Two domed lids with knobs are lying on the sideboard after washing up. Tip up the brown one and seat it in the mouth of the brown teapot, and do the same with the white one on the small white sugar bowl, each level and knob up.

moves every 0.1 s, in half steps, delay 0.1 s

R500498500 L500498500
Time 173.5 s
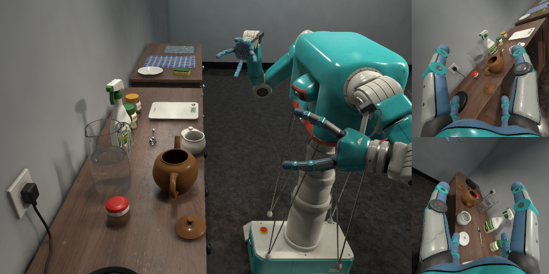C531 R527590548463513408407500538126t500427623i572500623m500572623r428500623e569647624 L548587391419515557553476581126t500573623i573500623m500427623r427500623e642622387

Li502500499r498500499
Li508500496r492500496
Li514500492r486500492
Li519500488r481500488
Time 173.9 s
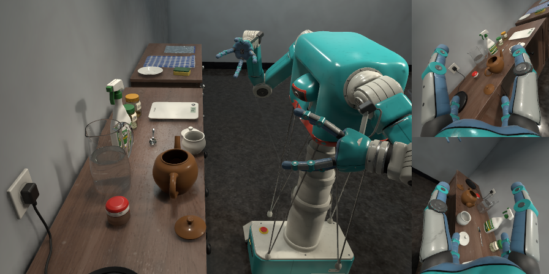C531 R527590548463513408407500538126t500427623i572500623m500572623r428500623e569647624 L548587391419515557553476581126t500573623i575500622m500427623r425500622e642622387

Li516500490r484500490
Li511500492r489500492
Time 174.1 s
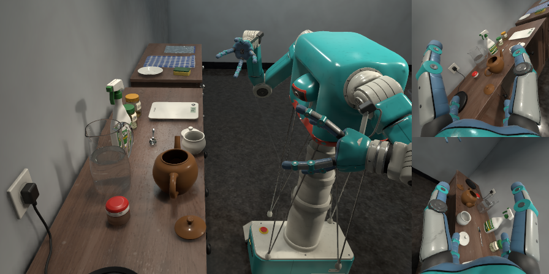C531 R527590548463513408407500538126t500427623i572500623m500572623r428500623e569647624 L548587391419515557553476581126t500573623i588500615m500427623r412500615e642622387

hold
hold
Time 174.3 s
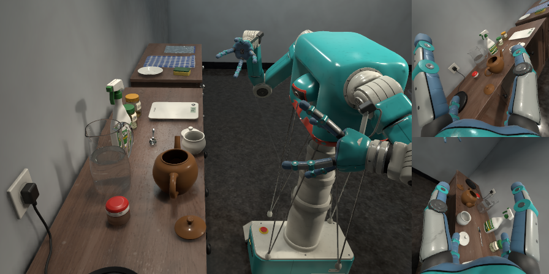C531 R527590548463513408407500538126t500427623i572500623m500572623r428500623e569647624 L548587391419515557553476581126t500573623i594500611m500427623r406500611e642622387

hold
Ri502500499r498500499
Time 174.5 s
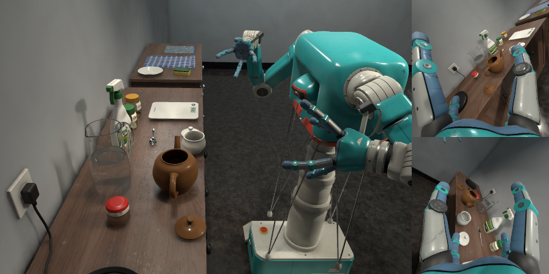C531 R527590548463513408407500538126t500427623i572500623m500572623r428500623e569647624 L548587391419515557553476581126t500573623i595500609m500427623r405500609e642622387

Ri509500496r491500496
Ri512500494r488500494
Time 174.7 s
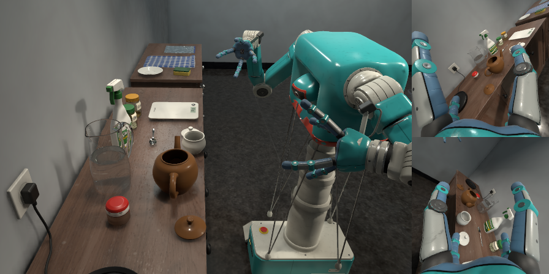C531 R527590548463513408407500538126t500427623i573500623m500572623r427500623e569647624 L548587391419515557553476581126t500573623i596500609m500427623r404500609e642622387

Ri519500488r481500488
Ri515500490r485500490
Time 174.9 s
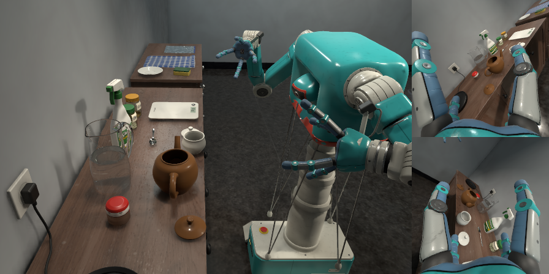C531 R527590548463513408407500538126t500427623i579500620m500572623r421500620e569647624 L548587391419515557553476581126t500573623i596500609m500427623r404500609e642622387

Ri511500492r489500492
Ri507500495r493500495
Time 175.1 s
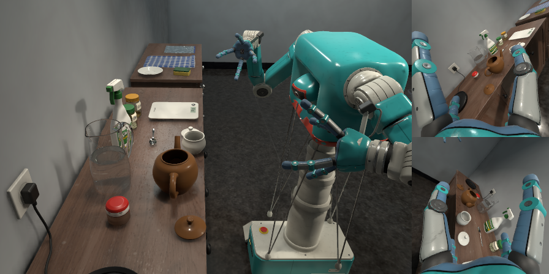C531 R527590548463513408407500538126t500427623i590500614m500572623r410500614e569647624 L548587391419515557553476581126t500573623i596500609m500427623r404500609e642622387

hold
Rt500501500m500499500 Lt500499500m500501500
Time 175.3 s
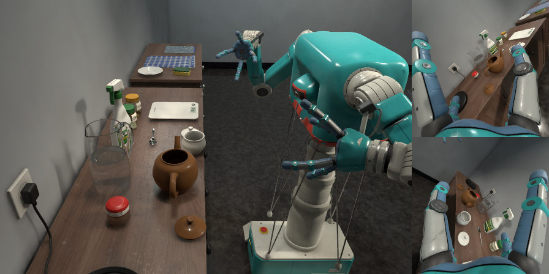C531 R527590548463513408407500538126t500427623i595500610m500572623r405500610e569647624 L548587391419515557553476581126t500573623i596500609m500427623r404500609e642622387

R498502499503502499500t500503501m500496501 L497502501499498497500t500497501m500504502
R493506497504504495500t500512504i499500501m500482505r501500501 L490508505498496495500t500488504i497500502m500517505r503500502
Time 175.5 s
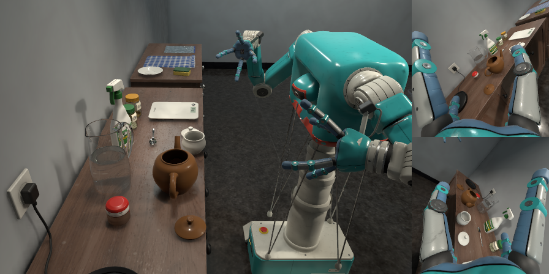C531 R527590548463513408407500538126t500428623i595500609m500572623r405500609e569647624 L548587391419515557553476581126t500572623i596500609m500427623r404500609e642622387

R486514492507506492500t500505500i501500499m500496500r499500499 L479514509495492490500t500495500i501500500m500504500r499500500
R478522490513510488500m500499498 L471522515496488483500m500501498
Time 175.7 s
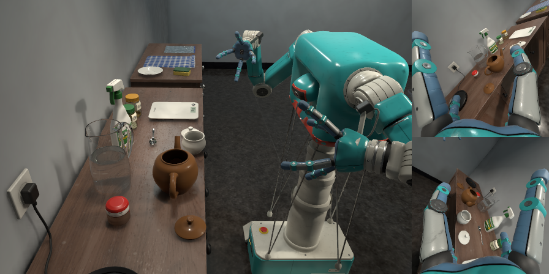C531 R525591548461516409408501539116t500434626i595500610m500564626r405500610e568646624 L546588391419518555551476583117t500566625i594500610m500435626r406500610e642620387

R473528487516514485500m500504497 L463530518495486481500t500500498m500498498
R467532485519516484500t500502499m500499498 L458534520493484478500t500493501i498500502m500511502r502500502
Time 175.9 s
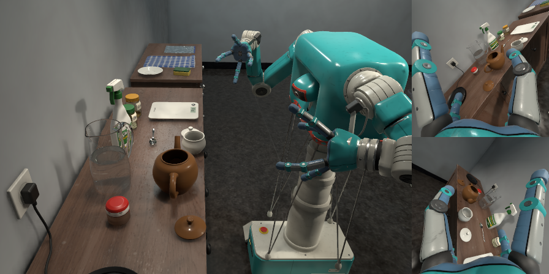C531 R523594546458522412410504543117t500434624i595500610m500564624r405500610e566644624 L543591393418525551545474585117t500566624i596500608m500435624r404500608e643617385

R465536485520516482500t500504499m500497499 L454536519492482476500t500499499i499500500m500501499r501500500
R465536485520516482500t500506500m500495500 L453536521490480475500t500496499i500500499m500502498r500500499
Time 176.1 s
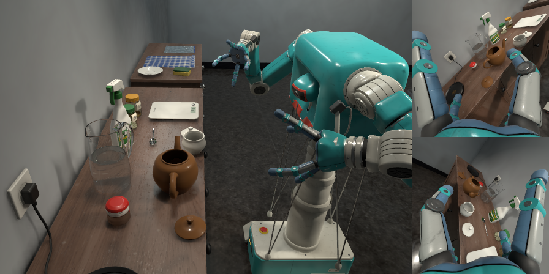C531 R519598545455531416413506549115t500435624i595500610m500564623r405500610e562642623 L538596395417533545537473589109t500562625i596500609m500439625r404500609e643612383

R466536483520516482500t500510500m500495500 L453536521490480475500t500493499i501500499m500505498r499500499
R466536483520516482500m500494500 L453536521492482477500t500495501i501500500m500506501r499500500
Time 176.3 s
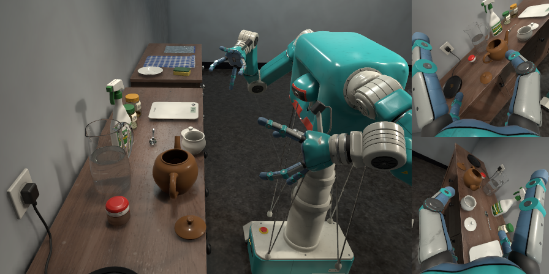C531 R516602544453538420416508553110t500438623i595500610m500562623r405500610e561641623 L534599397418540539530473591110t500562624i595500609m500439624r405500609e642609382

R466536483520516482500t500508500m500490500 L454536519492482477500t500487501i499500502m500519501r501500502
R468536483520514482500t500506500m500494500 L454536519492482476500t500497499i500500501m500504499r500500501
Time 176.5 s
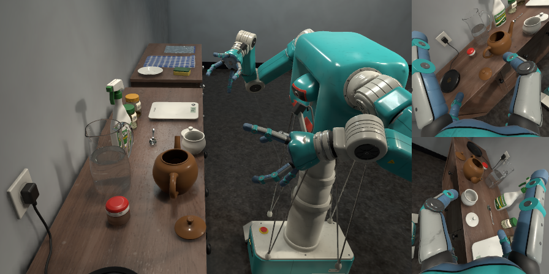C531 R512606542451547426420509559101t500444623i595500610m500559623r405500610e557639621 L529603399419549533522474594100t500557624i596500608m500443624r404500608e640602379

R468538483520514482500t500505500m500495500 L454538519492482476500t500494499m500507499
R468538483520516482500t500505500m500494500 L454538519492480476500t500496499m500502499
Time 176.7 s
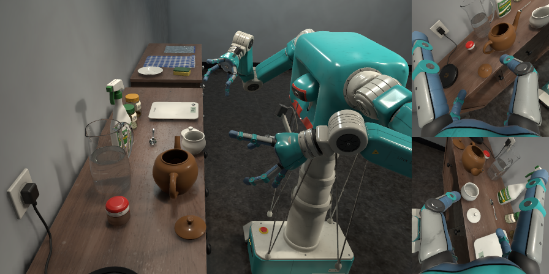C531 R507612540451558435425510565090t500449623i595500610m500553623r405500610e552635617 L523609401423559524511475596086t500551624i596500609m500451624r404500609e632590375

R468536483520516482500t500506500m500495500 L454538519492480476500t500493500m500504500
R467536485520516482500t500507500m500494500 L455538517492482476500t500493500m500504500
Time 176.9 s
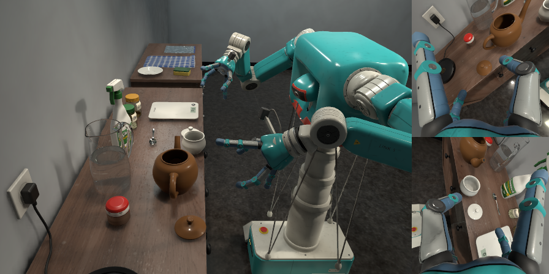C531 R504615538452564440428510569087t500451623i595500610m500551623r405500610e550634615 L519613402426565519504477597084t500549623i595500610m500452624r405500610e628586375

R467538485520516482500t500507500m500495500 L457540518492482477500t500492500m500504500
R470540484520516482500t500506500m500494500 L458542516492482477500t500495500m500505500
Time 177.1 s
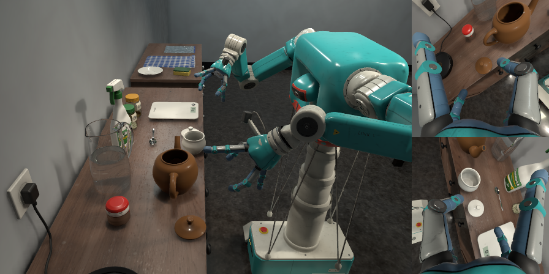C531 R501620537453572448433509574079t500455623i595500610m500548623r405500610e547632612 L514617404432572512496480598077t500545623i595500610m500454624r405500610e619575375

R472542485520516482500m500489500 L458542514492482476500t500496500m500505500
R472542485520516482500t500505500m500494500 L459544512492480476500t500495500m500506500e379392582
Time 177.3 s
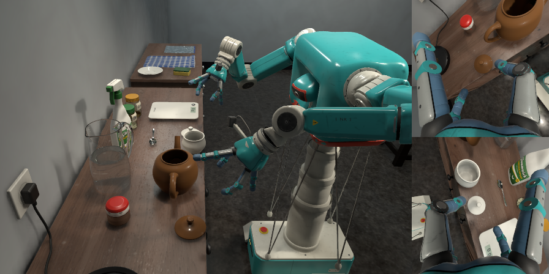C531 R497625535455578457439508579072t500459623i595500610m500545623r405500610e545630608 L509622405437578505488484598071t500541623i595500610m500457624r405500610e608560379

R473542486519516484500t500505500m500490500 L461548513492482476500t500495500m500505500
R473542486519514484500t500506500m500495500 L463550512492484476500t500495500m500506500
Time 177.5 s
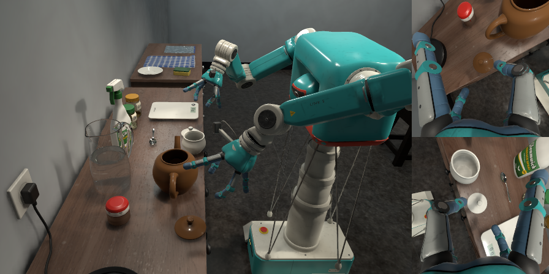C531 R494630534459584466444506583064t500461623i595500610m500539623r405500610e542628604 L505627406445583498479488597066t500539623i595500610m500460624r405500610e595547388

R479540488517514483500t500505500m500495500 L467546507493484478500t500495500m500506500
R484536492515512484500t500505499m500494499 L475540503494486483500t500497499m500504499
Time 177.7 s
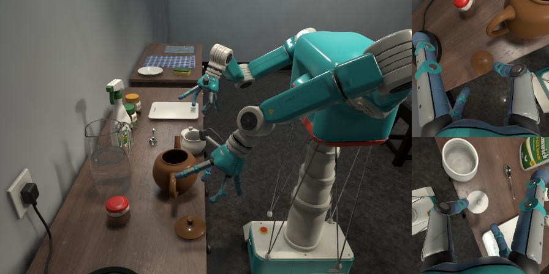C531 R491635532462589474449503586057t500465623i595500610m500535623r405500610e541627600 L501633407453588492472494596060t500535623i595500610m500463624r405500610e583544396

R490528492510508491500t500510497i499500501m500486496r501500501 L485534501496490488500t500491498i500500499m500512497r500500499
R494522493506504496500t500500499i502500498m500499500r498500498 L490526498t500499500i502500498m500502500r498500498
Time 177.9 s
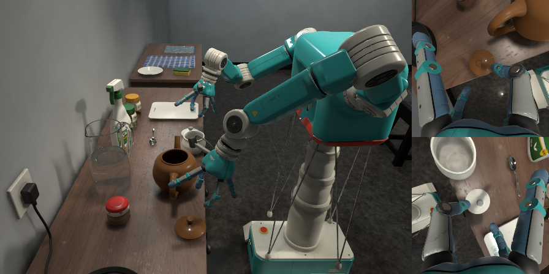C531 R489640531468593482454501589049t500469623i595500610m500532623r405500610e539625595 L498639407461591487465499594052t500532623i595500610m500466623r405500610e572545403

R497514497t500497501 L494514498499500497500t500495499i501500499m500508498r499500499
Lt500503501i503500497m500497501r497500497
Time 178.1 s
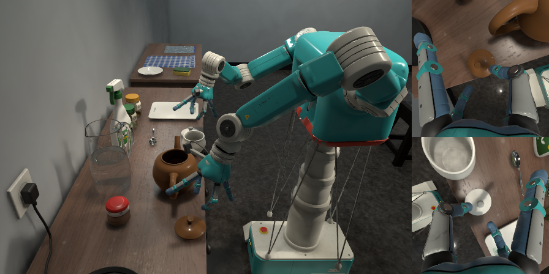C531 R488642531469594484455500589040t500473622i594500610m500526621r406500610e539625595 L497642407463592486464500593044t500529622i593500611m500471622r407500611e571546403

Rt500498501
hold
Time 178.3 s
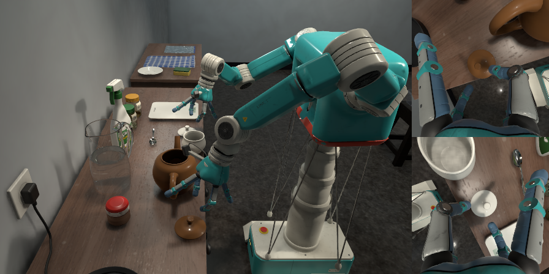C531 R488643531469594484455500589049t500468623i594500610m500531623r405500610e539625595 L496642406464592486465500593043t500528622i593500611m500472622r407500611e570546404

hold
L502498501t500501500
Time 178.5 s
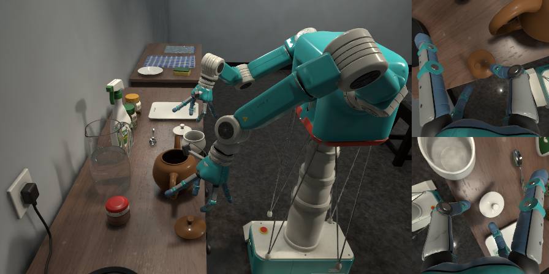C531 R488643531469594484455500589050t500468623i594500610m500532623r406500610e539625595 L496642407464592486465500594049t500531623i593500611m500469623r407500611e570546404

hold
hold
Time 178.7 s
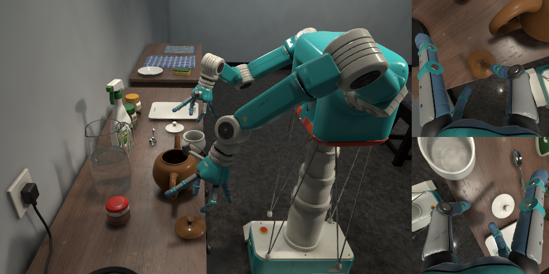C531 R488643531469594484455500589050t500468623i594500610m500532623r406500610e539625595 L496642407463592486465500594049t500531623i593500611m500469623r407500612e570546404

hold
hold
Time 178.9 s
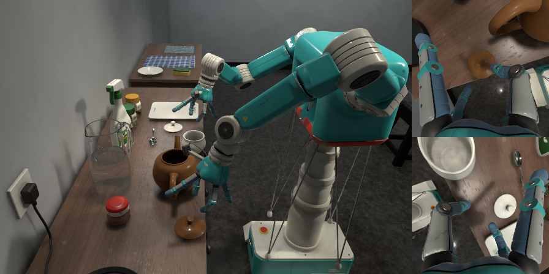C531 R488643531469594484455500589050t500468623i594500610m500532623r406500610e539625595 L496642407463592486465500594050t500532623i593500611m500469623r407500612e570546404

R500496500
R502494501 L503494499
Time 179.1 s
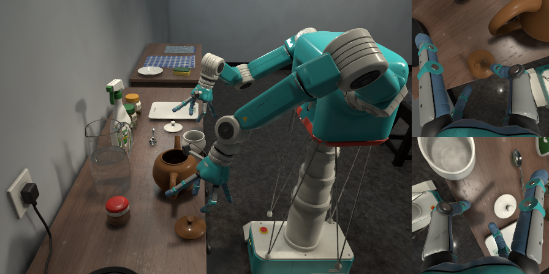C531 R488643531469594484455500589050t500468623i594500610m500532623r406500610e539625595 L496642407463592486465500594050t500532623i593500611m500469623r407500612e570546404

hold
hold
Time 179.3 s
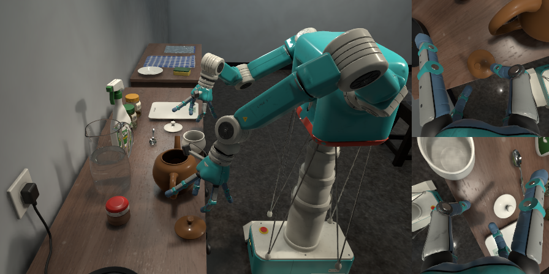C531 R488643531469594484455500589050t500468623i594500610m500532623r406500610e539625595 L496642407463592486465500594050t500532623i593500611m500469623r407500612e570546404

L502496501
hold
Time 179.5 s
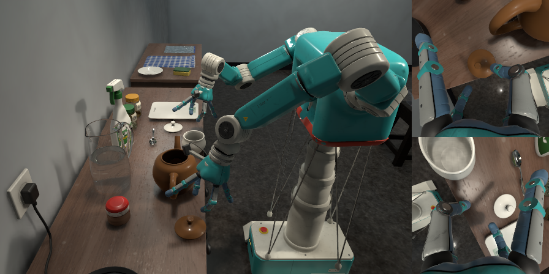C531 R488643531468594484455500589050t500468623i594500610m500532623r406500610e539625595 L497642406463592486465500594050t500532623i593500611m500469623r407500612e571546403

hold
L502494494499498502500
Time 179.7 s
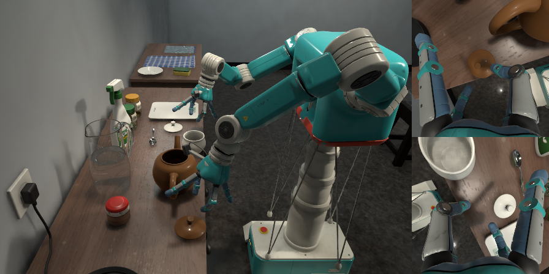C531 R488643531469594484455500589050t500468623i594500610m500532623r406500610e539625595 L497642407463592486465500594050t500532623i593500611m500469623r407500612e571546403

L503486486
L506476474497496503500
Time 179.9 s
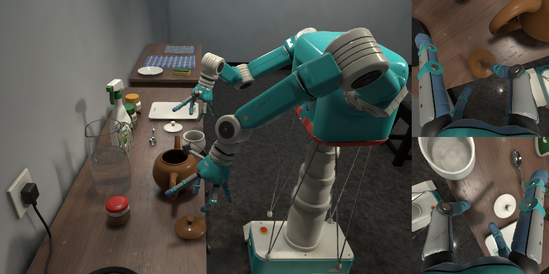C531 R488643531469594484455500589050t500468623i594500610m500532623r406500610e539625595 L497641406463592486464500593050t500532623i593500611m500469623r407500612e572546403

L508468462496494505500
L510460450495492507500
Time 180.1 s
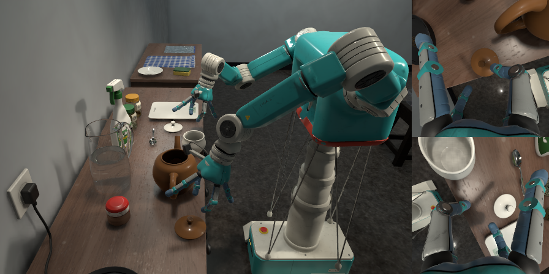C531 R488643531469594484455500589050t500468623i594500610m500532623r406500610e539625595 L497640404463591484463501593050t500532623i593500611m500469623r407500612e573545402

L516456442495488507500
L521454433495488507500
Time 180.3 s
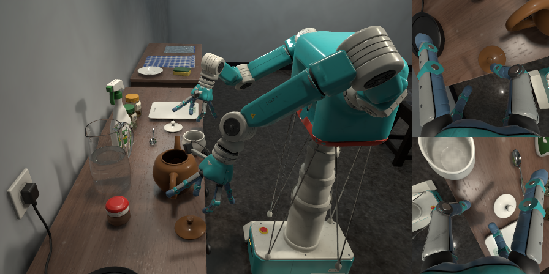C531 R488643531469594484455500589050t500468623i594500610m500532623r406500610e539625595 L498636398461590482460501592050t500532623i593500611m500469623r407500612e577544400

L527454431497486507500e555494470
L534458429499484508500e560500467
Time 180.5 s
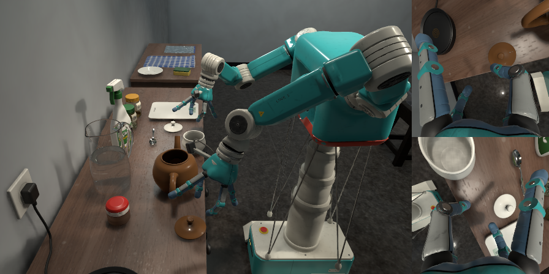C531 R488643531469594484455500589050t500468623i594500610m500532623r406500610e539625595 L500631391460589479456502590050t500532623i593500611m500469623r407500612e582544396

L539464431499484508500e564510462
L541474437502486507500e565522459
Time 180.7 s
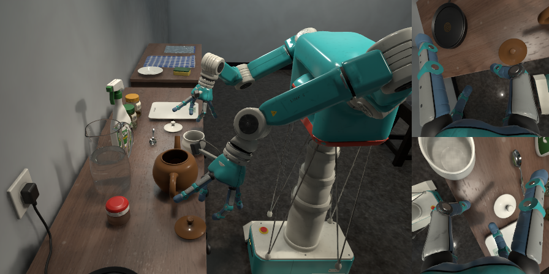C531 R488643531469594484455500589050t500468623i594500610m500532623r406500610e539625595 L503627384458588476451500587050t500532623i593500611m500469623r407500612e588544393

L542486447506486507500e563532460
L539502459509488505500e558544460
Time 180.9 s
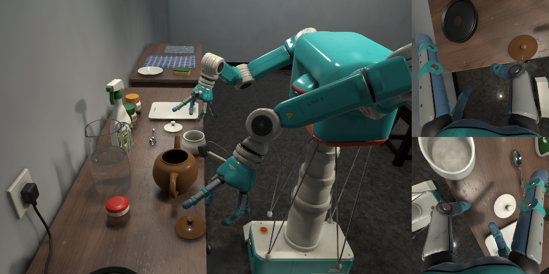C531 R488643531469594484455500589050t500468623i594500610m500532623r406500610e539625595 L508624377457587474446498584050t500532623i593500611m500469623r407500612e596546388

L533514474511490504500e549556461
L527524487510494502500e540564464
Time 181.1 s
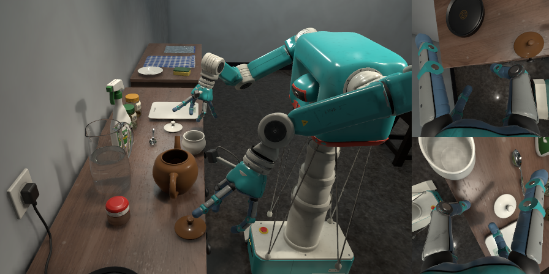C531 R488643531469594484455500589050t500468623i594500610m500532623r406500610e539625595 L512624372456587476443494582050t500532623i593500611m500469623r407500612e602551384

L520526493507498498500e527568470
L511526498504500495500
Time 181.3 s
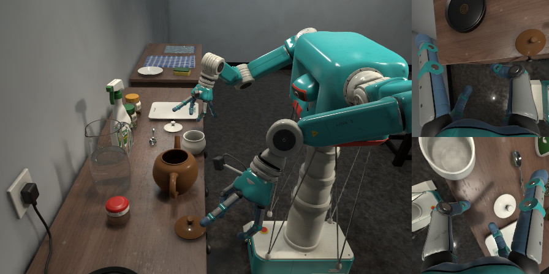C531 R488643531468594484455500589050t500468623i594500610m500532623r406500610e539625595 L515627371456587478441490580050t500532623i593500611m500469623r407500612e607558379

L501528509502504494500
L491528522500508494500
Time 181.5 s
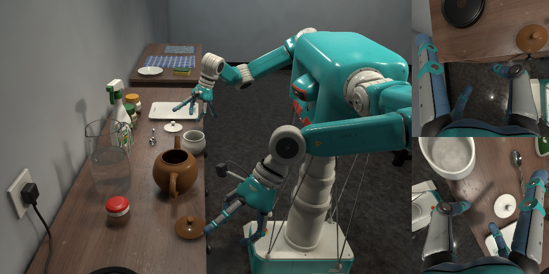C531 R488643531469594484455500589050t500468623i594500610m500532623r406500610e539625595 L516631371457588480441489580050t500532623i593500611m500469623r407500612e609565377

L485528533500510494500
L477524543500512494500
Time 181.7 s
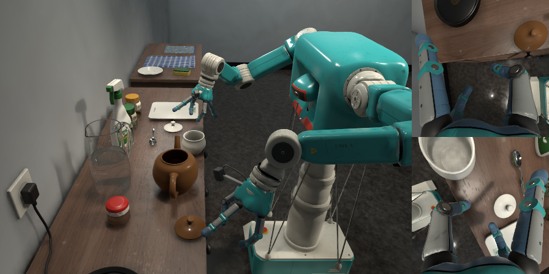C531 R488643531469594484455500589050t500468623i594500610m500532623r406500610e539625595 L514635374459590482444491582050t500532623i593500611m500469623r407500612e606577374

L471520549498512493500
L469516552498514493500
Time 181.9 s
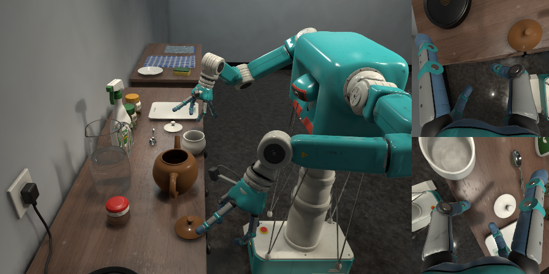C531 R488643531468594484455500589050t500468623i594500610m500532623r406500610e539625595 L512637378461590484446492584050t500532623i593500611m500469623r407500612e604581374

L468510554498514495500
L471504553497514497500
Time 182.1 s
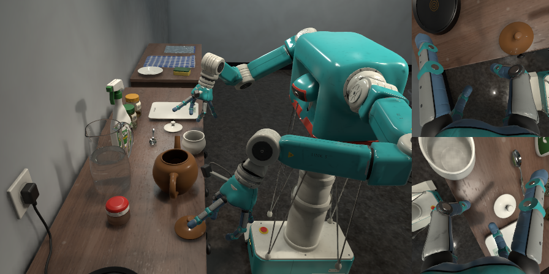C531 R488643531468594484455500589050t500468623i594500610m500532623r406500610e539625595 L508640386463592485452494588050t500532623i593500611m500469623r407500612e597590375

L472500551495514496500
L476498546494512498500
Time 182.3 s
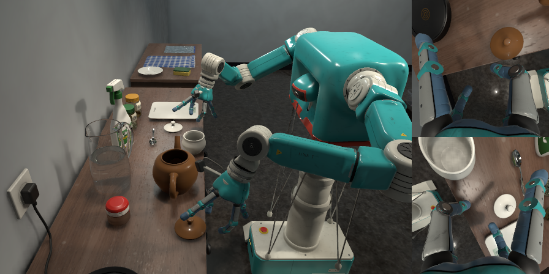C531 R488643531468594484455500589050t500468623i594500610m500532623r406500610e539625595 L504640392463592486457496590050t500532623i593500611m500469623r407500612e592593377

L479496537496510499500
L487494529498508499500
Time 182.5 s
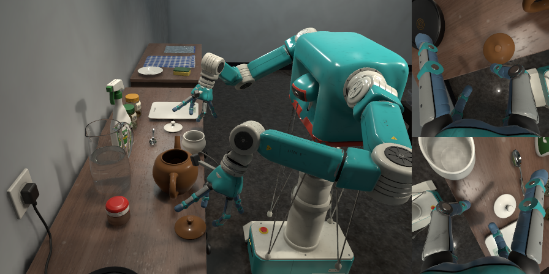C531 R488643531468594484455500589050t500468623i594500610m500532623r406500610e539625595 L501640396463592486461499592050t500532623i593500611m500469623r407500612e588595378

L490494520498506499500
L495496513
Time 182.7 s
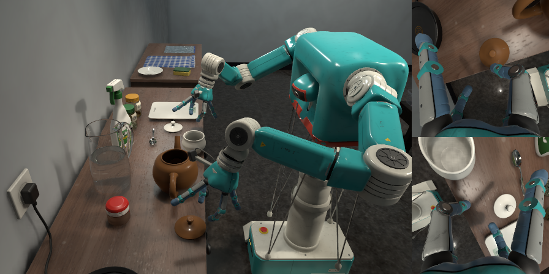C531 R488643531468594484455500589050t500468623i594500610m500532623r406500610e539625595 L500640399463592486463499593050t500532623i593500611m500469623r407500612e587596378

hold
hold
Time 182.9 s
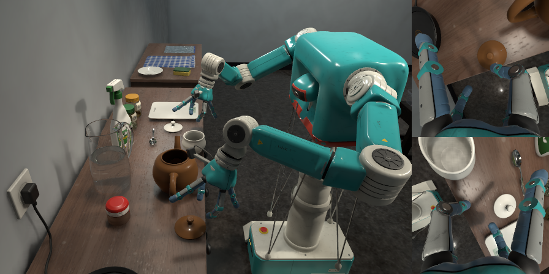C531 R488643531469594484455500589050t500468623i594500610m500532623r406500610e539625595 L499640400463592486464500593050t500532623i593500611m500469623r407500612e585596379

R500496500 L502498501
R489496506500502500500 L494506510
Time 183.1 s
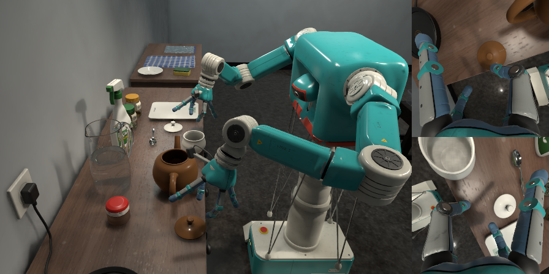C531 R488643531469594484455500589050t500468623i594500610m500532623r406500610e539625595 L499640400463592486464500593050t500532623i593500611m500469623r407500612e585596379

R476494517500506500500 L484516520
R460494527500508500500 L481520521
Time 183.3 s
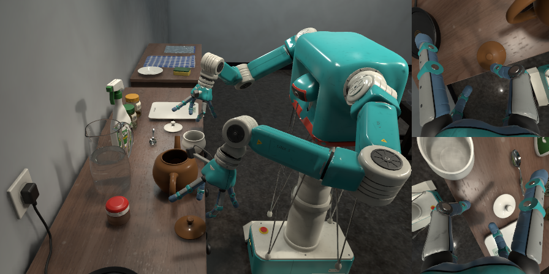C531 R487643531468594484456500590050t500468623i594500610m500532623r406500610e539625595 L499640401463592486464500593050t500532623i593500611m500469623r407500612e585597379

R446494535500510500500 L487516518
R443494536500512500500 L493506512
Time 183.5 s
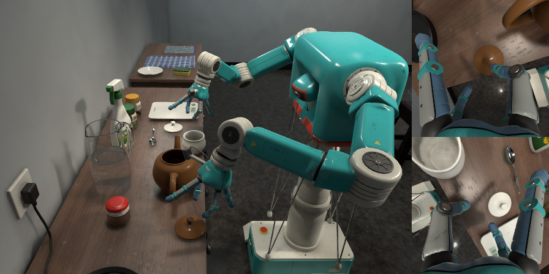C531 R481642535468594486459500591050t500468623i594500610m500532623r406500610e538622596 L496643404463592486464500593050t500532623i593500611m500469623r407500612e581600381

R448496534499512502500
R461500524
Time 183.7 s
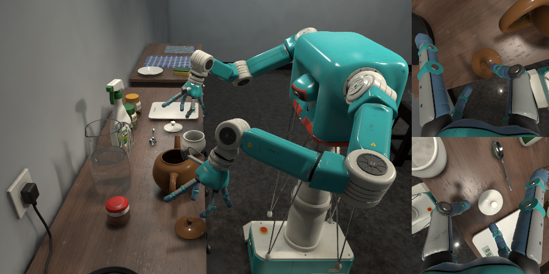C531 R476642538468594487462500593050t500468623i594500610m500532623r406500610e537621596 L495644405463592486464500593050t500532623i593500611m500469623r407500612e581601381

R475502514500504500500
R489502506
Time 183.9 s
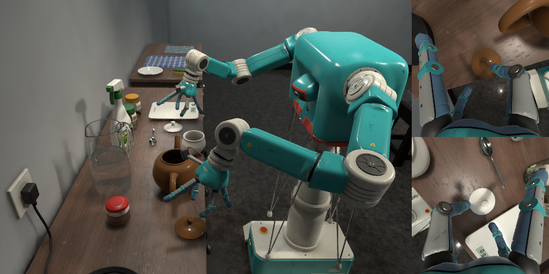C531 R471642541467594487465500594050t500468623i594500610m500532623r406500610e536620596 L495644405463592486464500593050t500532623i593500611m500469623r407500612e580601382

hold
hold
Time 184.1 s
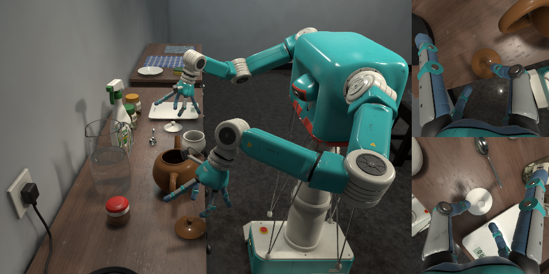C531 R470643542467594488466500594050t500468623i594500610m500532623r406500610e536619596 L495644405463592486464500593050t500532623i593500611m500469623r407500612e580601382

hold
hold
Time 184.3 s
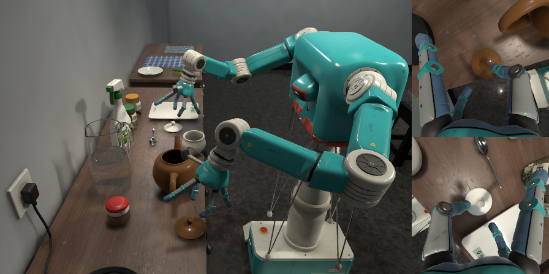C531 R470643542467594488466500594050t500468623i594500610m500532623r406500610e536619596 L495644405463592486464500593050t500532623i593500611m500469623r407500612e580601381

L496510499t500498500m500502500
L492524499t500495499i502500498m500508498r498500498
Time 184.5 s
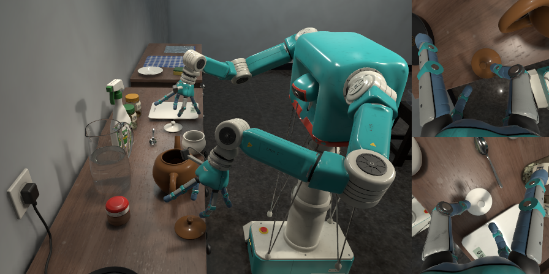C531 R470643542467594488466500594050t500468623i594500610m500532623r406500610e536619596 L495644405463592486464500593050t500532623i593500611m500469623r407500612e580601381

L487536501t500495500i503500497m500505500r497500497
L485540501t500496500m500504500
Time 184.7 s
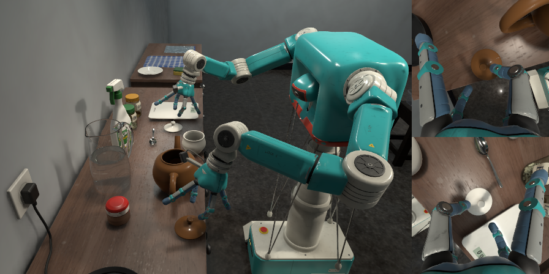C531 R470643542467594488466500594050t500468623i594500610m500532623r406500610e536619596 L494647405463592486464500593046t500530623i593500612m500471623r407500612e580602382

L485536499t500496501m500503501
L491530496t500496500m500504500
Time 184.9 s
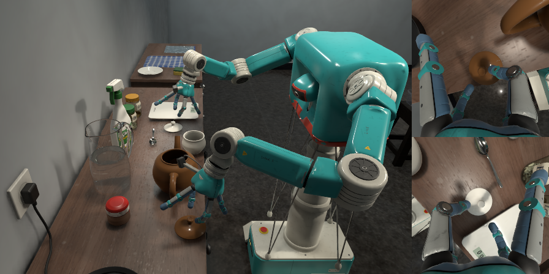C531 R470643542467594488466500594050t500468623i594500610m500532623r406500610e536619596 L492651405463592486464500593040t500527623i592500612m500474623r408500612e579605383

L493520497t500495500m500504500
L496512499t500495500m500505500
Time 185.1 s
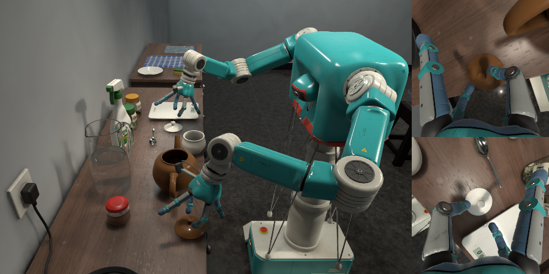C531 R470643542467594488466500594050t500468623i594500610m500532623r406500610e536619596 L491655405463592486464500593036t500525623i592500612m500476623r408500612e578607384

Lt500495500m500504500
Lt500495500m500504500
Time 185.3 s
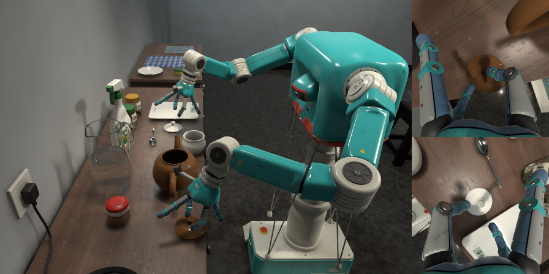C531 R470643542467594488466500594050t500468623i594500610m500532623r406500610e536619596 L490657405463592486464500593030t500522623i592500612m500478623r408500612e578608385

Lt500495500m500505500
Lt500495500
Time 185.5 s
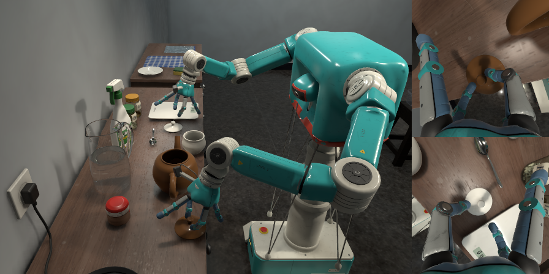C531 R470643542467594488466500594050t500468623i594500610m500532623r406500610e536619596 L490657405463592486464500593025t500519623i592500612m500480623r408500612e578608385

Lt500495500m500505500
Lt500495500m500505500
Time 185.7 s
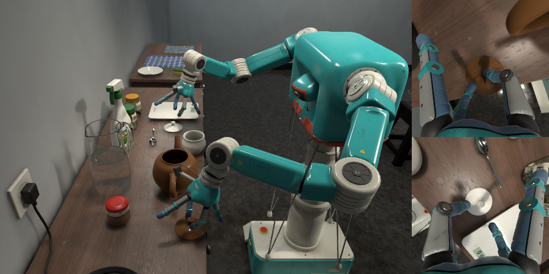C531 R470643542467594488466500594050t500468623i594500610m500532623r406500610e536619596 L490657405463592486464500593020t500516623i592500612m500483623r408500612e578608385

Lt500499500m500501500
Lt500496497m500506497
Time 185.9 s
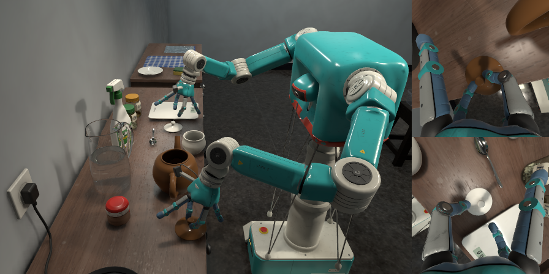C531 R470643542467594488466500594050t500468623i594500610m500532623r406500610e536619596 L490657405463592486464500593017t500514624i592500612m500484624r408500612e578608385

Lt500492495i501500499m500511494r499500499
Lt500490494i498500502m500514492r502500502
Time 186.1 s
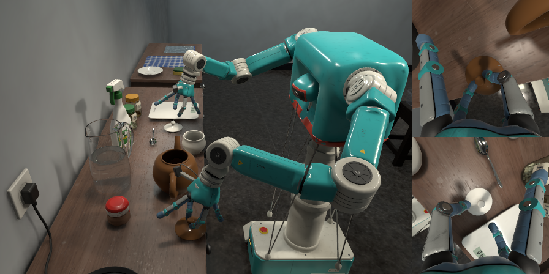C531 R470643542467594488466500594050t500468623i594500610m500532623r406500610e536619596 L490657405463592486464500593016t500514623i592500612m500485623r408500612e578608385

L500496500i496500503r504500503
L502486501i496500503r504500503
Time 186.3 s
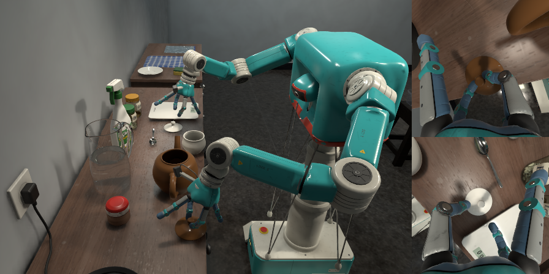C531 R470643542467594488466500594050t500468623i594500610m500532623r406500610e536619596 L490657405463592486464500593015t500513623i591500613m500485623r409500613e578608385

L502474501500504500500i496500503r504500503
L503456499500508500500i496500503r504500503
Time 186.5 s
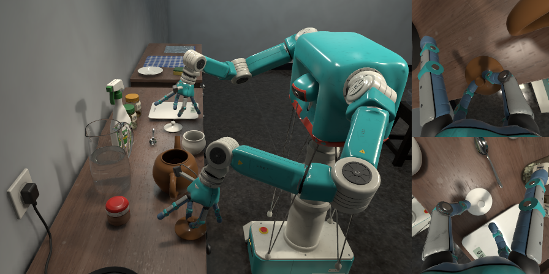C531 R470643542467594488466500594050t500468623i594500610m500532623r406500610e536619596 L490656405463592486464500593014t500513623i588500615m500485622r412500615e578608385

L502440501500510500500e499468491
L500422504500512500500e497458490
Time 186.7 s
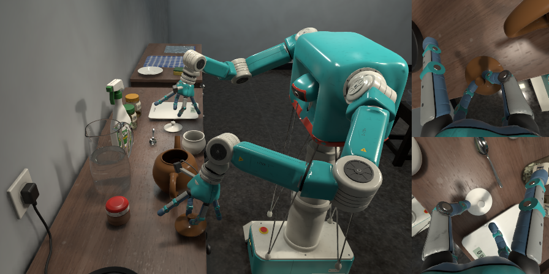C531 R470643542467594488466500594050t500468623i594500610m500532623r406500610e536619596 L490652405463592487467500594014t500513623i587500616m500485622r413500616e578606384

R502496501 L500408511500514500500
L494404526500516500500
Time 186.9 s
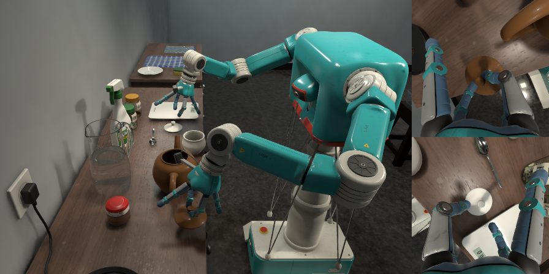C531 R470643542467594488466500594050t500468623i594500610m500532623r406500610e536619596 L490645405462592488471500596014t500513623i585500618m500485622r415500618e577601383

L489410545500518500500
L481430566500518500500
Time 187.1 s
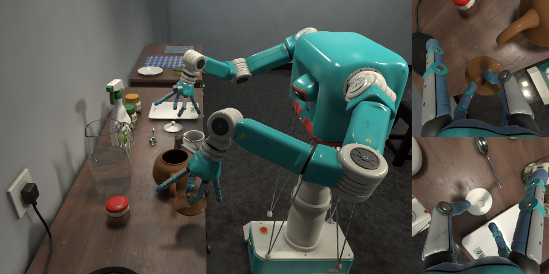C531 R470643542467594488466500594050t500468623i594500610m500532623r406500610e536619596 L489634407462592491477500597014t500513623i584500618m500485622r416500618e576597383

L477452581500518500500
L476472585500516500500
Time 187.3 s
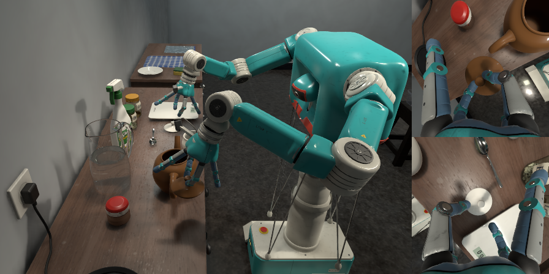C531 R470643542467594488466500594050t500468623i594500610m500532623r406500610e536619596 L487626417461592494485500599014t500513623i584500618m500485622r416500618e568596387

L476486581502514501500
L481496566502510501500
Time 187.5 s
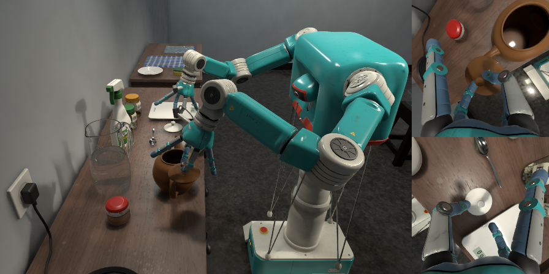C531 R470643542467594488466500594050t500468623i594500610m500532623r406500610e536619596 L484624424461592496490500599014t500513623i584500618m500485622r416500618e565596389

L488498549500508500500
L493498529500506500500
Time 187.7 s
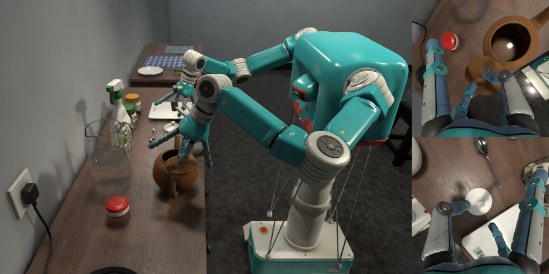C531 R470643542467594488466500594050t500468623i594500610m500532623r406500610e536619596 L482623431461592498494500600014t500513623i584500618m500485622r416500618e560597393

L495496518
hold
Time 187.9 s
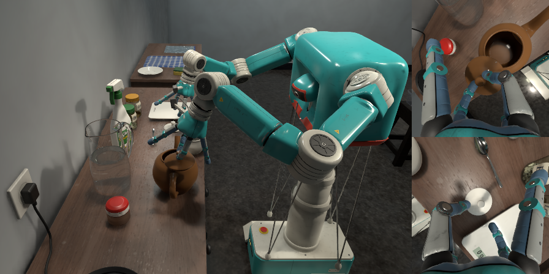C531 R470643542467594488466500594050t500468623i594500610m500532623r406500610e536619596 L481623435461592499496500600014t500513623i584500618m500485622r416500618e558597395

hold
hold
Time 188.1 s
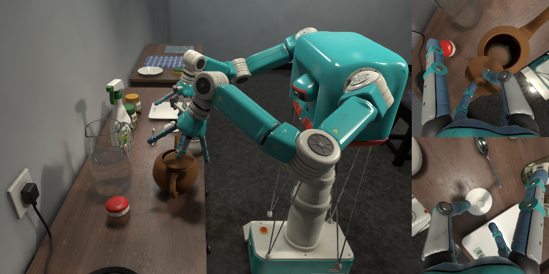C531 R470643542467594488466500594050t500468623i594500610m500532623r406500610e536619596 L481623436461592499497500600014t500513623i584500618m500485622r416500618e557597396

hold
L502496501
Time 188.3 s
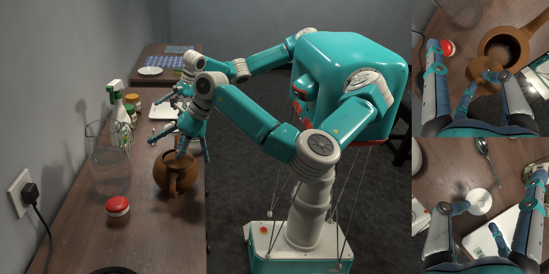C531 R470643542467594488466500594050t500468623i594500610m500532623r406500610e536619596 L481623436461592499497500600014t500513623i584500618m500485622r416500618e557597396

hold
hold
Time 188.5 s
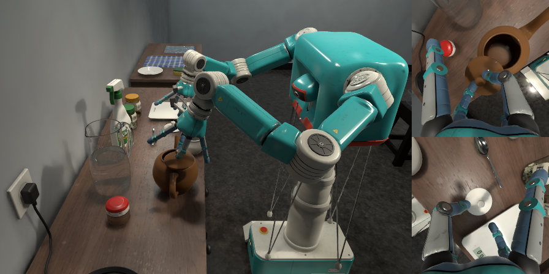C531 R470643542467594488466500594050t500468623i594500610m500532623r406500610e536619596 L481623436461592499497500600014t500513623i584500618m500485622r416500618e557597396

L499498513
L495500524
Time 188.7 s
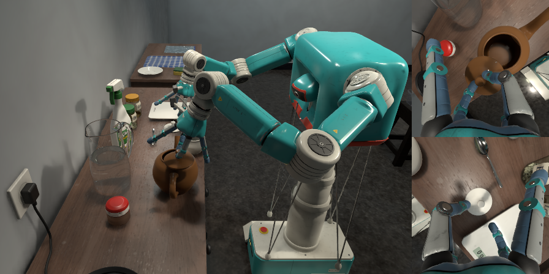C531 R470643542467594488466500594050t500468623i594500610m500532623r406500610e536619596 L481623436461592499497500600014t500513623i584500618m500485622r416500618e557597396

L490502537
L488502543
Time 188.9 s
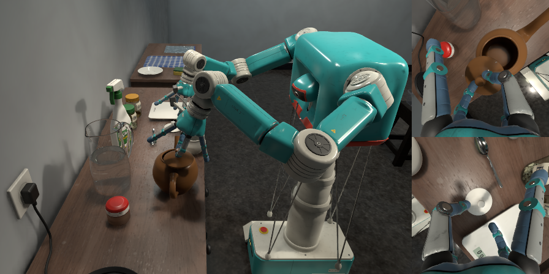C531 R470643542467594488466500594050t500468623i594500610m500532623r406500610e536619596 L480624439461592499497500600014t500513623i584500618m500485622r416500618e555598398

L489504545
L491504541e477500526
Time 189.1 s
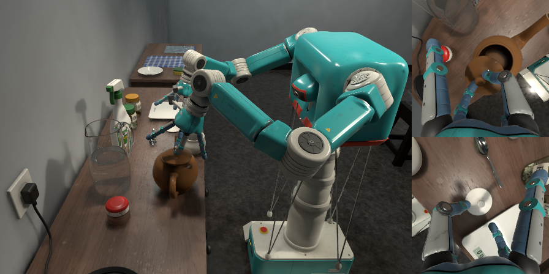C531 R470643542467594488466500594050t500468623i594500610m500532623r406500610e536619596 L478624443461592499497500600014t500513623i584500618m500485622r416500618e553598400

L493506529e485500518
L495506518
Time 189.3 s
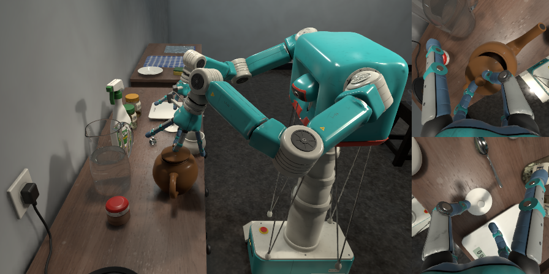C531 R470643542467594488466500594050t500468623i594500610m500532623r406500610e536619596 L477625448461592499497500600014t500513623i584500618m500485622r416500618e551599403

L499504508
hold
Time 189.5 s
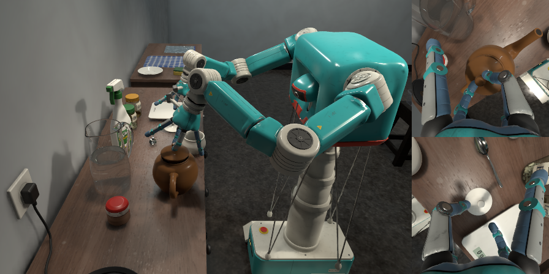C531 R470643542467594488466500594050t500468623i594500610m500532623r406500610e536619596 L476626450461592499497500600014t500513623i584500618m500485622r416500618e550599404

hold
hold
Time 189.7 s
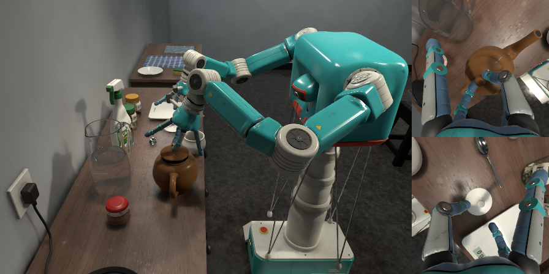C531 R470643542467594488466500594050t500468623i594500610m500532623r406500610e536619596 L476627450461592499497500600014t500513623i584500618m500485622r416500618e549599404

L502498501
L502502501
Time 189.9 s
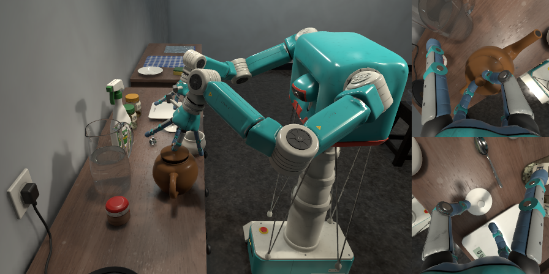C531 R470643542467594488466500594050t500468623i594500610m500532623r406500610e536619596 L476627450461592499497500600014t500513623i584500618m500485622r416500618e549599404

L502508501
L503508499
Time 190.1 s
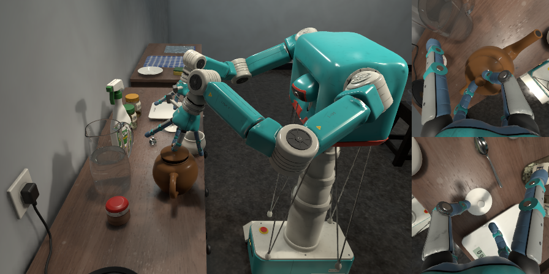C531 R470643542467594488466500594050t500468623i594500610m500532623r406500610e536619596 L476628450461592499497500600014t500513623i584500618m500485622r416500618e550600404

L503508499
L502508501
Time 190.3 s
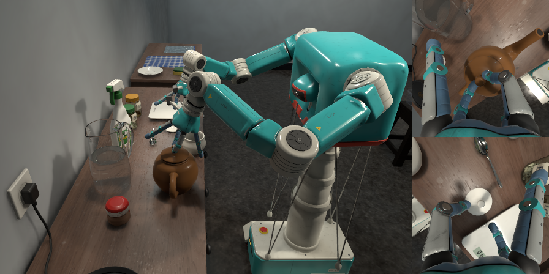C531 R470643542467594488466500594050t500468623i594500610m500532623r406500610e536619596 L476629450461592499497500600014t500513623i584500618m500485622r416500618e550600404

L502508501
L503508499
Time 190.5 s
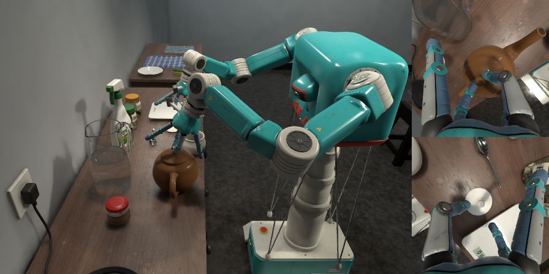C531 R470643542467594488466500594050t500468623i594500610m500532623r406500610e536619596 L476630450460592499497500600014t500513623i584500618m500485622r416500618e550601404

L502496501
hold
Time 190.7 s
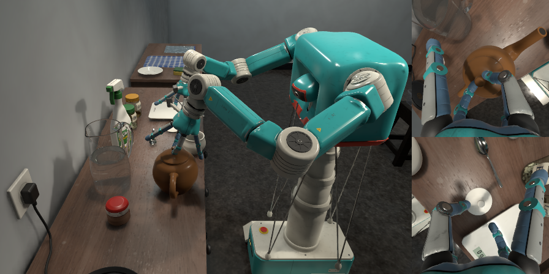C531 R470643542467594488466500594050t500468623i594500610m500532623r406500610e536619596 L476630450460592499497500600014t500513622i584500618m500486622r416500618e550601404

hold
hold
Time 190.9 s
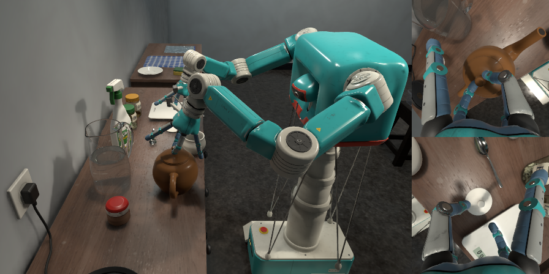C531 R470643542467594488466500594050t500468623i594500610m500532623r406500610e536619596 L476630450460592499497500600014t500513622i584500618m500486622r416500618e550601405

hold
hold
R498508499t500501500m500499500 L503496499t500494497m500509496
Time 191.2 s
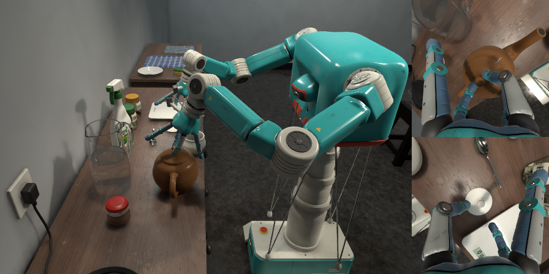C531 R470643542467594488466500594050t500468623i594500610m500532623r406500610e536619596 L476630450460592499497500600014t500513622i584500618m500486622r416500618e550601405

R494520498t500505499i501500499m500494499r499500499 L503494499t500499499m500502499
R490534498t500504500i502500498m500497500r498500498 Lt500501500m500499500
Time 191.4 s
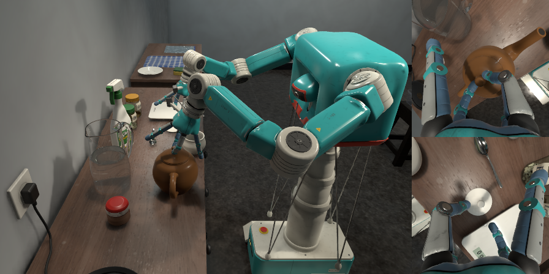C531 R469643542467594488466500594050t500468623i594500610m500532623r406500610e536619596 L476630450461592499497500600015t500513623i584500618m500485622r416500618e550601404

R487538495t500505500m500495500 L503492499
R489534496t500504500m500496500 L504486500t500501500m500499500
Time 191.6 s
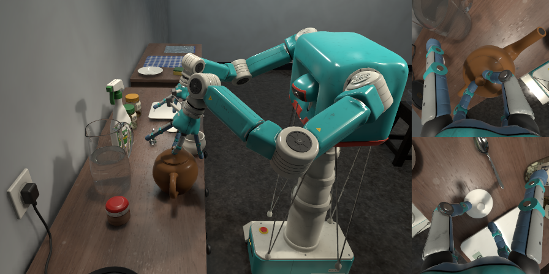C531 R468647542467594488466500594044t500471623i594500611m500528623r406500611e536620595 L476630450461592499497500600017t500515623i584500618m500484623r416500618e550601404

R491526496t500505500m500496500 L508480501t500500499
R494518498t500505500m500496500 L515466501t500508500i502500499m500493500r498500499
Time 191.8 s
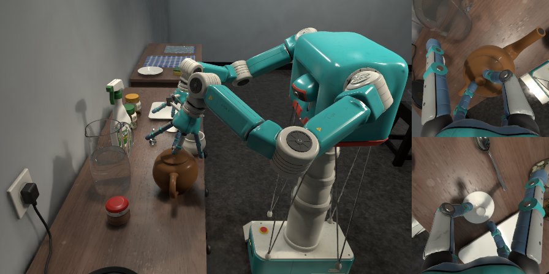C531 R466652541467594488466500594039t500474623i594500611m500527623r406500611e537621594 L477629450461592499497500600018t500515623i584500618m500483623r416500618e550600404

R496510499t500504500m500496500 L522452500t500505500i505500497m500496500r495500497
R500504500t500505500m500496500 L537440497t500512500m500489500
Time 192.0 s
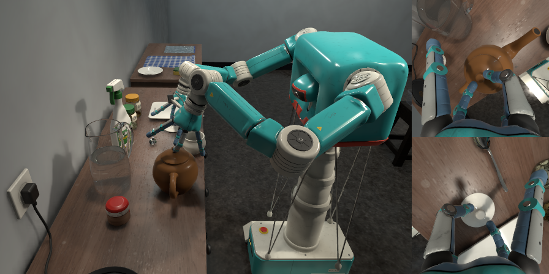C531 R465654541467594488466500594034t500477623i594500611m500524623r406500611e537622593 L478626450460592499497500600021t500517622i585500618m500482623r415500618e550599404

Rt500505500m500496500 L553434497t500504500i504500497m500496500r496500497
Rt500505500m500496500 L567436493t500509500i506500495m500491500r494500495e523470468
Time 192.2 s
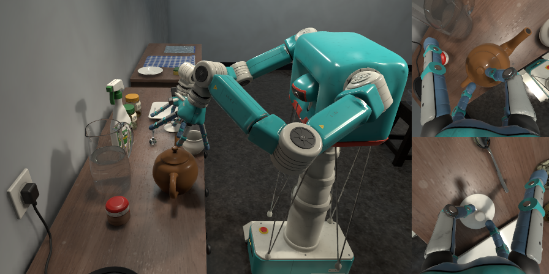C531 R465655541467594488466500594029t500479623i594500611m500522623r406500611e537622593 L481620450460592499497500600031t500522623i587500616m500478623r413500616e551597402

Rt500505500m500496500 L575444490t500504500i506500495m500495500r494500495e534454457
Rt500505500m500496500 L573456489t500507500i507500494m500492500r493500494e534456462
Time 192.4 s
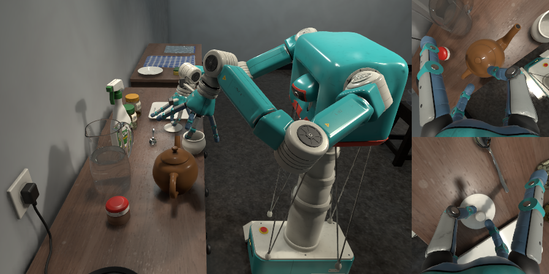C531 R465655541467594488466500594024t500483623i594500611m500520623r406500611e537622593 L488613449460592499497500600038t500526623i589500614m500474623r411500614e553593399

Rt500505500m500496500 L562468489m500495500e531466469
Rt500505500m500495500 L545478494t500506500m500494500e523476479
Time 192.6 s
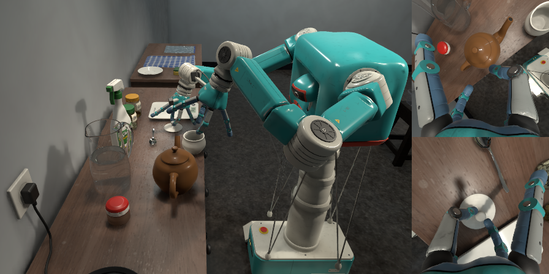C531 R465655541467594488466500594018t500486623i594500610m500518623r406500610e537622593 L498607448460592499497500600049t500531623i594500610m500469623r406500610e558587393

Rt500501499m500498499 L529484496
Rt500504497i501500499m500492496r499500499 L516490498
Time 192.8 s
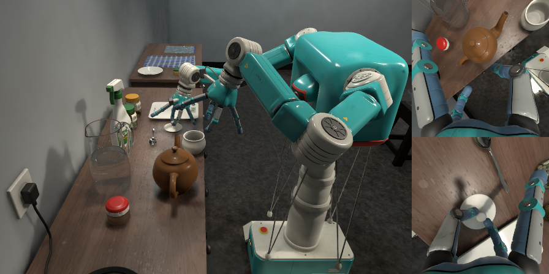C531 R465655541467594488466500594017t500487624i594500610m500517624r406500610e537622593 L501606447460592499497500600053t500533623i596500609m500467623r404500609e559586392

Rt500508495i498500502m500487493r502500502
Rt500510495i495500504m500486493r505500504
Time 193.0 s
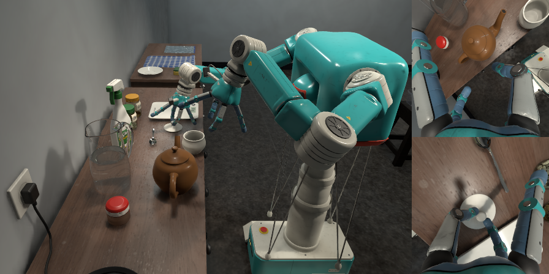C531 R465655541467594488466500594016t500487623i594500610m500517623r406500610e537622593 L503605447461592499497500600057t500536623i596500609m500465623r404500609e560585391

Ri494500505r506500505
R503494499i494500504r506500504 L502496501
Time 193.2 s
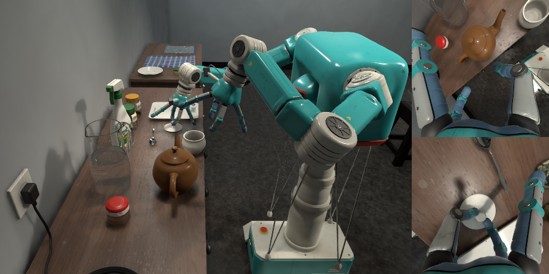C531 R465655541467594488466500594015t500487623i592500612m500516622r408500612e537622593 L503605447461592499497500600058t500536623i596500609m500464623r404500609e560585391

R503486499500498500500i495500503r505500503
R503474499500496500500i496500503r504500503
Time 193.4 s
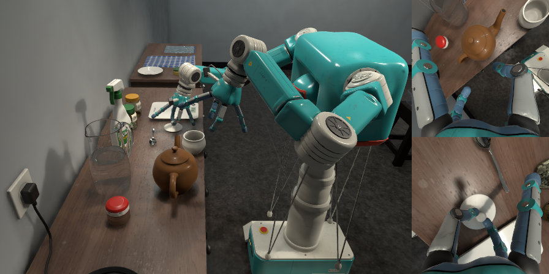C531 R465655541467594488466500594015t500488623i588500615m500516622r412500615e537622593 L503605447461592499497500600058t500536623i596500609m500464623r404500609e560585391

R503458499500492500500i494500503r506500503
R505446491500490500500
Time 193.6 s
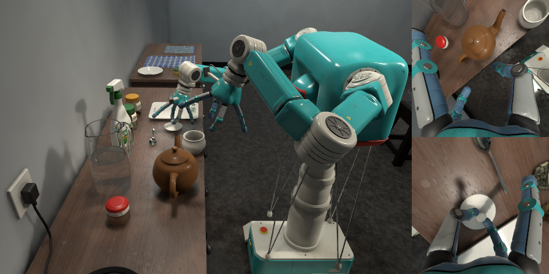C531 R465653541468594487465500594015t500488623i586500617m500516622r414500617e537621593 L503605447461592499497500600058t500536623i596500609m500464623r404500609e560585391

R518438475500488500500i497500502r503500502
R532436455500484500500i496500502r504500502
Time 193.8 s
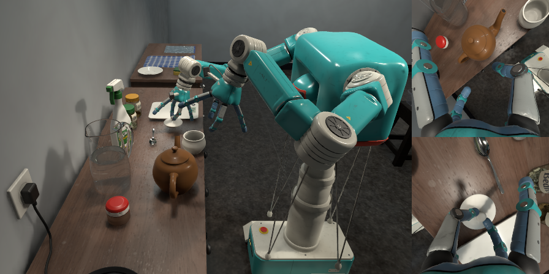C531 R466647540468594486461500592015t500488623i581500619m500516622r419500619e536619593 L503605447461592499497500600058t500536623i596500609m500464623r404500609e560585391

R543446437499482502500
R550460425500482500500i498500501r502500501
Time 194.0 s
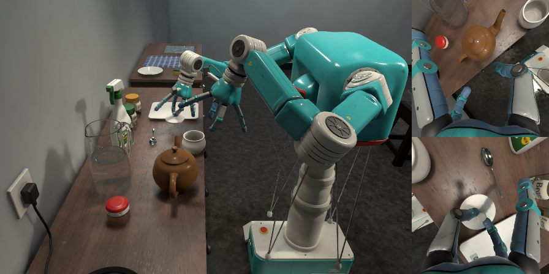C531 R469641535469594484456500590015t500488623i581500620m500516622r419500620e535617591 L503605447461592499497500600058t500536623i596500609m500464623r404500609e560585391

R552474426500482500500i498500501r502500501e498492467
R548484431500484500500
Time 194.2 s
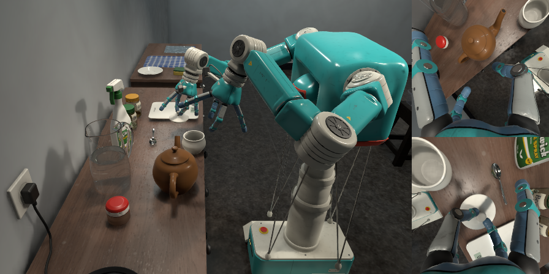C531 R474637527470594482450500587015t500488623i578500621m500516622r422500621e534616587 L503605447461592499497500600058t500536623i596500609m500464623r404500609e560585391

R538490446500488500500
R528492459500490500500
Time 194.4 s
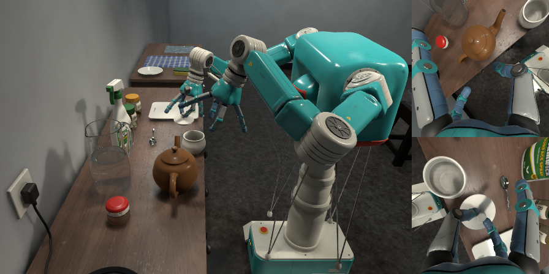C531 R481635518471594480444500583015t500488623i577500621m500516622r423500621e534615582 L503605447461592499497500600058t500536623i596500609m500464623r404500609e560585391

R519494473
R512494485500496500500
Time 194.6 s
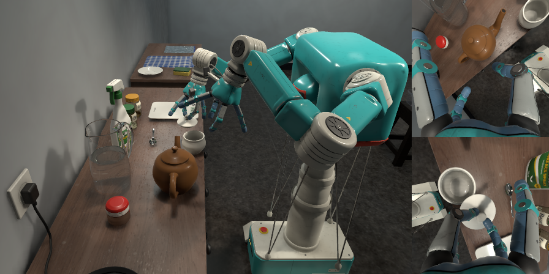C531 R483635515472594480442500581015t500488623i577500622m500516622r423500622e535615581 L503605447461592499497500600058t500536623i596500608m500464623r404500609e560585391

R507496494
hold
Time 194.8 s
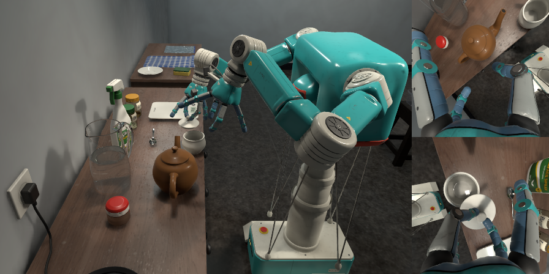C531 R484635513472594479440500580015t500488623i577500622m500516622r423500622e535615580 L503605447461592499497500600058t500536623i596500609m500464623r404500609e560585391

hold
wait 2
R508498486
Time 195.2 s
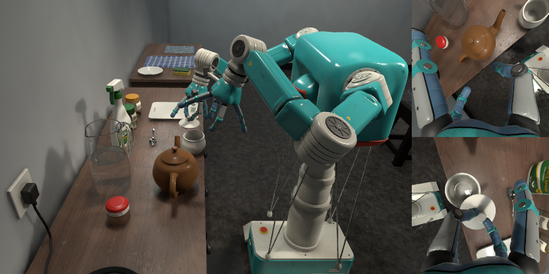C531 R484635513472594479440500580015t500488623i577500622m500516622r423500622e535615580 L503605447461592499497500600058t500536623i596500609m500464623r404500609e560585391

R514500469
R520504454
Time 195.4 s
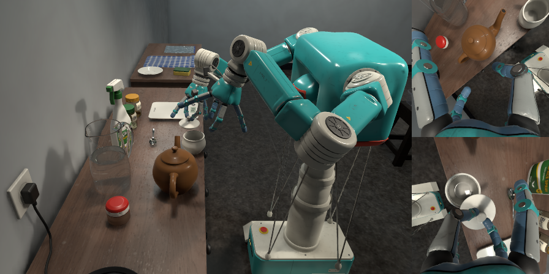C531 R485635511472594479440500580015t500488623i577500622m500516622r423500622e535615577 L503605447461592499497500600058t500536623i596500609m500464623r404500609e560585391

R520506452
R517508462
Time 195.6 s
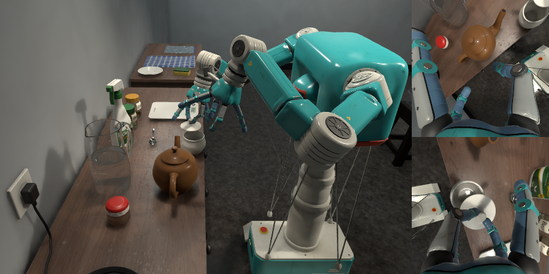C531 R487636506472594479440500580015t500488623i577500622m500516622r423500622e536615573 L503605447461592499497500600058t500536623i596500609m500464623r404500609e560585391

R512510475
R509506488
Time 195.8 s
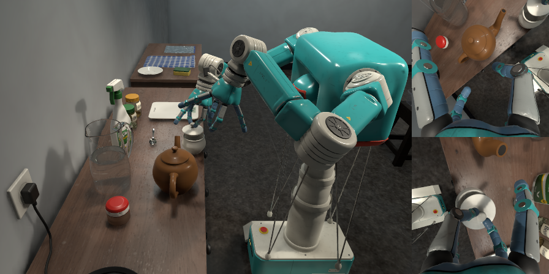C531 R488637502472594479440500580015t500488623i577500622m500516622r423500622e536615572 L503605447461592499497500600058t500536623i596500608m500464623r404500609e560585391

hold
hold
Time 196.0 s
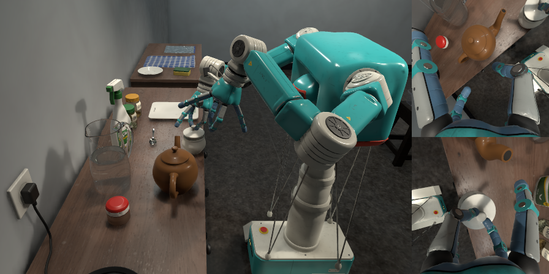C531 R489638501472594479440500580015t500488623i577500622m500516622r423500622e537615571 L503605447461592499497500600058t500536623i596500609m500464623r404500609e560585391

hold
R500500500
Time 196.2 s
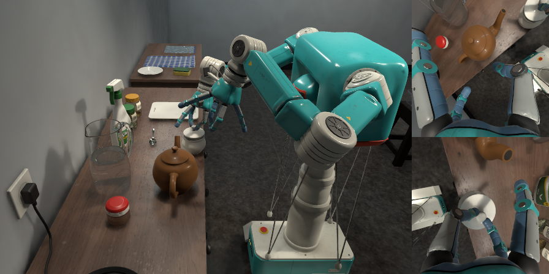C531 R489638501472594479440500580015t500488623i577500622m500516622r423500622e537615571 L503605447461592499497500600058t500536623i596500608m500464623r404500609e560585391

R500504500
R502506501
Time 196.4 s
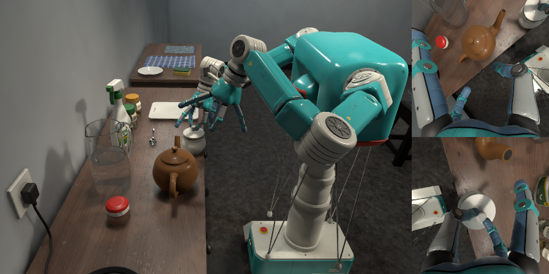C531 R489638501472594479440500580015t500488623i577500622m500516622r423500622e537615571 L503605447461592499497500600058t500536623i596500608m500464623r404500609e560585391

R502506501
R502508501
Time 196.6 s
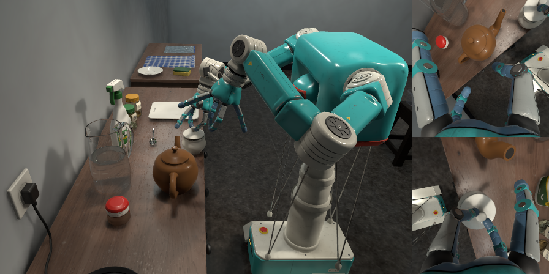C531 R489639501472594479440500580015t500488623i577500622m500516622r423500622e537616571 L503605447461592499497500600058t500536623i596500609m500464623r404500609e560585391

R502508501
R503508499
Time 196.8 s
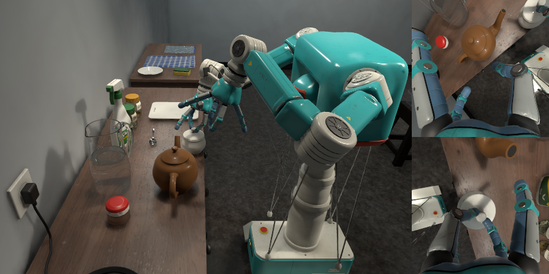C531 R489641501472594479440500580015t500488623i577500622m500516622r423500622e537616571 L503605447461592499497500600058t500536623i596500609m500464623r404500609e560585391

R503508499
R502496501
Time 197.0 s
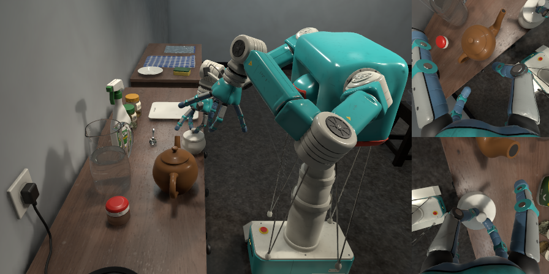C531 R489641501472594479440500580014t500488623i577500622m500516622r423500622e538617571 L503605447461592499497500600058t500536623i596500609m500464623r404500609e560585391

hold
hold
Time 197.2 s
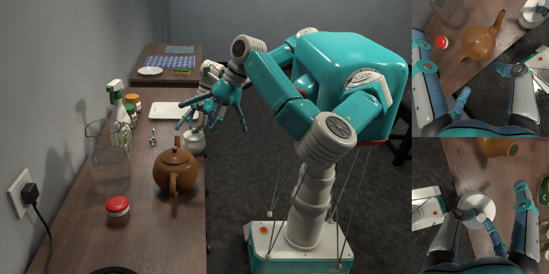C531 R489641501472594479440500580014t500488623i577500622m500516622r423500622e538617571 L503605447461592499497500600058t500536623i596500609m500464623r404500609e560585391

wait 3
Rt500505497m500492496
R503494499t500501500m500499500
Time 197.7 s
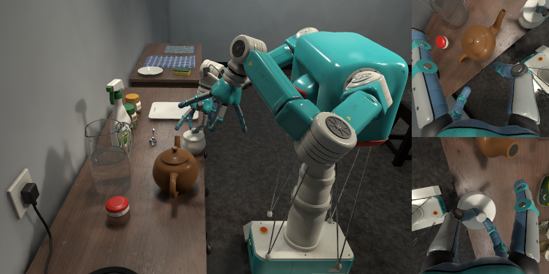C531 R489641501472594479440500580014t500488623i577500622m500516622r423500622e538617571 L503605447461592499497500600058t500536623i596500609m500464623r404500609e560585391

Rt500499500m500501500
R502492501
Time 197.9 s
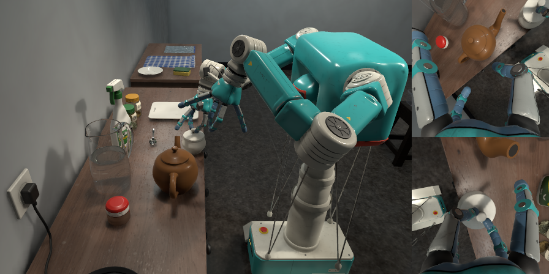C531 R489641501472594479440500580017t500487623i577500622m500517623r423500622e537617571 L503605447461592499497500600058t500536623i596500609m500464623r404500609e560585391

R504488501t500498499m500501499
R505480504t500500499m500499499
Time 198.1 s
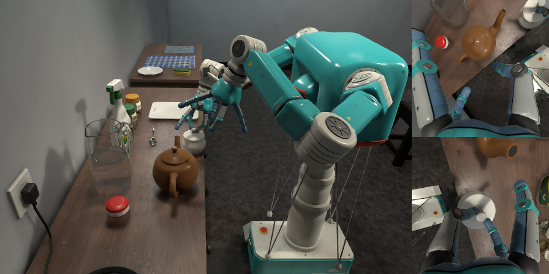C531 R489640501472594479440500580018t500486623i577500622m500518623r423500622e537616571 L503605447461592499497500600058t500536623i596500609m500464623r404500609e560585391

R510464508t500491500i504500498m500507500r496500498
R517450513t500493501i511500494m500505501r489500494
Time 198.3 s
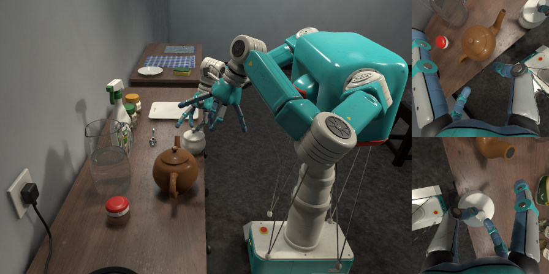C531 R489638502472594479440500580019t500485622i577500622m500517622r423500622e537616571 L503605447461592499497500600058t500536623i596500609m500464623r404500609e560585391

R529438524t500487501i514500491m500512501r486500491
R540432537t500496500i512500491m500504500r488500491e481478540
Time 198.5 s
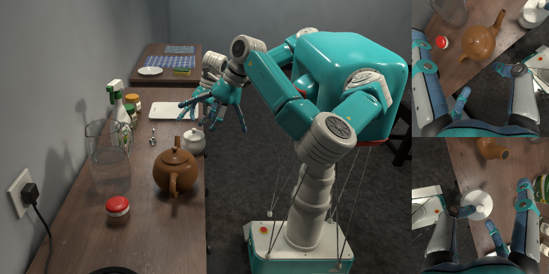C531 R492632503472594479440500580030t500479623i584500618m500522623r416500618e536615572 L503605447461592499497499600058t500536623i596500609m500464623r404500609e560585391

R552436548t500491500i507500494m500508500r493500494e473466565
R559446557t500497500i506500495m500503500r494500495e476462574
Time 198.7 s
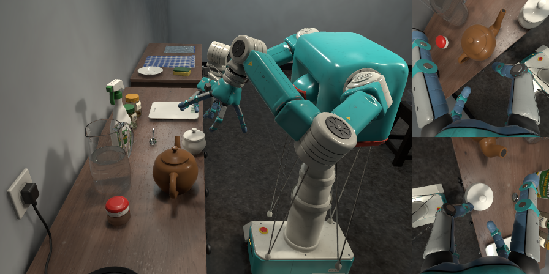C531 R496625508472593479440500580038t500474623i589500615m500526623r411500615e535613576 L503605447461592499497499600058t500536623i596500609m500464623r404500609e560585391

R558460555t500493500m500507500e482464570
R551468545t500497500i504500496m500503500r496500496e485466561
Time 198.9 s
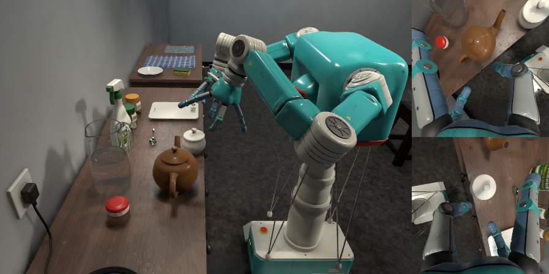C531 R503620514471593479440500580045t500471623i590500614m500529623r410500614e532609584 L503605447461592499497499600058t500536623i596500608m500464623r404500609e560585391

R537478533t500494500i503500498m500506500r497500498e491472541
R524484522e496482528
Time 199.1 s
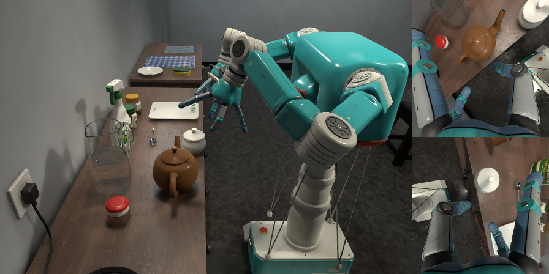C531 R508617518471593479440500580050t500468623i591500613m500532623r409500613e530605591 L503605447461592499497500600058t500536623i596500608m500464623r404500609e560585391

R514492509i503500497r497500497e499490515
Ri504500496r496500496e499498502
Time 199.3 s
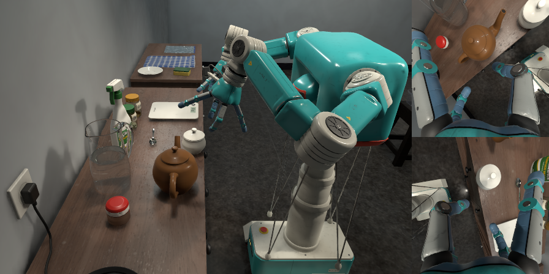C531 R510616520472594479440500580056t500465623i592500612m500535623r408500612e530603594 L503605447461592499497499600058t500536623i596500608m500464623r404500609e560585391

R502498501
hold
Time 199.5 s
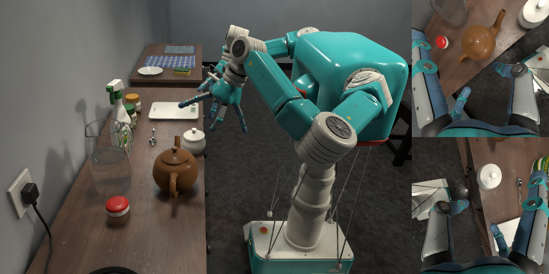C531 R510616520472594479440500580058t500464623i594500610m500535623r406500610e530603594 L503605447461592499497500600058t500536623i596500608m500464623r404500609e560585391

hold
hold
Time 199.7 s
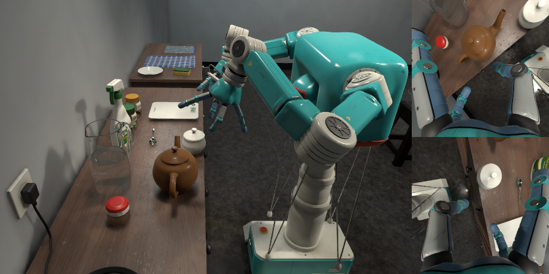C531 R510616521472594479440500580058t500464623i596500609m500536623r404500609e530603594 L503605447461592499497500600058t500536623i596500608m500464623r404500609e560585391

hold
hold
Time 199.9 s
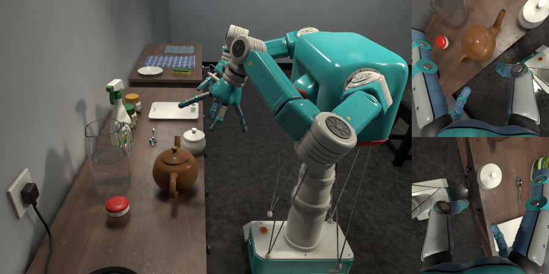C531 R510616520472594479440500580058t500464623i596500608m500536623r404500608e530603594 L503605447461592499497500600058t500536623i596500608m500464623r404500609e560585391

hold
hold
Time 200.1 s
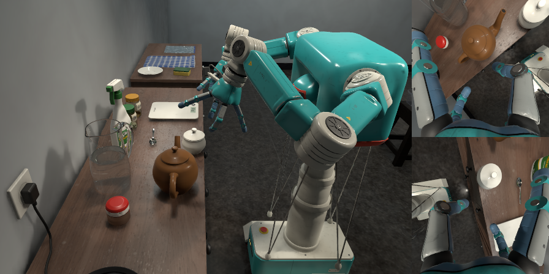C531 R510616521472594479440500580058t500464623i596500608m500536623r404500608e530603594 L503605447461592499497500600058t500536623i596500608m500464623r404500609e560585391

hold
hold
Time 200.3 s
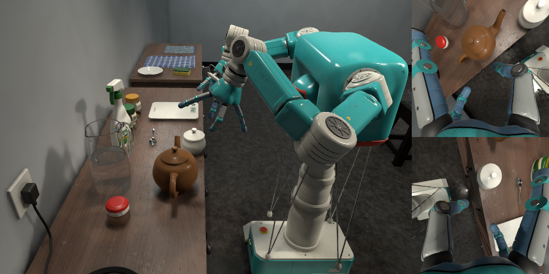C531 R510616521472594479440500580058t500464623i596500608m500536623r404500608e530603594 L503605447461592499497500600058t500536623i596500608m500464623r404500609e560585391

done
